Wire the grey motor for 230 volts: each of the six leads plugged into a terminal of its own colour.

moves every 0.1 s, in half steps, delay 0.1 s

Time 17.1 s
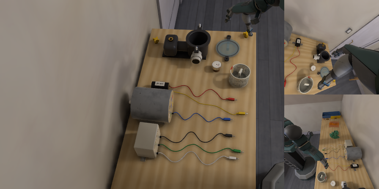C557 R566718457501600501438500578096t515488623i521606624m504606625e641663367

hold
Rm500498500
Ri498500500m500481499
Ri496500500m500456485
Ri495500500m501444462
Ri496500500m502457456
Rm502480467
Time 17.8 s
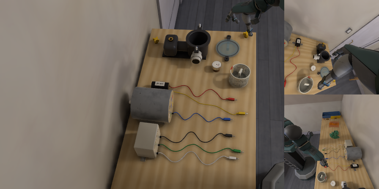C557 R566718457501600501438500578077t515488623i517605624m505554602e641663367

hold
Rm501498493
Rm500500495
B502500503
B508500512
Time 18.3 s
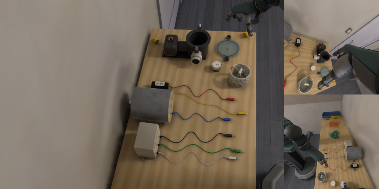C557 R566718457501600501438500578072t515488623i516605624m506544575e641663367

B515500524
R496502499 B523501537
R496502499 B530501549
B537502558
R497500500 B542502565
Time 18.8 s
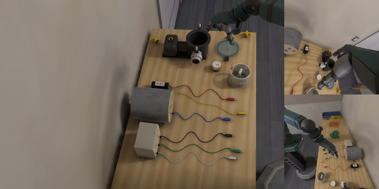C557 R541718445500600501429500570072t515488623i516605624m506544574e629663365

B547503572
R499500499 B549503577
B551504580
R500500497 B551504581
B551504579
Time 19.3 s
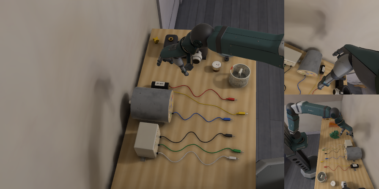C557 R490718408500600500412500548072t515488623i516605624m506544574e598663355

B549504575
B546503570
B541503563
R501498501 B536502555
B529502546
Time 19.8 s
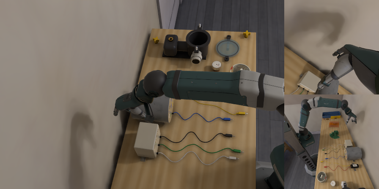C557 R453718360500600501403500524072t515488623i516605624m506544574e570663336

B522501534
B515501523
R503498503 B507501510
R502500504
hold
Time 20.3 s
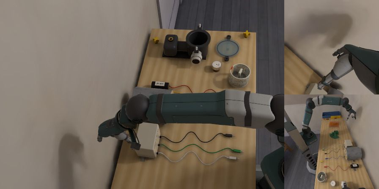C557 R443718342500600501401500515072t515488623i516605624m506544574e560663326

hold
hold
hold
hold
R507512507503496494500t500503501i500494501
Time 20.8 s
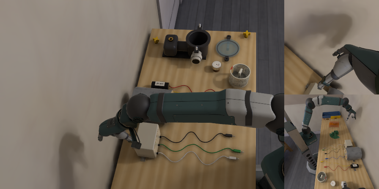C557 R444718342500600501401500515072t515488623i516605624m506544574e560663327

R516530512505492489500t500512501i500483501
R526552522508486483500
R538568530512482476500t500513500i500487500
R551586537512474467500t500511500i500487500
R561598544512470461500t500513500i500486500
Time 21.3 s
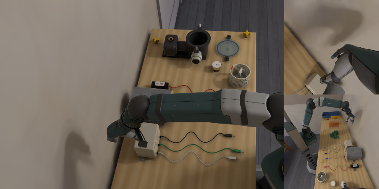C557 R451730347515599509401514504049t515502624i516587625m506544574e559664328

R569604546510466460500t500514500i500487500
R576602545506464459500t500512500i500495500
R582598542502462458500t500510500i500496500
R587594539499460458500t500499500i500499500
R593590536495456459500t500504499i500491499m500500498
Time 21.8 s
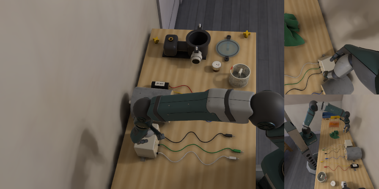C557 R471756359543587524416549476025t515519624i516573625m506544574e553667333

R597586531489456459500t500503500i499498500m500499500
R601580527483454459500
R607578524478454460500t500501500i500500501m500500501
R612572518472454460500t500508498i501491498m500500498
R615566512465454461500t500501500i500499500m500501500
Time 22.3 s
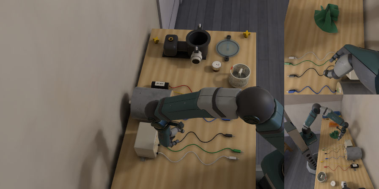C557 R499777367560572535455566440020t515521624i515570625m506543574e548673340

R618560507458452463500i500502500
R622556499450454466500
R626548492442454468500m500500501
R623542484436458472500
R608540481439466478500
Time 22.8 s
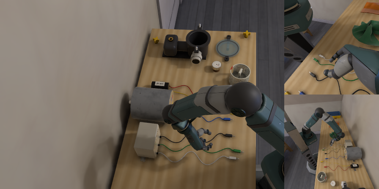C557 R531791367567568531505537407020t515523624i516570625m506544574e544680349

R589540482446476485500
R556546487463486490500
R528552494483494495500
R508546497494498497500
R501532499
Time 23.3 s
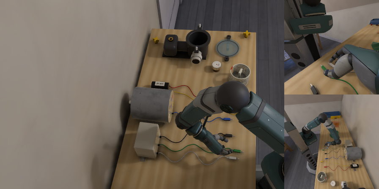C557 R548803364570569517522502403020t515522624i516570625m506544574e539690358

R500518500
R500508500
R499502501
hold
R500500500
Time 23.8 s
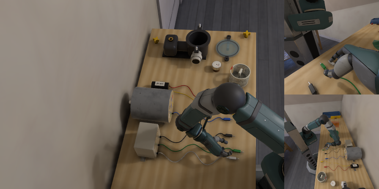C557 R548807364570569517522502403020t515522624i516570625m506544574e537694360

hold
R503500500
R517504500500504500500
R530508498501506501500
R535518498501508501500
R535526498500508500500
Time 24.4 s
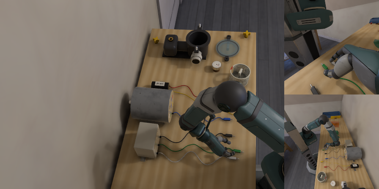C557 R552808363570570516519502402020t515522624i516570625m506544574e539694361

R525532499500506500500
R514534500500504500500
R506528500
R503518500
R500508500
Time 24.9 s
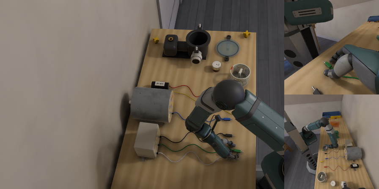C557 R557816363571569512515502401019t515522624i516570625m506544574e538698365

R500506500i499501500
Rt499500500
Ri498501500
Rt499505500i499498500
R500502500i499497500
R499500499
R499500499t499504500
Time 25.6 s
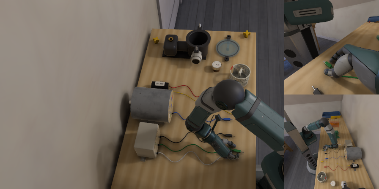C557 R557816363571569512515502401016t516526624i516570625m506544574e538699366

Rt499504500i499496500
Ri499496500
Rt500504500
Rt500504500i500495500
Rt500504500i500494500
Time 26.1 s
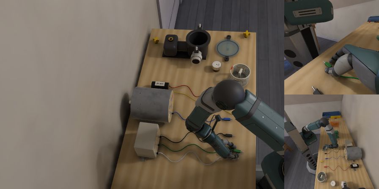C557 R557816363571569512515502401009t515531624i515567626m506544574e538698365

Rt500504500i500494500
Rt500504500i500493500
Rt500504500i501493500
Rt500502500
Rt500507498i501490497m500500499
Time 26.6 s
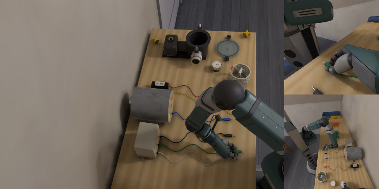C557 R557816363571569512515502401002t515536625i516561627m506544574e538698365

Rt501515494i502484493m500500497
R500498500t502521491i503479490
R500482500i503481492m500500497
R499466501503502500500t502518494i503483494m500500497
R493450507517510500500t502510497i502489497m500500497
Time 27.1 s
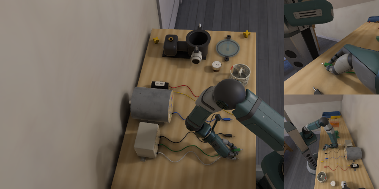C557 R557813363571570512515502401000t515538624i516559625m506544571e539697365

R483444515534522499500t502508497i502491497m500500497
R474450525551538499500t502509497i502489496m500500497
R467462532564554500500t502512496i502487495m500500497
R464472538568564501500t502514495i502485495m500500497
R464476538564568502500t502517494i502484494m500500497
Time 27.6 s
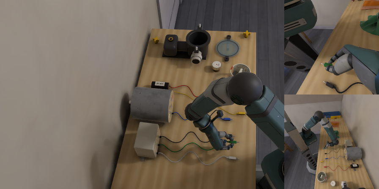C557 R551801369576563516484542411000t515537624i516559625m506544567e548683360

R463478539561572505500t503519493i503482493m500500497
R463480539557576507500t503520492i504480492
R466480539553578511500m500501498
R469482539549580516500
R471486539544582517500i497480491
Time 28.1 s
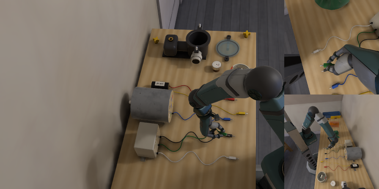C557 R542796379577564495438572470000t513539623i523558626m506545563e558673357

R469490539539584520500t507518493i496480491
R470494538536584523500
R473496538533584529500t510519493i502480491
R474502536531584532500
R474508536526584536500
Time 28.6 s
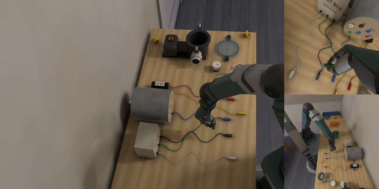C557 R533795388547583471431555547000t514538623i519558626m506545563e567666353

R474512536522582540500
R476516535518580545500
R476518535516580550500t503520492i503481492
R476522535513578556500
R474524533509572561500
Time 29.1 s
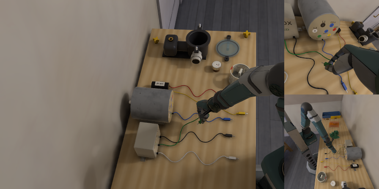C557 R523798397487595473470523593000t519537624i516558625m507545563e570665353

R470526532506566563500
R464526529502556562500
R460526525499544554500
R458522518498526540500t501520492
R458514513499512524500
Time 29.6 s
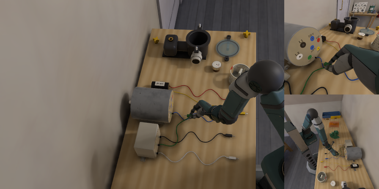C557 R512804406433574495510516598000t519538624i516558625m507545563e561675363

R466508507499504513500t500517494i503484494
R477506503499502507500t500511497i502490497
R490504502t499509497i501491497
R496502502501500501500
R499500501501500501500
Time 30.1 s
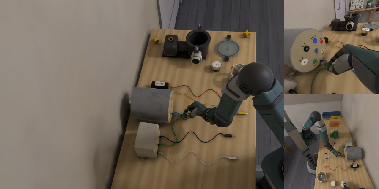C557 R505805407426567497512518598000t517537624i516559626m507545563e556681366

hold
hold
hold
hold
R489498500499498499500
R477498501496498499500
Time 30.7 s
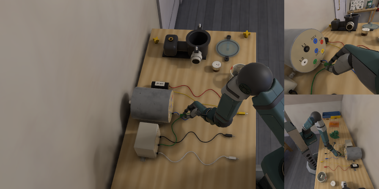C557 R505805408426567497512517598000t517537624i516559626m507545563e556681367

R473500502
R476500505496500502500
R479500505497500500500
R482500505497500500500
R483500503497500500500
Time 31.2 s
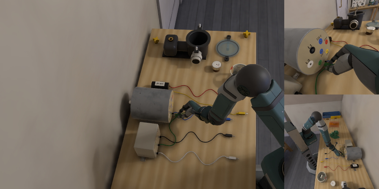C557 R499805408426567494511521597000t517537624i516559626m507545563e554682366

R486500503497500500500
R487500502
R487500502499500501500
R487500502t501511496i502488496
R489500503t502513495i503486495
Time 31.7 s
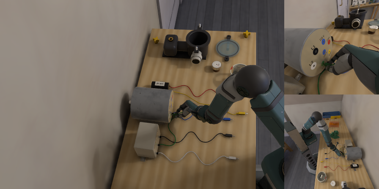C557 R496805409426566493511523597000t516537624i516559626m507545563e553682365

R493504502t502515494i503484494
R494504500t502517494i503482493
Rt502518493i503480492
Rt502519493i503479492
hold
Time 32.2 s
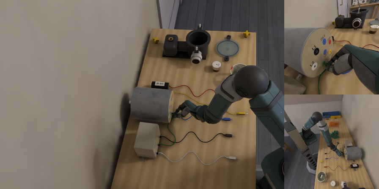C557 R495806409426566493511523597000t516538624i516559625m507545563e553683365

R499502499
hold
hold
Rt501516494i503482493
Rt502518493i504480492
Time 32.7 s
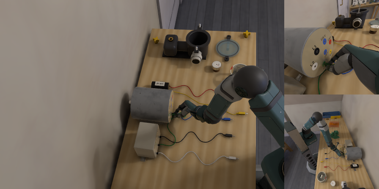C557 R495806409425566493511523597000t516538624i516559626m507545562e552683365

Rt502519492i504479491
Rt501513495i502486495
R500500500499502501500t500503499i500497499
R503502497499504504500t499498500i499502500
R507504498500508511500t500497500i500504500
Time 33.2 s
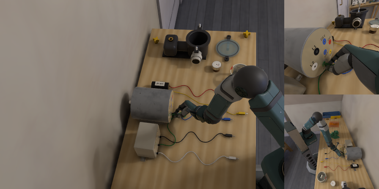C557 R495806409425566493511523597000t516537624i516560626m507545562e552683366

R511506497501512520500t499496500i499503500
R515508495498520534500t500497500
R520510494496524543500m500500501
R522510494496524545500t500498500m500499505
R518508495497518538500m500499504
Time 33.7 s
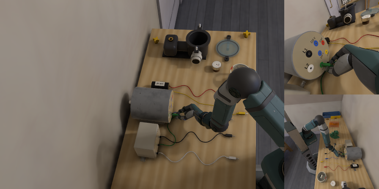C557 R498807409410544505519529594006t516533624i515563626m507545563e549689369

R511504497498510526500t499498500m500499507
R506502500499506513500i500499499m500500503
R503502500
Ri500499500m500500502
hold
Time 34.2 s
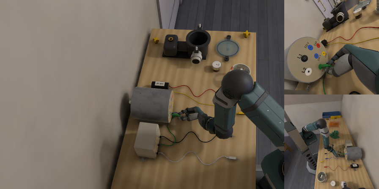C557 R500807408405529511521534592007t515531624i515563625m507544570e546697373

hold
Rt500504501i501494500m499500504
hold
Rt500504500i501494500
Rt500506500i501494500m500500501
Rt500506500i500495500
Rt500503500i500499499
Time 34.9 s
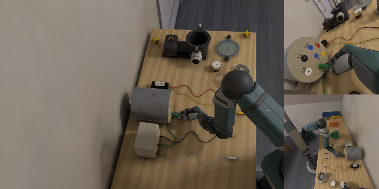C557 R500807408405529511521534592000t515535625i516557626m506543574e546697373

Rt501509497i502489496m500500499
Rt501510497i502488497m500500498
Rt501509497m500500497
Rt501509497i502488497m500500497
Rt501511497i502488496m500500497
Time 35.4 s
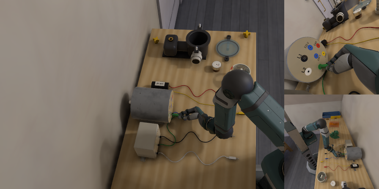C557 R500807408405529511521534592000t515538625i516555626m506544572e546697373

Rt501512496i502487495
Rt501514496m500500498
Rt501515495i502486495m500500498
Rt502516495i503485495
R496500499t502516494i503483493m500500498
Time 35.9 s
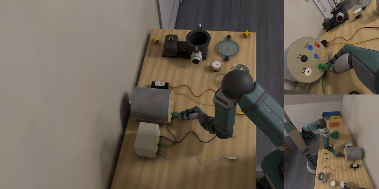C557 R500807408405529511521534592000t515537625i517554626m506544569e546697373

R493500499500498500500t502517494i502482493
R489500500t502519493i500482492
R484498502i500482492m500501499
R482498502t503521492i500481491m500501498
R479498502t504522492i502480491
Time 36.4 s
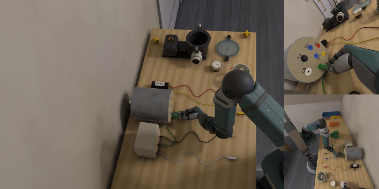C557 R500807408405529511521534592000t513537625i518551626m506544567e546697373

R476500502500496500500t505523491i504479491
R473498502t505524491i503478490m500500499
R473498505t506525490i504477489
R475500506
R475502509t506526489i505475488m500500498
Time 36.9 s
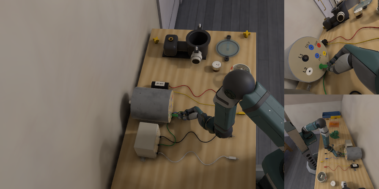C557 R499807408405530510520534592000t512538625i517551626m506545565e546696372

R475504509501498501500
R473504505
R475502504
R480502503
R487502502
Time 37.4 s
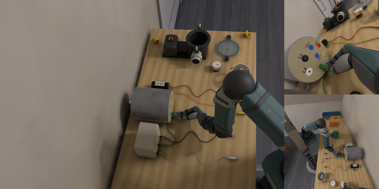C557 R499807409405529510520534592000t512537625i517551626m506545563e546696373

R493502502501500501500
R497502500
hold
hold
hold
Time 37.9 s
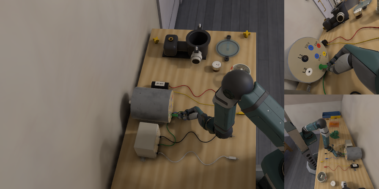C557 R500807409405529511521534592000t512537625i517550625m506545563e546697373

R490502505t506528488
R485502508t506529488i505475487
R479502508i505475487
R472502506501496499500
R471500508t507530487
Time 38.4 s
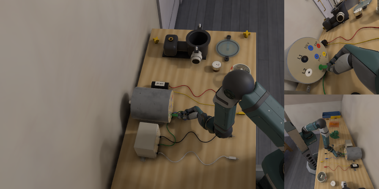C557 R500807409405529511521534592000t511536625i517550625m506545563e546697373

R469498509t506528489i504477489
R471500511t506523492i504482492
R472502512t505518494i502487494m500500502
R472506512t506520494i503485494
R471506511t506521493i503484493m500500503
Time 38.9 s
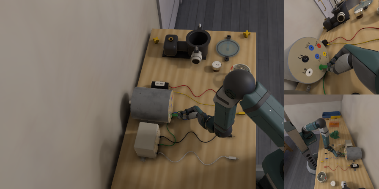C557 R499807409405530510521534592000t511536625i517550625m506545564e546696373

R471508508t506522493i503482493
R469508507t506523492i504482492
R469506507t506524491i503481491
R468506505t506527490i503479490m500500499
R468504505
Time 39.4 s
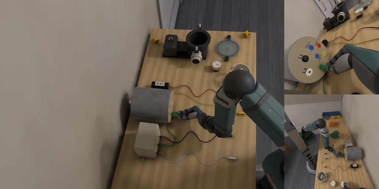C557 R499807409405530510520534592000t511536625i517550625m506545566e546697373

Rt506528489i504476488
R468502508t506529489i504475488m500500499
R469500507t506530488i504474487
R475502506
R485508505501500501500t507532487i505473486m500500499
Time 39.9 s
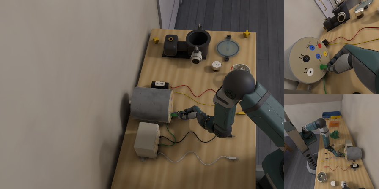C557 R499806409405530510520534592000t511538625i517550625m506545565e546696372

R492508503
R497508503500500500500
hold
hold
Rt506529489i504481490m500500499
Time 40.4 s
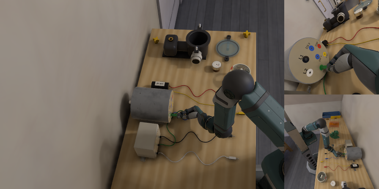C557 R499806409405529511521534592000t511536626i518546624m506545564e546696373

R494506500t505525492i502486493m501500500
Rt505521493i502489495m500500501
R497508500t504513496i500498499m500499503
R499506499t504496498i498516502m500500506
R501506499499500499500t503484499i497527502m500501507
R508502497t503482499i498530501m500500506
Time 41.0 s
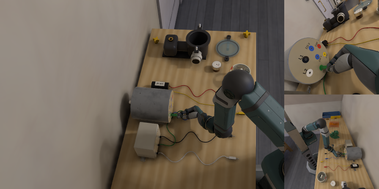C557 R499806409405529511521533592000t512535626i517547624m506544566e546696373

R532490495500504500500t501483499m500499505
R559478493503506494500t500493499i499508499
R572466497506496467500t500499500i500501500
R572458502508482436500m500500501
R562458504508468419500
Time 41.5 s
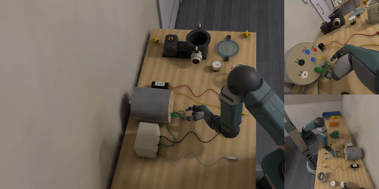C557 R510803408408538513525530592028t515517624i515576625m507543574e552689372

R551460507505456416500
R540464510499448419500
R536466512494442425500
R534470510490436430500
R534474510487432435500
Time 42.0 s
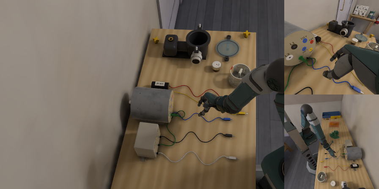C557 R524795409455588487502515599026t515518625i515575625m506543574e572666357

R533478509481428441500
R533482509477424448500
R533490509473422453500
R533496506469420460500
R533502503465418467500
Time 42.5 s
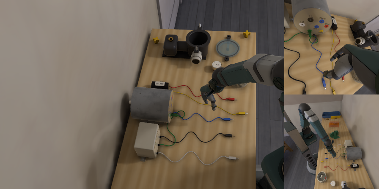C557 R535790411520591464454541579026t515518625i515575625m506543574e574666358

R534506502461418471500
R535512503457418479500
R537518502453418486500
R538522500449420493500
R538524500446422499500
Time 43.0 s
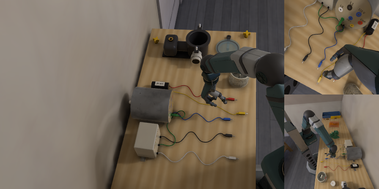C557 R546791412565569468431571512026t515518625i515575625m506543574e568677371

R540526502442426506500
R540526502439430512500
R541526503437434517500
R541528503434440523500
R538532503438452524500
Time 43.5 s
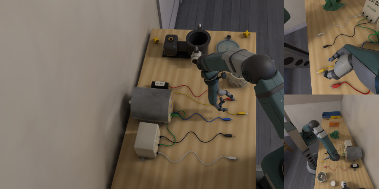C557 R558798413577562484445552434026t515518625i515575625m506543574e564694384

R531534502447462524500
R521536501460474522500
R514540500471482516500
R508530500483490509500
R504518501492496506500
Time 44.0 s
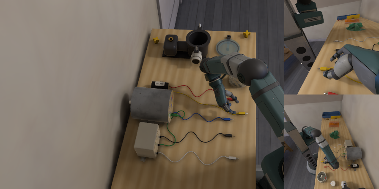C557 R565807414569569478465506407026t515518625i515575625m506543574e564711394

R500506500497498503500
hold
hold
R500500500
R501502499t500506500i500495500
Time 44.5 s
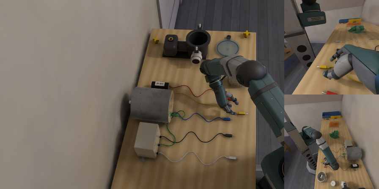C557 R566809414568570477467502406026t515518625i515575625m506543574e564714394

R511510494500502500500
R518518490500504500500i500495500
R522522488501506499500t500505500i500495500
R519524488t500505500i500495500
R514520491500504500500t500505500i500495500
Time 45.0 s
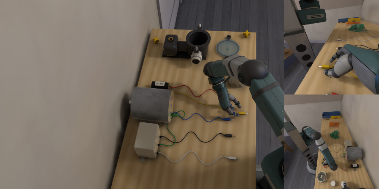C557 R569813412568569476464503407016t515525625i516569625m507543574e566714395

R507514496t500506500i500495500
R504506498t500505500i500495500
Rt500505500i500495500
R500500500t499506500i500495500
Rt499506500i500495500
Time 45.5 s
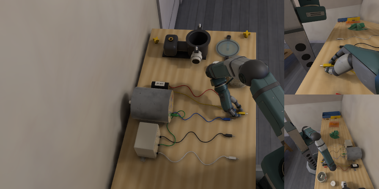C557 R571816411567569475463502407005t516532625i516562626m507543574e567716396

Rt499506500i500494500
Rt500505499i501496499
Rt501512496i502489496m500500498
Rt501519492i503482492m500500497
Rt501515494i502486494
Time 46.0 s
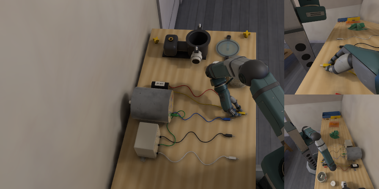C557 R571816411567569475463502407000t516536625i516558626m507544573e567716396

Rt500509496i501492497m500500497
Rm500500497
Rm500500497
Rm500500497
hold
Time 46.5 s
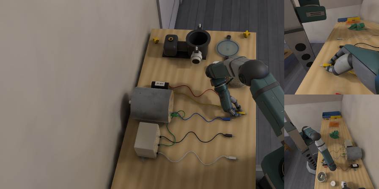C557 R571816411567569475463502407000t516536624i516558625m507544569e567716396

R500498500m500500497
R499482499
R497464500501502499500m500500497
R489448500515508490500
R476442502529518481500
R462450502547530470500m500501498
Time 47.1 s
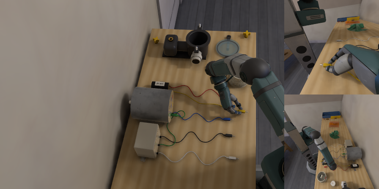C557 R570809411569568476461507408000t515536624i516558625m507544565e567710394

R449462504561546464500t502511497i502489497
R446470507567556467500t502513496i502487496
R445474509566564474500t502515495i503485494
R449476510563568480500t502517494i503483493
R451476511560574486500t502519493i503481492
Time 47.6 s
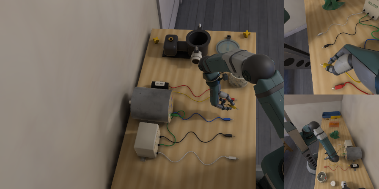C557 R557799412578559478440561448000t515536624i516558625m507545563e564693384

R452480513558578494500t502520492i503481492
R455484513554580501500
R458488513550582506500
R458492513544584511500
R458498513540584519500
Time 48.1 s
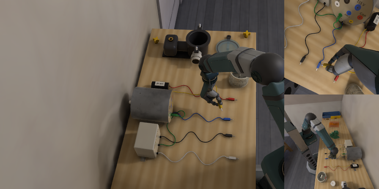C557 R543795414559571460436570530000t515537624i517558625m507545563e567679373

R458504510539584526500
R458510510535584533500
R459514508531582537500
R459518508527582545500
R459520508523580552500
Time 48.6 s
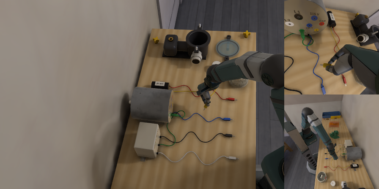C557 R530797417507592461469539587000t515537624i517558625m507545563e571671364

R455524507517576558500
R452526507513570562500
R451526508509558561500
R449524510504544554500t503520493
R449518510502526538500
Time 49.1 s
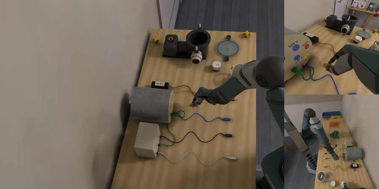C557 R516802421444582490516523596000t515537624i517558625m507545563e566675366

R455514510502514524500t503517494i502484493
R466508507500506514500t503515495i502486495
R479504505t502508497i500492497
R489500503500500503500
R494502500500500503500
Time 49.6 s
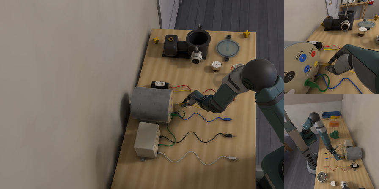C557 R505805423427568499524527593000t516537624i517558625m507545563e559682370

R497502500
hold
hold
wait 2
R496498499497500497500
R490496499493500496500
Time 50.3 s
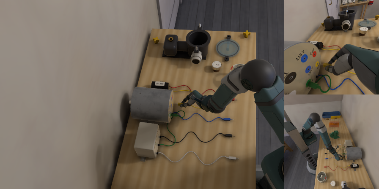C557 R505805423426567500524527593001t517536624i516558625m507545563e559682370

R486496500493500496500
R486498503496500499500
R489498503497500500500
R489498503497500500500
R487498502
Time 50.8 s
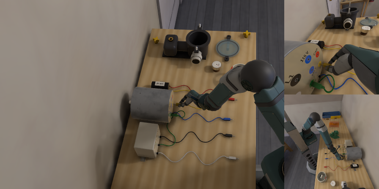C557 R502805423428569496524531592001t517536624i516558625m507545563e558682369

R487500502
R487500502499500501500t500510498i501490497
R490500502t501512497i502488496
R493504502t501514496i502486495
Rt502516494i503483493
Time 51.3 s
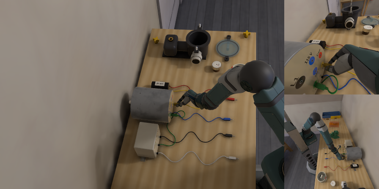C557 R499805424427569495525532591000t515537624i516559625m507545563e557682369

R494504500t503517493i503481492
Rt504519492i504480491
R496502502i504480492
Rt503519493
hold
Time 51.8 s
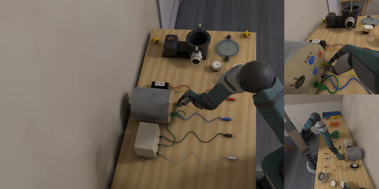C557 R499805424427569495525532591000t516537624i518558625m507545563e557683369

hold
R497500497501500501500t501510497i498487495
R500500497504500504500t500501500i499499500
R503502497509500508500t500498500i500502500
R506504497513502512500t501497500i501504500
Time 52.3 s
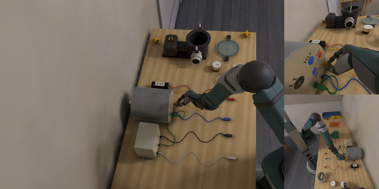C557 R499805424427568496525532592000t515537624i520558625m507545563e557683370

R513506495523502522500
R517508494532504530500
R518510492535504533500t500499500i500499500m500500501
R515508492532504530500t500498500i498500500m500499505
R510506495522502521500t499498500i497501500m500498507
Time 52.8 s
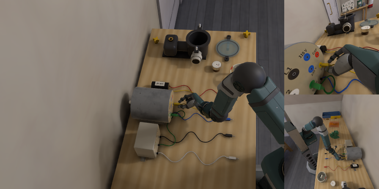C557 R502806423415551511522515596005t516533624i520562625m507545563e553691375

R506502497512502511500t499498500m500498508
R501500499i497501500m499500506
Rm499501504
R500500500500500500500i498500500m500501503
hold
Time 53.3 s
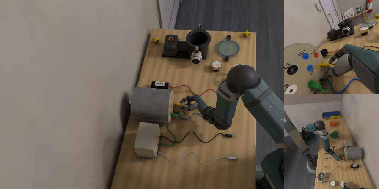C557 R503806423410541517522507597007t515531624i516563625m506543572e551698378

Rt500505500i500495500m500500501
R500502500
Ri501495500
R500502500t500504500i501495500
Rt499504500i500495500
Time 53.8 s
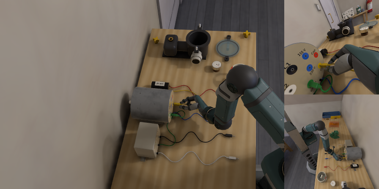C557 R503807423410541517522507597000t515536624i516558626m506544574e551698378

Rt500504500i500494500
Rt500504499i500495498
Rt502514495i503485494m500500498
Rt503523491i505476490m500500497
R499500499t503525490i505474489
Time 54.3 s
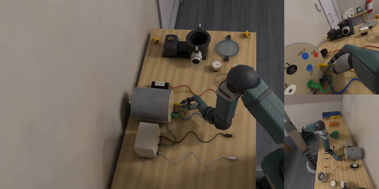C557 R503807423410541517522507597000t515538624i516555626m506544573e551698378

R496500499m500500497
R492498500m500500497
R487498502500498500500i505475488m500500497
R484498502t503525489m500500497
R480500503
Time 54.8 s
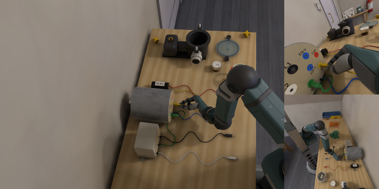C557 R503806423410541516521508597000t514538625i516553626m506544569e551698378

R480500503500498500500m500500497
R482500502500498500500
Rm500500497
R483500503
R483502506
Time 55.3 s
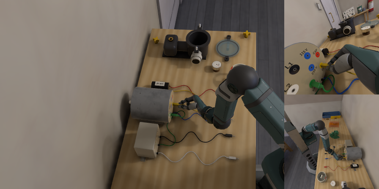C557 R502806423410541516521508598000t514539624i516554626m506544565e551698378

R482502508m500501498
R482502505
R483502503
R487502502
R494502500
R499502499501500501500
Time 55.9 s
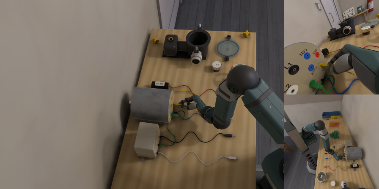C557 R502806423410541516521508598000t514539624i516554626m506545563e551698378

R504502498
R504502498500500500500
R504500498
hold
hold
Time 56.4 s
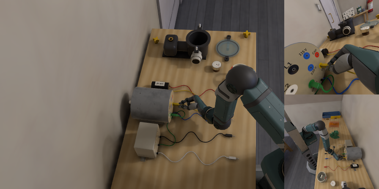C557 R502806423410541517521507597000t515538624i516553626m506545563e551698378

R501500499t503524490i505476489
Rt502514494i503486493m500500502
R508498497t501495499i500507499m500499507
R517494494500502500500t501481500i499521500m500500507
R541484489500506500500t500479500i498523500m500499509
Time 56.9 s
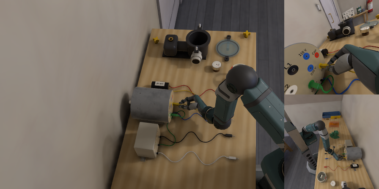C557 R503806423410541517522507597000t515537624i517556625m506544567e551698378

R558472483500506494500t500482500i498521499
R559460470502494466500t499492500i499508499m500499504
R553454456502478436500t500498500i500501500
R541458448501462421500m500500501
R528464447499452417500t500501500
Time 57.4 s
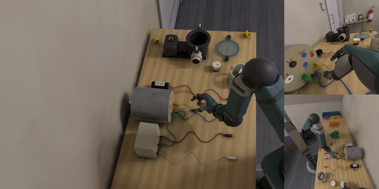C557 R517798415425565512515500599028t515517624i515577625m506543574e560683372

R516470449498444421500i500499500
R510474449495438427500
R507476452491432431500
R506476453490428435500
R507480452488424439500
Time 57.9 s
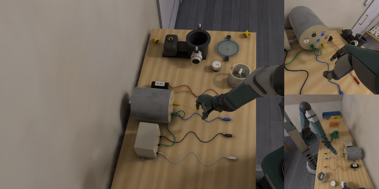C557 R523793402484597484464509593027t515518624i515576625m506543574e573664352

R508484450486422445500
R504490449482420450500
R504494449479418452500
R506500447476416458500
R508504447475414463500
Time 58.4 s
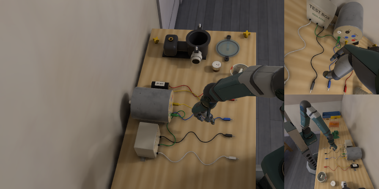C557 R528790389542589480424546546027t515518624i515576625m506543574e572663348

R511510447472414465500
R511512447468416467500
R513516449464416471500
R516520449461416474500
R520522450458418477500
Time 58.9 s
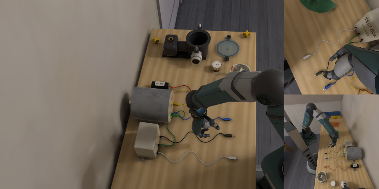C557 R533792376572569505434570471027t515518624i515576625m506543574e561668350

R520522453454420479500
R520522453451422479500
R521524451447424480500
R521526451443426482500
R521526454442432483500
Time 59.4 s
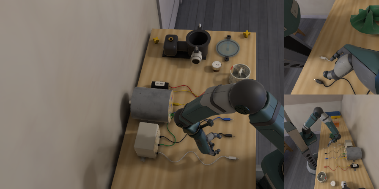C557 R538798363572564529490550414027t515518624i515576625m506543574e547678350

R519528460446442485500
R516532466450452486500
R512536473461464488500
R509538481471476492500
R507530490483486495500
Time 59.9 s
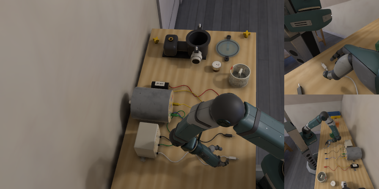C557 R542806354566568532536509407027t515518624i515576625m506543574e534690348

R504518496490492499500
R501506499
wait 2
R500500500
hold
R507502501500502500500
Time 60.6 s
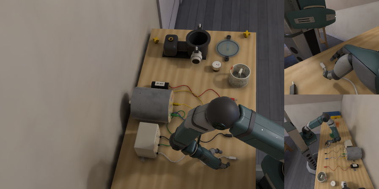C557 R542809353565570530541502409027t515518624i515576625m506543574e531695348

R521504506501506499500
R530508509500510497500
R534514510500510500500
R529520508500508500500
R518522504500506500500
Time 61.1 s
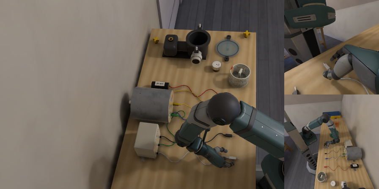C557 R549812354567569526534502406027t515518624i515576625m506543574e532695351

R510520501
R503516500
R500510500
hold
hold
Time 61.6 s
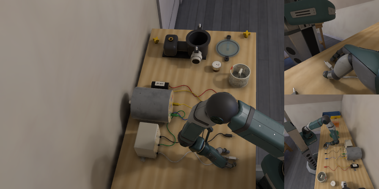C557 R550816355568569525533502405027t515518624i516576625m506543574e531698354

hold
Rt500504500i500495500
hold
Rt500504500
Rt500504500i500495500
Rt500504500
Ri499495500
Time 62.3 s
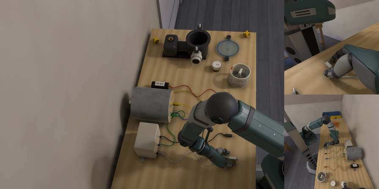C557 R550816355568569525533502405020t515523624i516571625m506543574e531698354

Rt500504500i499495500
Ri499495500
Rt500504500i500494500
Rt500504500i500493500
Rt499504500i500493499
Rt499504500i500493499
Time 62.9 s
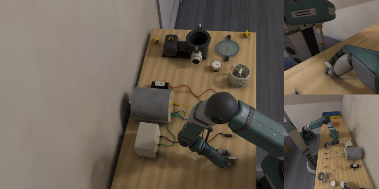C557 R550816355568569525533502405011t516528624i516565626m506543574e531698354

Rt500504500i501493500
Rt500504500
Rt499502500
Rt500507498i501493497m500500499
Rt501515495i502486494m500500497
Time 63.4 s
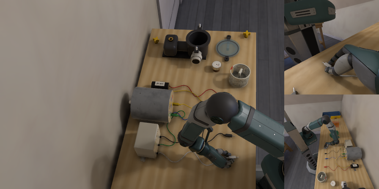C557 R550816355568569525533502405004t516531625i516558626m506543574e531698354

Rt502521492i503481491
Rt501513495i502488495m500500497
Rt500507498i501494498m500500497
Rt501506498m500500497
Ri501493497m500500497
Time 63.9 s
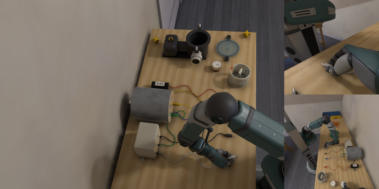C557 R550816355568569525533502405001t515534624i516556625m506544571e531698354

Rm500500497
R500490500
R500476500m500500497
R497458503507506501500
R490446510520516502500i501493498m500500497
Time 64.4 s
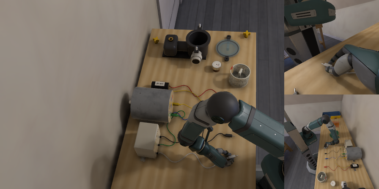C557 R550813355568569525533502405002t515534624i516556625m506544567e532697354

R484446520538530503500
R474458528554546507500t501509498i501491497m500501498
R468470533561558508500t502511497i502489496
R466476536563564510500t502513496i502487495m500501499
R467480538560568510500t502515495i503485494
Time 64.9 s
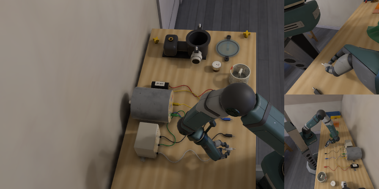C557 R546802360573563527502538408002t515534624i516556625m506545563e542683352

R467480538555570511500t502517494i503483493
R467480538551572513500t502518494i503482492
R469480539549574516500i503481492
R470482538544576517500t503518494
R473484538540578519500
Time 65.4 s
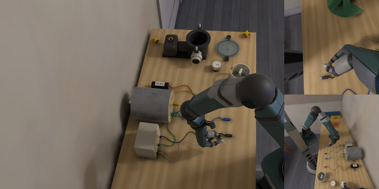C557 R537796370579561507448572453001t515535624i516556625m507545563e553674352

R473484538537580519500
R473486538533580523500
R473488538530580526500
R476490537528580529500
R477492536525582532500
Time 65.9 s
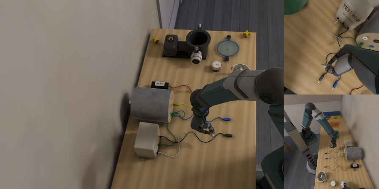C557 R529793379560577478427564524001t515535624i516556625m507545563e564667350

R477494536519580535500
R478496535517580538500
R480500536515578542500
R480502536511576546500
R478504535508574549500
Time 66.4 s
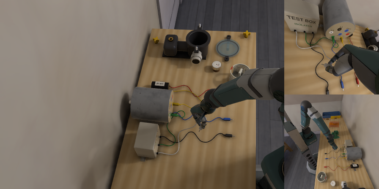C557 R521792388509594466451534581001t515535624i516556625m507545563e571663347

R476506535506572555500
R474508533502570559500
R470508532499560559500
R461510529497548555500
R458512524497534544500
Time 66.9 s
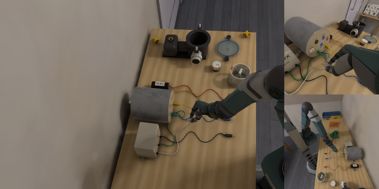C557 R512793397447583483498519598001t515535624i516556625m507545563e568666352

R457512517497518530500
R465508511498508517500t504515495i503484494
R475504506499504510500t503509497i501490496m500500499
R486504503t503507498i501492497
R493502502500500503500t502507498
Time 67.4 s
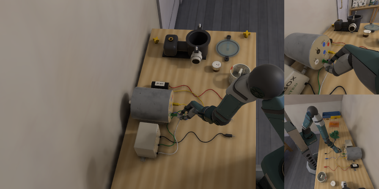C557 R501795401426567492509522597001t516535624i517556625m507545563e560673358

hold
hold
R500500500
hold
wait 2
R492502503496504502500
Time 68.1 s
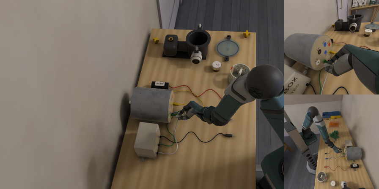C557 R500795402425566492509522597002t517534624i516556625m507545562e559673358

R483502503490506502500
R480502503490504502500
R483500503
R486500503
R487500502497500500500
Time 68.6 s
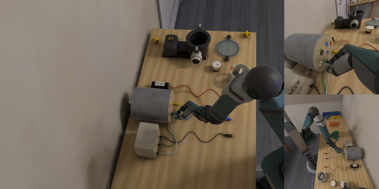C557 R496796402424564490512528595002t517534624i516556625m507545562e558674358

R487498502
R486498503
R489500503499500501500t501510497i501490496m500500501
R490502502t501512496i502488495
R493502502t501514496i502486495
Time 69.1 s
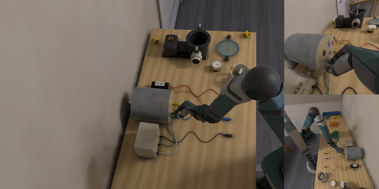C557 R494796403424564490512530595002t517534624i516556625m507545562e557674358

R496504502t502516495i503484494
R496504502t502518494i503482493
Rt502518493i503481492
hold
hold
R499502501t501509497i502490496
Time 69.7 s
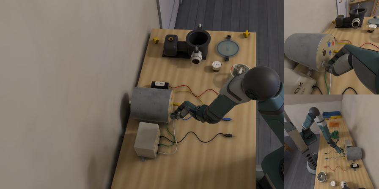C557 R493796403424564490512530595001t516535624i516556625m507545563e557675358

R501502499499502504500t500500501i500499500
R504502498499508510500t500498500i500502500
R507504496498512517500t500497500i499503500
R514508494495520528500
R521510492493526540500
R524510492493526543500t500501500i500502500m500500501
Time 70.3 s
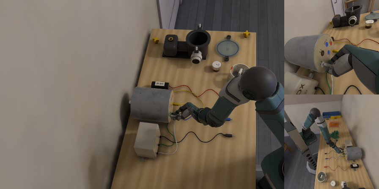C557 R495797402416553495516533593006t516531624i516559625m507545563e555677360

R520508494494520538500t499500500i500503500m500498504
R511506497495512526500m500497505
R506504497496506513500m500500505
Rm500500503
Rm500500502
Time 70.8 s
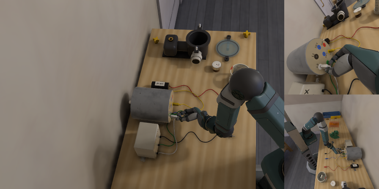C557 R498797402404529507520543588006t515531624i516562625m507543568e550685365

R500500500501500501500i500501500m500500502
Rm500500502
R500500500500500500500m500500502
Rm500500502
Rm500500502
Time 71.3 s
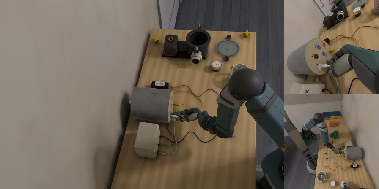C557 R498797402404528508520543588007t515531624i516563625m507543571e549685365

Rt500503500i500497500m499500503
R499500499
R499502499t500503500i500496500
Rt500503500i500496500
Rt500503500i500496500
Ri500496500
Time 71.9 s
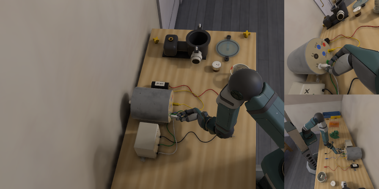C557 R498798401404528508519543588001t515535624i516559625m506543574e549685365

Rt500503500i501496500
Rt500498500i501496500
Rt499500500i500499500
R497498500t500507498i501493497m500500499
R494498500m501500497
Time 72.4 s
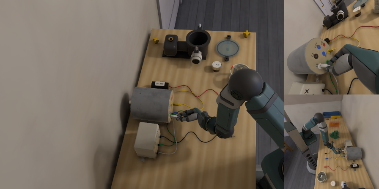C557 R498798401404528508520543588000t515535624i516555626m506543574e549685365

R493498502i501494498
R490496502500498500500m500500497
R486496503m500500497
R482498505
R480498503
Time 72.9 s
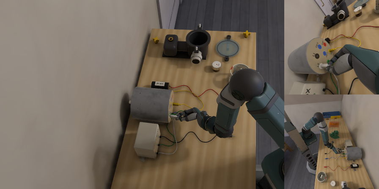C557 R497797402404528507519544588000t514537624i516555625m506543570e549685364

R483498500500498500500
R484498502
R483500506
R485502508
hold
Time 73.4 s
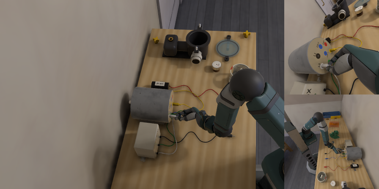C557 R496797402404529506519544588000t514537624i516556625m506543569e549685364

R485502505
R484502502
R489502500
R496502502501500501500
R501500501
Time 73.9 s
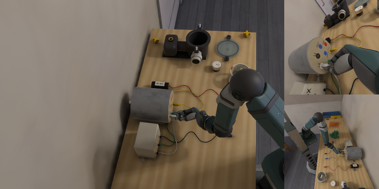C557 R497797402404528506519544588000t515537624i516555625m506543569e549685364

R506500500500502500500
R506500500
hold
Rt500508498i501493498
Rt500509497i501492497
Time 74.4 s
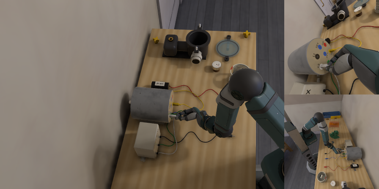C557 R497797402404528507519543588000t515536624i516554625m506543569e549685365

hold
R501500499t500502499i500499499m500500501
Rt500491500i499512500m500500502
R507498496t500483500i499520500
R515496495500502500500t500482500i499521500m500500502
R537490496500504500500t500488500i500513500m500500502
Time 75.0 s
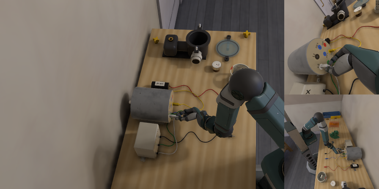C557 R498797402404528507520544588008t515530624i516562625m506543571e550685365

R556482496501506496500i500505500m500500502
R568474498508496469500m500500502
R565472501514480442500
R551472504514466427500
R536478509509456423500
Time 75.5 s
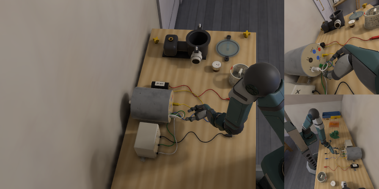C557 R512793401412547506525534591026t515518624i516575625m506543574e561674361

R524482512505448425500
R522484512501442429500
R519486509497436434500
R517488508494432439500
R517492508490430444500
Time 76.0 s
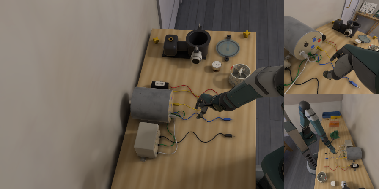C557 R520790402462590478495522597027t515518624i516575625m506543574e574663350

R517494508484426450500
R516500507480424454500
R516502504478422460500
R517506502474420464500
R517510502471420470500
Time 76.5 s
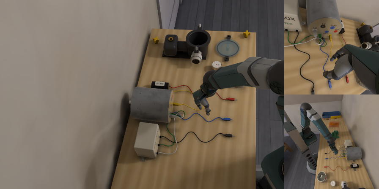C557 R527789404524589461450546574027t515518624i516575625m506543574e571666356

R517514502467420474500
R520516502463420478500
R521518501460420484500
R523520499456422489500
R523522499452424493500
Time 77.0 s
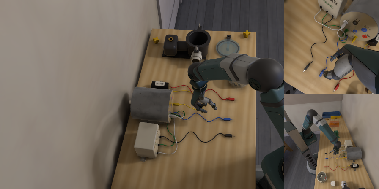C557 R534791405568568473431572509027t515518624i516575625m506543574e561678367

R524524501448426497500
R526524502446428502500
R526524502442432506500
R527524501438436510500
R526526502435442513500
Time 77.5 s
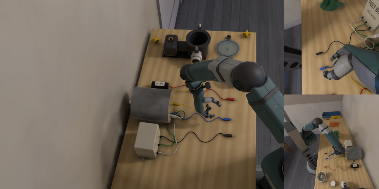C557 R541797406580560494451559435027t515518624i516575625m506543574e554693377

R523528502441452516500
R520532502448462517500
R516536501459472514500
R510540501471482511500
R504530501482490508500
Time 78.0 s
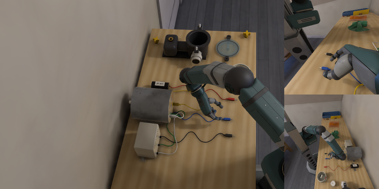C557 R547805407573568493480512403027t515518624i516575625m506543574e551710385

R503516500490494505500
R501506499496498502500
hold
hold
hold
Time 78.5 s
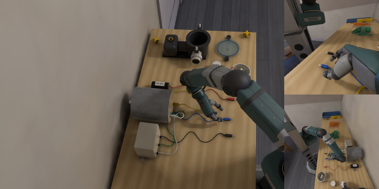C557 R548810407571569491485502401027t515518624i516575625m506543574e550715387

R508508494t500505500i500496500
R517518491500502500500
R522524491500504500500t500505500
R520524491t500504500i500496500
R513520493500502500500t500504500
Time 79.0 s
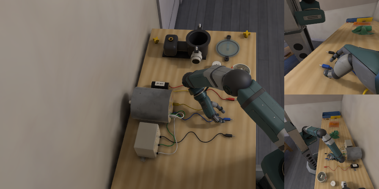C557 R550813405571569490484502401020t515522624i516572625m506543574e551716388

R507512496i500496500
R503506500t500504500i500496500
Rt500504500
R500500500i500496500
Rt499504500
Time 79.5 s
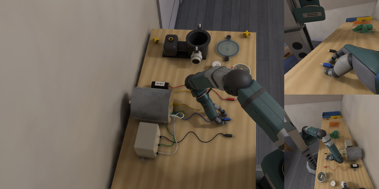C557 R552816404571569489483502401013t516527624i516567625m506543574e552717388

Rt499504500i499496500
Ri500496500
Rt500504500i500496500
Rt500504500i501496500
Rt500504500i500496500
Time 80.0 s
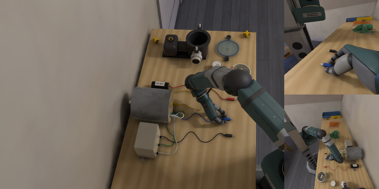C557 R552816404571569489483502401005t515532624i516562625m507543574e552717388

Rt499504500i500496500
Rt500501500i500499500
Rt500507498i501494498m500500499
Rt501513495i502487495m500500497
Rt501515494i502486494
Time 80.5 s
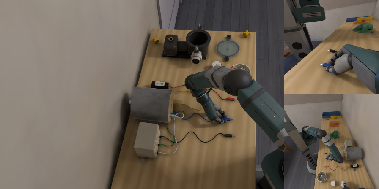C557 R552816404571569489483502401000t516535625i516559625m507543573e552717388

Rt500508497i501492497m500500497
Rm500500497
R500498500m500500497
R500484500m500500497
R499466499504502498500
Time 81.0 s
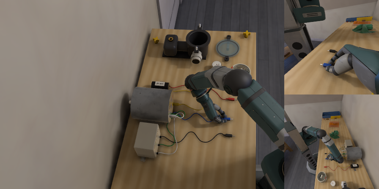C557 R552815404571569489483502401000t515536624i516558625m507543569e552717388

R493450502515508495500m500500497
R484442502529516489500
R475448504548532482500
R468462505562546478500t501509497i501492497m500500497
R466472507566556480500t502511496i502489496m500501498
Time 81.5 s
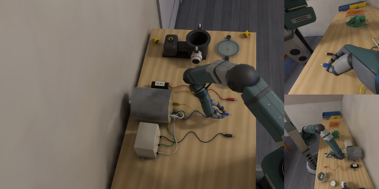C557 R548803405577564495469530410000t515536624i516558625m507544566e553704384

R466476509565562484500t501513496i502487496m500501498
R468478511561566488500t502515495i503485495
R468478511558570494500t502517494i503483494
R469478512554572498500t502519493i503481492
R472480512550576503500
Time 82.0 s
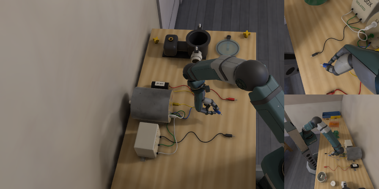C557 R539797407578560483438572469000t515537624i517558625m507545563e556689375

R474484513547578509500
R474484513544580511500
R473486511540580516500
R475490509536580520500
R476494508533580526500
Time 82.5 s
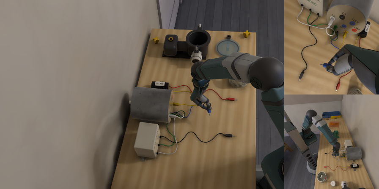C557 R531793409551577462437563544000t515537624i516558625m507545563e563677367

R476496508529580530500
R476500508526580536500
R476502508522578540500
R478504506520576546500
R476506505516574550500
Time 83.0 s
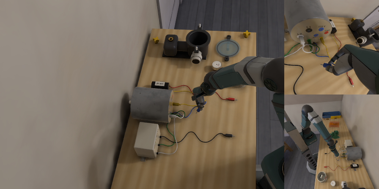C557 R522794411496594465473533591000t515537624i516558625m507545563e570669359

R473508505511570555500
R469510507507566559500t502516494i503484493
R463512507506556558500t502518493i503482492
R459512508501542551500t502516494i503484493m500501499
R455512510501526537500t502514495i503486495
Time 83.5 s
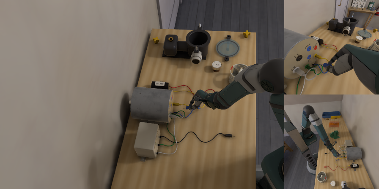C557 R512795414438578491515523596000t515537624i516558625m507545563e567670359

R458510510501512523500t501512496i502488496
R469508507500504511500t501507498i501493498
R479504505500502506500
R490502502499502504500i501492497
R496500502
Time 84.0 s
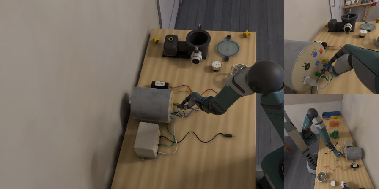C557 R503797416426567497520526594001t516536624i516558625m507546562e561675363

hold
hold
R500500500
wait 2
R496498499497502503500
R492498500493506504500
R487498502
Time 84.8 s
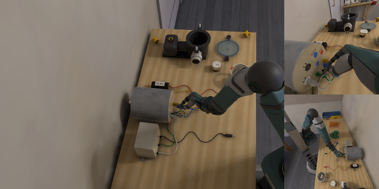C557 R503797416425566497520527594001t516536624i516558625m507546562e561676363

R486500503496502502500
R487500502497500500500
R487500502
R487498502
R487500502497500500500
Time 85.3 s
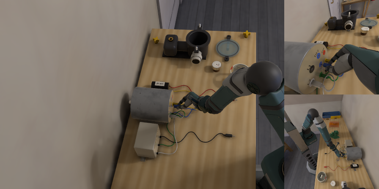C557 R499797416424565496522531592001t516536624i516558625m507546562e560676363

R487500502t501510497i501490497
R489500503t502512496i502488496
R493502502t502514495i502486495
R496504502t503516495i503484494
Rt503517494i503482493
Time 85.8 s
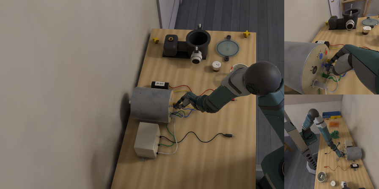C557 R497797417424565495522533592000t514537624i516558625m507546562e559676363

Rt503518493i503481492
Rt503518493
hold
Rt502512496i502487496
Rt502507498i501493498
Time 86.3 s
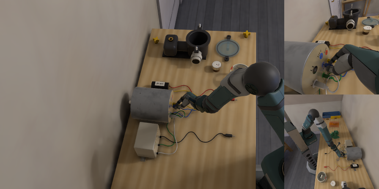C557 R497797417424565495522533592000t515537624i516558625m507546562e559677363

R500502500
Ri502491497
R499500501i501492497
R497498500t501509497i501490496
R494496500t502512496i502488496
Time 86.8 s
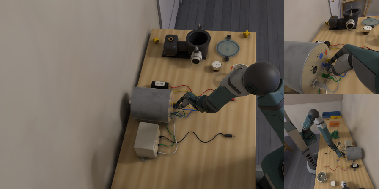C557 R497797417424565495522533592001t516536624i516558625m507545562e559677363

R494498500t502514495i502486495
R496500502t503516494i503484494
R496504502t503517494i503482493
Rt503518493i503481492
hold
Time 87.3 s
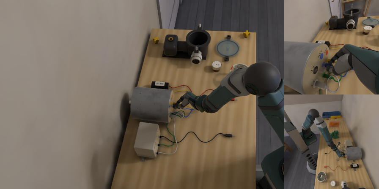C557 R497797417424565495522533592000t515537624i516558625m507545562e559677363

hold
R500502500501500501500t502509497i502490497
R501502499504502504500t500499500i500500501
R504504498506504508500t500498500i500502500
R507506498510506515500t500497500i500503500
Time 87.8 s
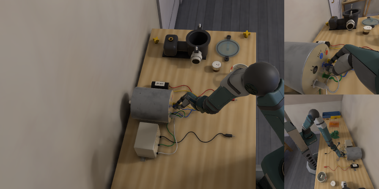C557 R497797417423563496521532592002t515536624i516559626m507545562e558677363

R513508495518508528500i500502499
R520510494522512538500
R522510494522512540500
R520510494521508536500
R511506494515506525500
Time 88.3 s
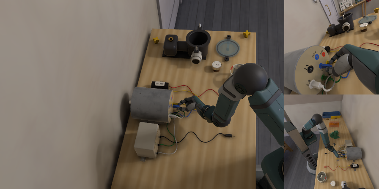C557 R500798416409539512522522595006t515533624i516561625m507545562e554686370

R506502497509502514500
R501500499t500499500m500500502
R501500499500500503500m500497505
R499500499t500498500i500501500m500497507
Rm500499505
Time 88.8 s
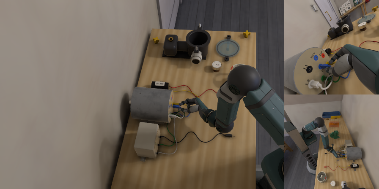C557 R501799416406530515521519596006t515532624i516562625m507544565e551692374

R500500500t500503501i500497501m499501508
hold
R501502499t500504500i500496500
Rt500506500i501493500
Rt500506500
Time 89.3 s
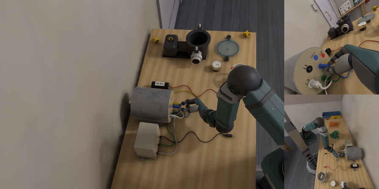C557 R501799415406530515521519596002t515535625i516559626m506544574e550693374

hold
Rt500507498i501491497
R496500502t501510497i502488496m500500498
R494498503m500500497
R492498503t501510497i502488497
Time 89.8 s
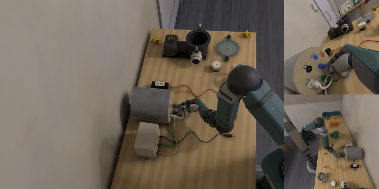C557 R502799415406530515521519596000t515538625i516556626m506544573e550693374

R487498502500498500500t501511497i502487496m500500497
R484498502t502512496i502486495m500500497
R480498503t502513496i502485495
R479498502t502514495i502484494m500500498
R477498501501496501500t502515495i503483494m500500498
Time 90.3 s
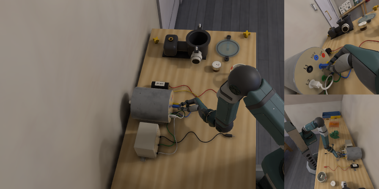C557 R501799416406530514521520596000t514539625i516556627m506544569e550692373

R475498504i503481493
R482500505t502517494m500500498
R482500508i504480492
R482502508t503519493i504479492
R482502505500498500500t503520492i504478491m500500499
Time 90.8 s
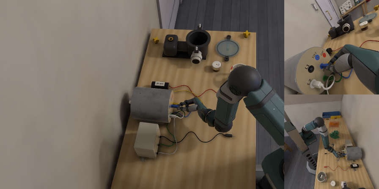C557 R500798416406530514520520596000t514539625i516555626m506544567e550692373

hold
R486502503t503522491i505476490m500500498
R493500502501500501500
R499500501t503524490i505474488m500501498
R503502500
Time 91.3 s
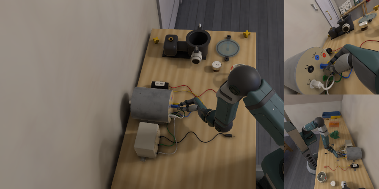C557 R500798416406530514521520596000t515539625i516555626m506544565e550692373

R504502498500500500500t503525489i505473487
Rt503523490i505476489m500500499
Rt503526489i505474488
hold
Rt503525489
R501500499t502515494i503485493m500500502
Rt501495499i500505499m500497504
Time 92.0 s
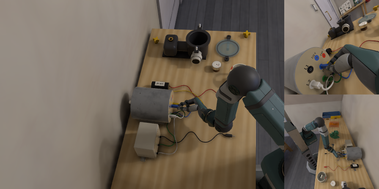C557 R500798416406530515521519596000t515538625i516554626m506545563e550692373

R507498496t500482500i499520500m500499509
R517496494500502500500t499480499i498522499m500499508
R539488490500504500500t499480499i499519499
R558478491501506493500t500491500i499507500
R568472498506498464500t500498500m500500502
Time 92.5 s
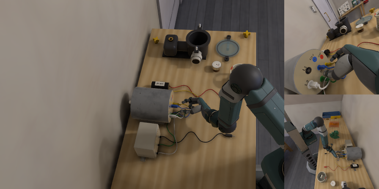C557 R506797415406531517523519595027t515517624i515575625m506543573e552691373

R568468507508486433500
R556470514506474418500t500502500i500499500
R542474517503462415500
R530478520499454417500
R528482523495446421500
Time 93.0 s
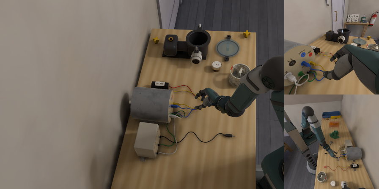C557 R521792417439579504509502600027t515518624i515575626m506543574e569670362

R528484523491440425500
R526488522488436431500
R525492521483432437500
R525496518480428443500
R525500518474424448500
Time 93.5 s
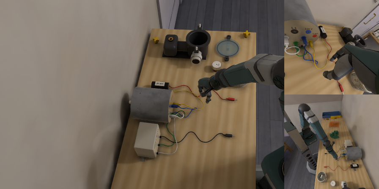C557 R530789422503598478460521589026t515518624i515575626m506543574e575666358

R526504516472420454500
R524508515468418461500
R526512513465418467500
R529516513461418474500
R531520513458418480500
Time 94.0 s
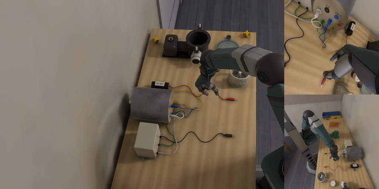C557 R539790426554580476427559534026t515518624i515575626m506543574e569676370

R531522513454418487500
R531524513449420493500
R531524513446422499500
R531524513442426506500
R534526513439430512500
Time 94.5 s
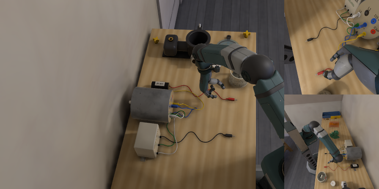C557 R548795430572569491436561453026t515518624i515575626m506543574e564694384

R534528513438434519500
R530530512441444521500
R523532511450458521500
R517538508461470518500
R511540505472480515500
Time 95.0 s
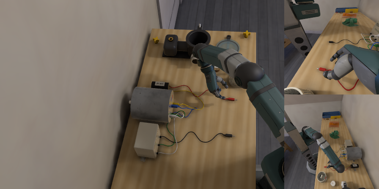C557 R556803434563577489466515407026t515518624i515575626m506543574e563718395

R506532503483488509500
R501518501490494505500
hold
R499502499
hold
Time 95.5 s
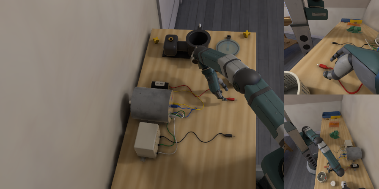C557 R557809435560579485473502404026t515518624i515575626m506543574e564730398

hold
R510508495t500504500i500494500
R520518491501504501500
R524524489t500504500i500494500
R522524491500504500500t500504500i500493499
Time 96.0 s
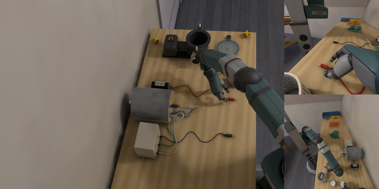C557 R560812433559579484471502404021t515521624i515571626m506543574e565729398

R514520494i500494500
R507514498500502500500t500504500i500494500
R501506499t500504500i500495500
Rt500504500i501494500
Rt500504500i501494500
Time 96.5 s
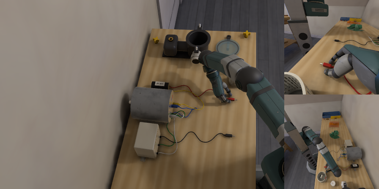C557 R562815432559579483470502405012t515526624i515563626m506543574e566729399

R500500500t500504500i501494500
Rt500504500i500494500
Rt500504500i500494500
Rt500504500i501494500
Rt499500500i501497499
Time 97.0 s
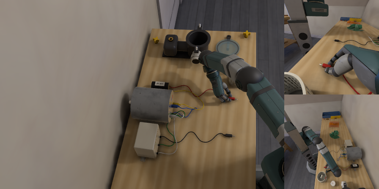C557 R562815432559579483470502405004t515531624i516556626m506543574e566729399

Rt500508498i501491497m500500499
Rt501514496i502485494m500500497
Rt501511497i501491496
Rt501510497m500500497
Rm500500497
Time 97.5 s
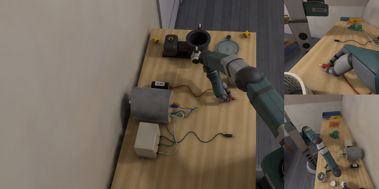C557 R562815432559579483470502405002t515531624i516553626m506543572e566729399

Rm500500497
R500498500
R500482500t501508498m500500497
R499466499503502497500
R490450496514510491500
R479442491528520482500m500500497
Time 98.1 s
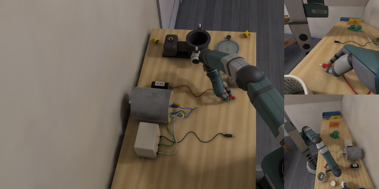C557 R562812432559579483469503405002t515532624i516554625m506543567e566726398

R464446488543534472500
R454460484556550467500t502510497i502490497m500500497
R451470484560560469500t502512497i502488496m500501498
R453474486560568474500t502514496i503486495
R456476489559572481500t502516495i503483493m500501499
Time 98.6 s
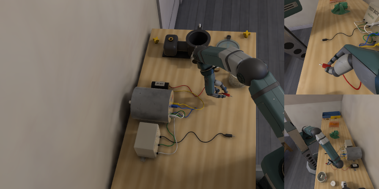C557 R553800429573568490446547430002t515532624i517554626m506544564e563705390

R457476490555574489500t502518494i503482492
R460478493552578494500t503520493i502480491
R462480494547582500500
R463482495544584506500
R465484497541584512500
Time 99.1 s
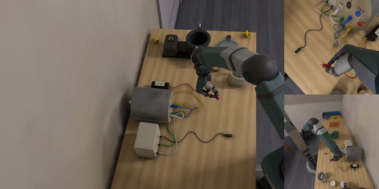C557 R541794425567569472429571506002t515532624i516553625m506545563e564687379

R466488498536584517500
R466490498533584523500
R467494500531584529500
R470496499526584533500
R470498499524582539500
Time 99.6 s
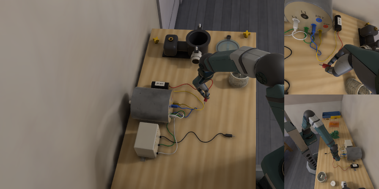C557 R530792424526588461452547574002t515533624i516553625m506545563e569675368

R467500500521580545500
R465502500516578550500
R462502500511574555500
R458506501509562555500
R456508503506548549500t503517494i503483493
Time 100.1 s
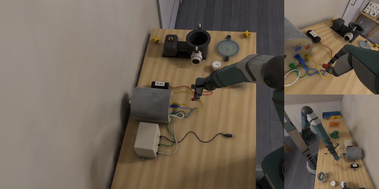C557 R519792425464591479502524597002t515533624i516553625m506545563e571670362

R455510507502530535500t503515495i503486494
R456510508501514520500t502508498i501492497
R465508508500506511500
R477504503i501491497
R489500503500502503500
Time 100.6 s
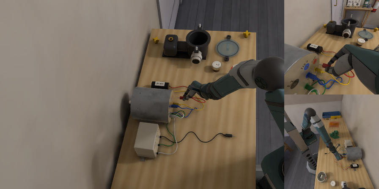C557 R507794427437577493520525595003t516532624i516554626m506545563e565674364

R496500502
hold
hold
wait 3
R497500503496506502500
R495502506489510503500
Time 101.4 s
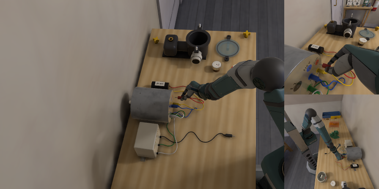C557 R505794427436576493520525595003t516532624i517554626m506545563e564674365

R490502505490508502500
R487500505
R489500503497500500500
R486498503
R486498503
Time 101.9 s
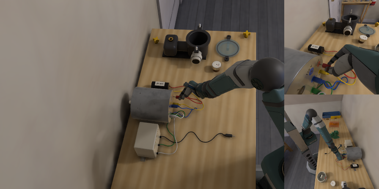C557 R503795428434575492524531592003t516532624i517554626m506545563e563675365

R487500502497500500500
R490500502t502510497i501490496
R490500502t502512496i502488495
R493502502t502514495i502486494
R494504500t503516495i503484494
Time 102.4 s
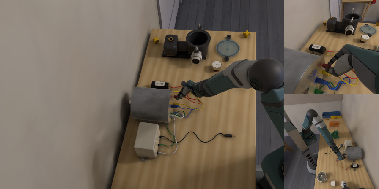C557 R500794429434575491524533591002t516532624i516554626m506545563e562676366

Rt503518494i503482492
Rt504519493i504480491
hold
hold
hold
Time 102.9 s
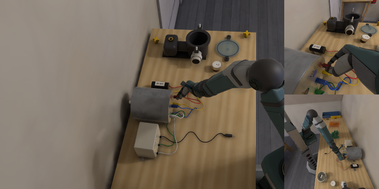C557 R500795429434575491524533591001t516533624i516554625m506545563e562677366

hold
R499502499501500501500t502510497i502490496
R501502499504500504500t500500501i500499500
R503502497507500507500t500498500i500502500
R505504494513502512500t500496500i500504500
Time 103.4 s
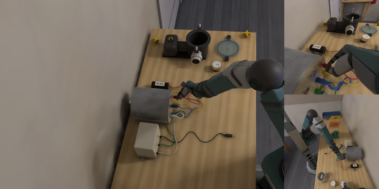C557 R500795429433574492524532592002t516533624i516555626m506545563e562677366

R513506493522502521500
R517506491532504527500
R517506491533504529500t500501500i499505500m500500502
R514506491528504526500t500502500m500499505
R510504495519502518500m500499504
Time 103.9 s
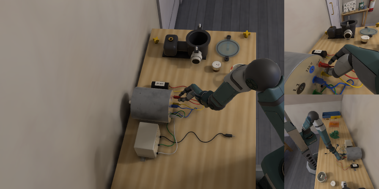C557 R503796428421561508522516596008t515529624i516559626m506545563e560680369

R506502497510502510500m500499507
R501500499504500504500m500500504
Rm500501504
R499500499m500500502
Rm500500502
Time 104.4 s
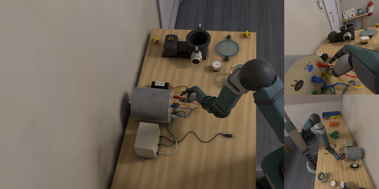C557 R504796427416553514522509597008t516531624i515563626m506544571e558684372

Rt500503501i501494500m500500503
R501500499
R500502497t500504501i501494500
Rt499505500i500494500
Rt499506500i500494500
Rt500506500i500497500
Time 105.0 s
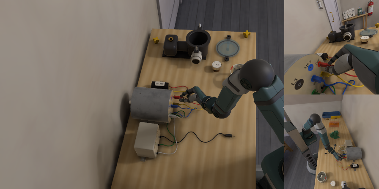C557 R504796427416553514521509597001t516535625i516557626m506544574e558684372

Rt500502499i501496499
R500500500t501512496i502485495m500500499
Rt502521492i504477491m500500497
R497498500t503528489i505473488
Rt503526490i505476489m500500497
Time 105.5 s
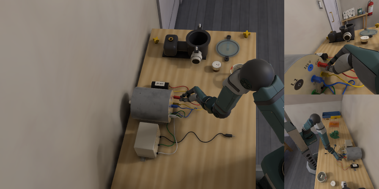C557 R504796427416553514522509597000t515536625i516552626m506544573e558684372

R493498502t502523492i504479491m500500497
R489498503500498500500t502525490i504477489m500500497
R486498503t503528489i505475488m500500497
R480498503m500500497
R479500502500498500500m500500497
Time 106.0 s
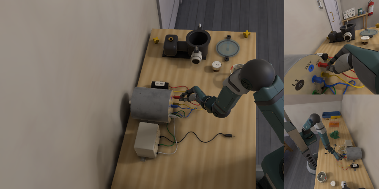C557 R503796427416553513521509597000t514538625i517552626m506544568e558684371

R482498499t504526489m500500497
R482498502501498501500
R482498505m500500497
R483500506
R482502508
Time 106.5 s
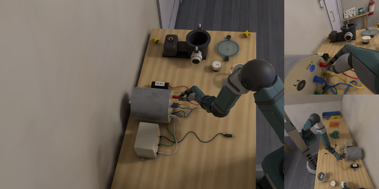C557 R502795427416553513521510597000t513539625i516554626m507544564e558684371

R482502505
R482502502
R486502500
R492500500
R499500499500500500500
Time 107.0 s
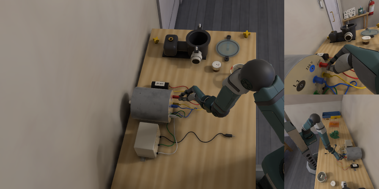C557 R503795427416553513521509597000t513539625i516554626m507544563e558684371

R504500498
R504500498500500500500
hold
R501500499500500500500
hold
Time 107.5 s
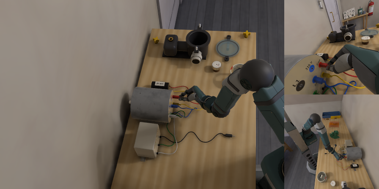C557 R503795427416553513521509597000t514539625i516553626m507544563e558683371

Rm500501500
Rt503515494i503484493m500500502
Rt502495499i500505499m500499506
R506498497t501481500i499520500m500497509
R514492494500502500500t501479499i499523499m500499506
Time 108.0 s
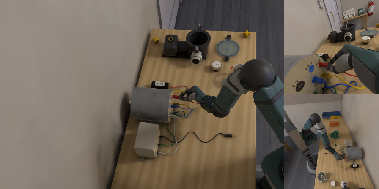C557 R503795427416553514521509597000t515537625i516554626m507544565e558684371

R535478492500504500500t500482500i499521499
R552466489500504494500t500493499i499509499m500500502
R557460480500492467500t500499500i500502500m500501504
R554462472500474439500
R542472468498458424500i500498501
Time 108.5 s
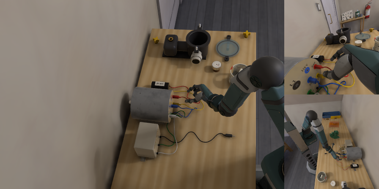C557 R513790425421560514522507597027t515518624i515577625m507542572e565675366

R529482469494448422500
R519488471492440427500i500499500
R515490473490436432500
R513492471485432437500
R513494471481428441500
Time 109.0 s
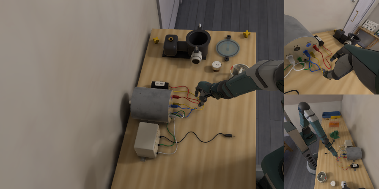C557 R523786416475596485479509597026t515518624i515575625m507544575e575664353

R512500470479424447500
R512504470477422451500
R512508467475420457500
R513510466471418461500
R516514466468418467500
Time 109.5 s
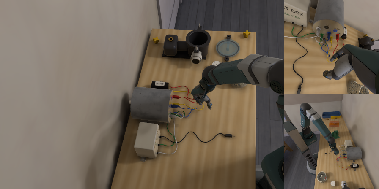C557 R529786407536589472434545561026t515518624i515575625m507544575e571666356

R517518464464418471500
R519522466460418476500
R519524466458420480500
R522526465454422484500
R523528464449422487500
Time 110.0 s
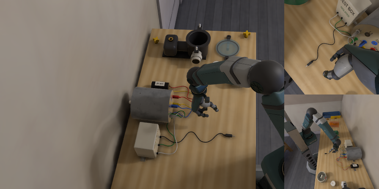C557 R534790399572569488430570487026t515518624i515575625m507544575e561675363

R523528467445424492500
R523528467442428495500
R526530467438432499500
R526532467435436502500
R523534472439446503500
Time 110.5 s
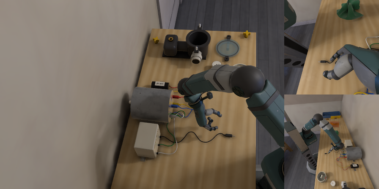C557 R541797391577563507468549419026t515518624i515575625m507544575e550688369

R519536477445458503500
R514538483458470504500
R510540487469480504500
R505530491482488502500
R504518496490494502500
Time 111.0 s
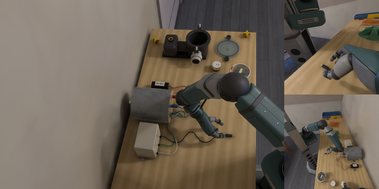C557 R545807385572569505500507400026t515518624i515575625m507544575e544701374

hold
R500502500
hold
hold
R510508498500502500500t500505500i500496500
R521518495500504500500
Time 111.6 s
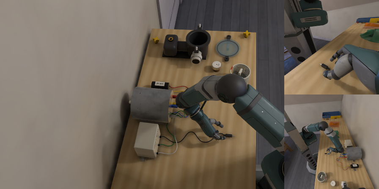C557 R546810384572570504503502400026t515518624i515575625m507544575e543703374

R522524494500504500500i500496500
R520524494500504500500t500504500i500496500
R514520497t500504500i500496500
R507512498i500496500
R503506500t500504500i500496500
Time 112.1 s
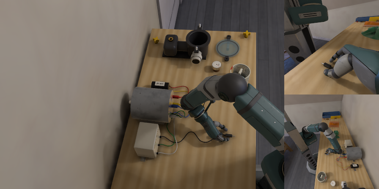C557 R550815383572569501500502400017t516524624i515569625m507544575e544706377

Rt500504500i500496500
Ri500495500
Rt500504500i500495500
Rt499504500i500495500
Rt499504500i500495500
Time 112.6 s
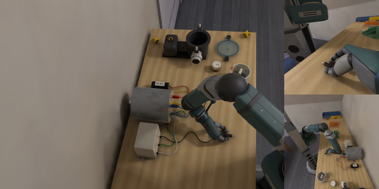C557 R551816383572570501500502400009t516530624i516563625m507544575e544706377

Rt499504500i500495500
Rt500504500i501494500
Rt500505500i501494500
Rt500504498i501495498m500500499
Rt501512496i502488495m500500497
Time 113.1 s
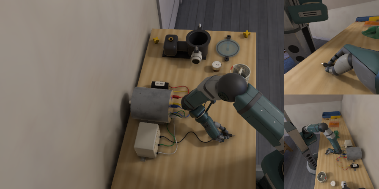C557 R551816383572570501500502400002t515533625i516558626m507544575e544706377

Rt501516494i502485493
Rt501509497i501492497m500500497
Rm500500497
R500498500m500500497
R500484500m500500497
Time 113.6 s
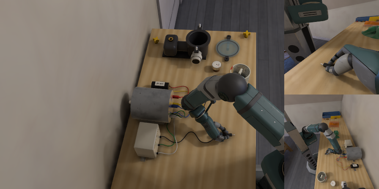C557 R551816383572570501500502400001t515535624i516557625m507544571e544706377

R499466501501502499500
R494448503515508495500m500500497
R486438506532520492500
R476442513552534489500i501491497m500500497
R468454519563548488500t502511497i502489496m500500497
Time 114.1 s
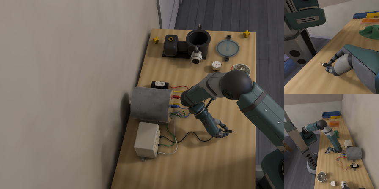C557 R549806384574567504493514401001t515535624i516557625m507544567e546697373

R465464522569558491500t502513496i503487495
R465468522566564494500t502515495i503485494m500501498
R467468524562570498500t502517494i503483493m500501498
R468468525558572500500t502519493i502481492
R470470526554576504500t503519493
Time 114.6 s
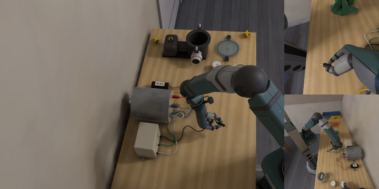C557 R540796389581559500452564440000t515535624i517557625m507545563e553683366

R471472525550578508500
R471474525546580513500
R472476523543582516500
R472480523539582520500
R475482523535582524500
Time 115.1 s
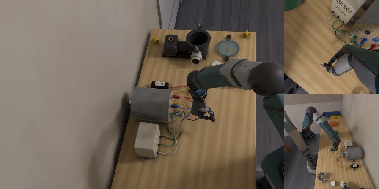C557 R532789394565571474430570516000t514536624i516557625m507545562e563672359

R475486521531582529500
R476488519526584533500
R476492519524582539500
R478496520520580543500
R478498518515578548500
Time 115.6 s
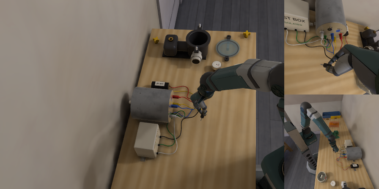C557 R523786400517591463453541578000t514536624i516557625m507545562e572664351

R476500516511576552500
R474502516509572558500
R469504518506568561500
R464506518502556559500
R459508517499544554500t505518493
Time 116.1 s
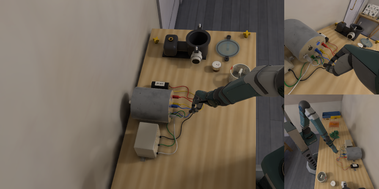C557 R514786405453586481500521598000t515536624i516557625m507545562e573663349

R457510514497528538500t505516494i503483493
R458510513498512523500t504518493i503481492
R468508508499504513500t503512496i502487495
R480506503499502507500t501507498i501492497
R489502503
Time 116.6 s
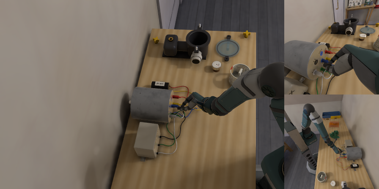C557 R503788409427568494515525596000t516536624i516557625m507545562e566668355

R496500502501500501500
hold
R500500500
hold
hold
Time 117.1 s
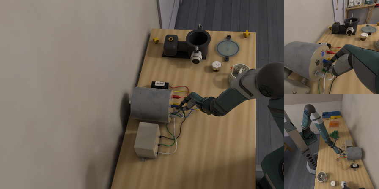C557 R501788409425566495515525596002t516535624i516557625m507545562e565669356

hold
R496500499502502504500
R491500497502502507500
R487500499500502506500
R487500502
R486500503497500500500
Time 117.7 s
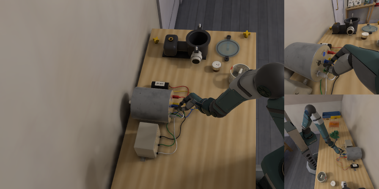C557 R500788409423564495515525596002t516535624i516557625m507545562e564670356

R487500502497500500500
R487500502
R487500502499500501500
R489500503t501509498i502490497
R489500503t501511497i502488496
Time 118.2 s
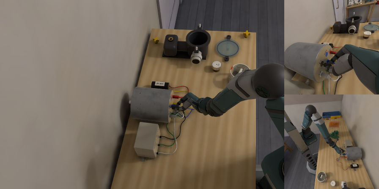C557 R497788409423563494515527595002t516535624i516557625m507545562e562670356

R493502502t502513496i503486495
R493502502t503515495i503485494
R493502502500500500500t503517494i503483493
Rt503519493i503481492
hold
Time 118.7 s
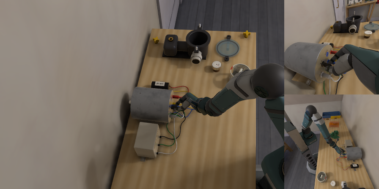C557 R496788410423563494515528595001t516535624i517557625m507545562e562671357

hold
R496502499i496480491
Rt506518493
Rt505515495
R498502496500500500500t502506499i497494498
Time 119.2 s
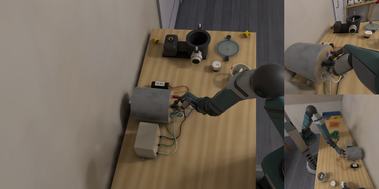C557 R496788410422563494515527595000t514536624i524556625m507545562e562671357

R501502496500502503500t500499500i502500500
R504504496500504508500t500497500i503503500
R507504496502508516500
R513506495502514527500
R517508494501518537500i498503500m500499503
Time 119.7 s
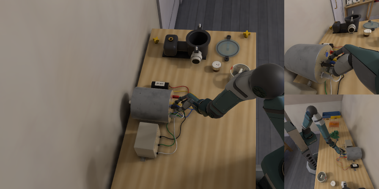C557 R496789410419558497517528595004t513533624i526558626m507545562e561672358

R517510494501518540500t501499500i495503500m500498507
R515508495502516538500i493503500m500498508
R511506497502510527500i494502500m500499507
R507504498500504514500t501499500i495501500m499501507
R501502499m499501506
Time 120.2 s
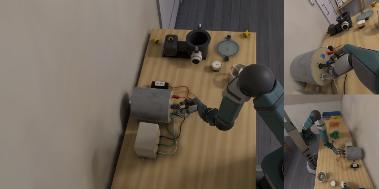C557 R500790409406531510521532592006t514532624i520562625m507543570e555680364

Ri497500500m499502505
R499500499500500500500i499500500
R500500500i499500500
Rt500503501i500495500m500500499
Rm500499498
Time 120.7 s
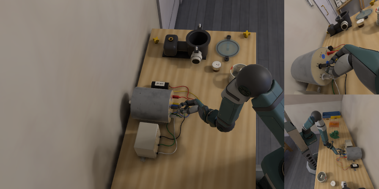C557 R500790409405529511521533592007t515531624i516563626m506545577e554681365

Rt500504500i500495500
Rt500506500i500494500
Rt500506500
Ri501494500
Rt500506499i500499499
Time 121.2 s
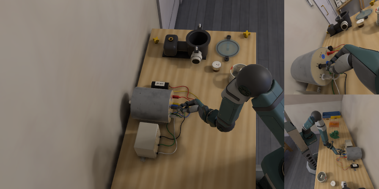C557 R500790409405529511521533592000t515537625i516556626m506543575e554681365

Rt501505499i501496499
Rt501512497i502487496m500500498
Rt502520493i504478492m501500497
Rt503526489i505472488m501500497
R496500502m500500497
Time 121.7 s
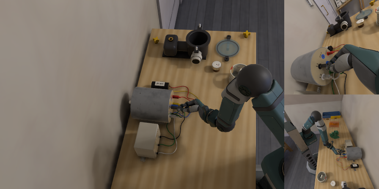C557 R500790409405529511521533592000t514540625i516555626m506543573e555681365

R494500500i505473488m500500497
R492498500m500500497
R487498502500498500500m500500497
R484498502i505472487m500500497
R479498502
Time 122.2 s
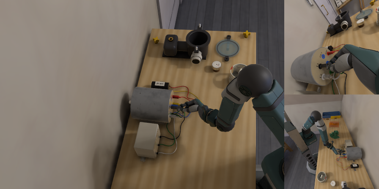C557 R500790409405529511521533592000t514541624i516555627m506544568e555681365

R476498502501498501500m500500497
R480500501
R480498503m500500497
R479498505500498500500
R480500506
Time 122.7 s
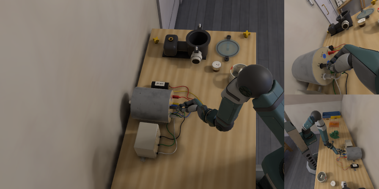C557 R499789409405529510520533592000t513540625i516555626m506544564e554681364

R479502508m500501499
R480502506
R480502503
R484502502501498501500
R490500502
R496500502501500501500
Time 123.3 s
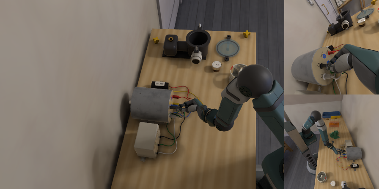C557 R499789409405529510520533592000t513540625i516554626m506545563e554681364

R503500500
R501500499500500500500
R501500499
hold
hold
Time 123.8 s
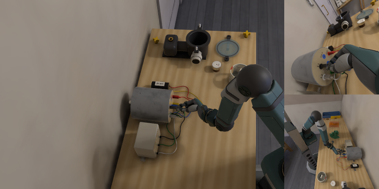C557 R499789409405529511521533592000t514539625i517554626m506545563e554681364

R499500499i505474488
Rt503516493i503483493m500500502
R503498497t502496499i500504499m500500506
R510496495500502500500t501480500i498521500m500498508
R528492494500504500500t500478500i498524499m500500506
R548484490499506499500t500479499i498521499m500500504
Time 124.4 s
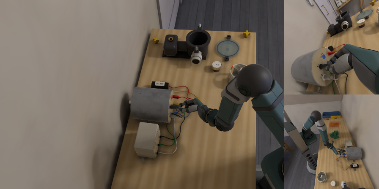C557 R500789409405529511521533592002t515534625i517558626m506544568e555680364

R561464491491508492500t500491499i499508499m500500502
R566448491481510482500m500500503
R552432494468508473500t500501500
R532426498458506463500m500500502
R517428500458502463500
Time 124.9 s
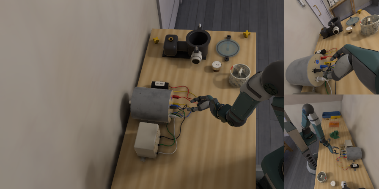C557 R514780407410542513532541585030t515516624i515577625m506544573e571665353

R511438500464502468500
R509456503472502477500
R506472503481500485500
R501486501491500492500
R500494500
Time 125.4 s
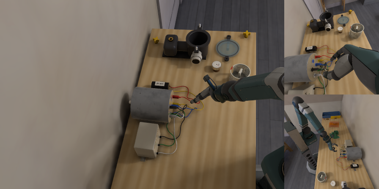C557 R518767406423564500545555571029t515517624i515577625m506544574e586656336

hold
hold
hold
hold
R499500499
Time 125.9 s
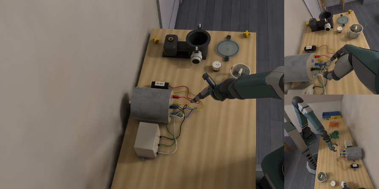C557 R518766406424565499545555570029t515517624i515577625m506544574e586656336

hold
hold
hold
hold
hold
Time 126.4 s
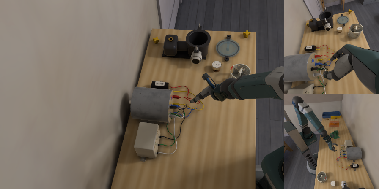C557 R518766406424565499545555570029t515517624i515577625m506544574e586656336

done
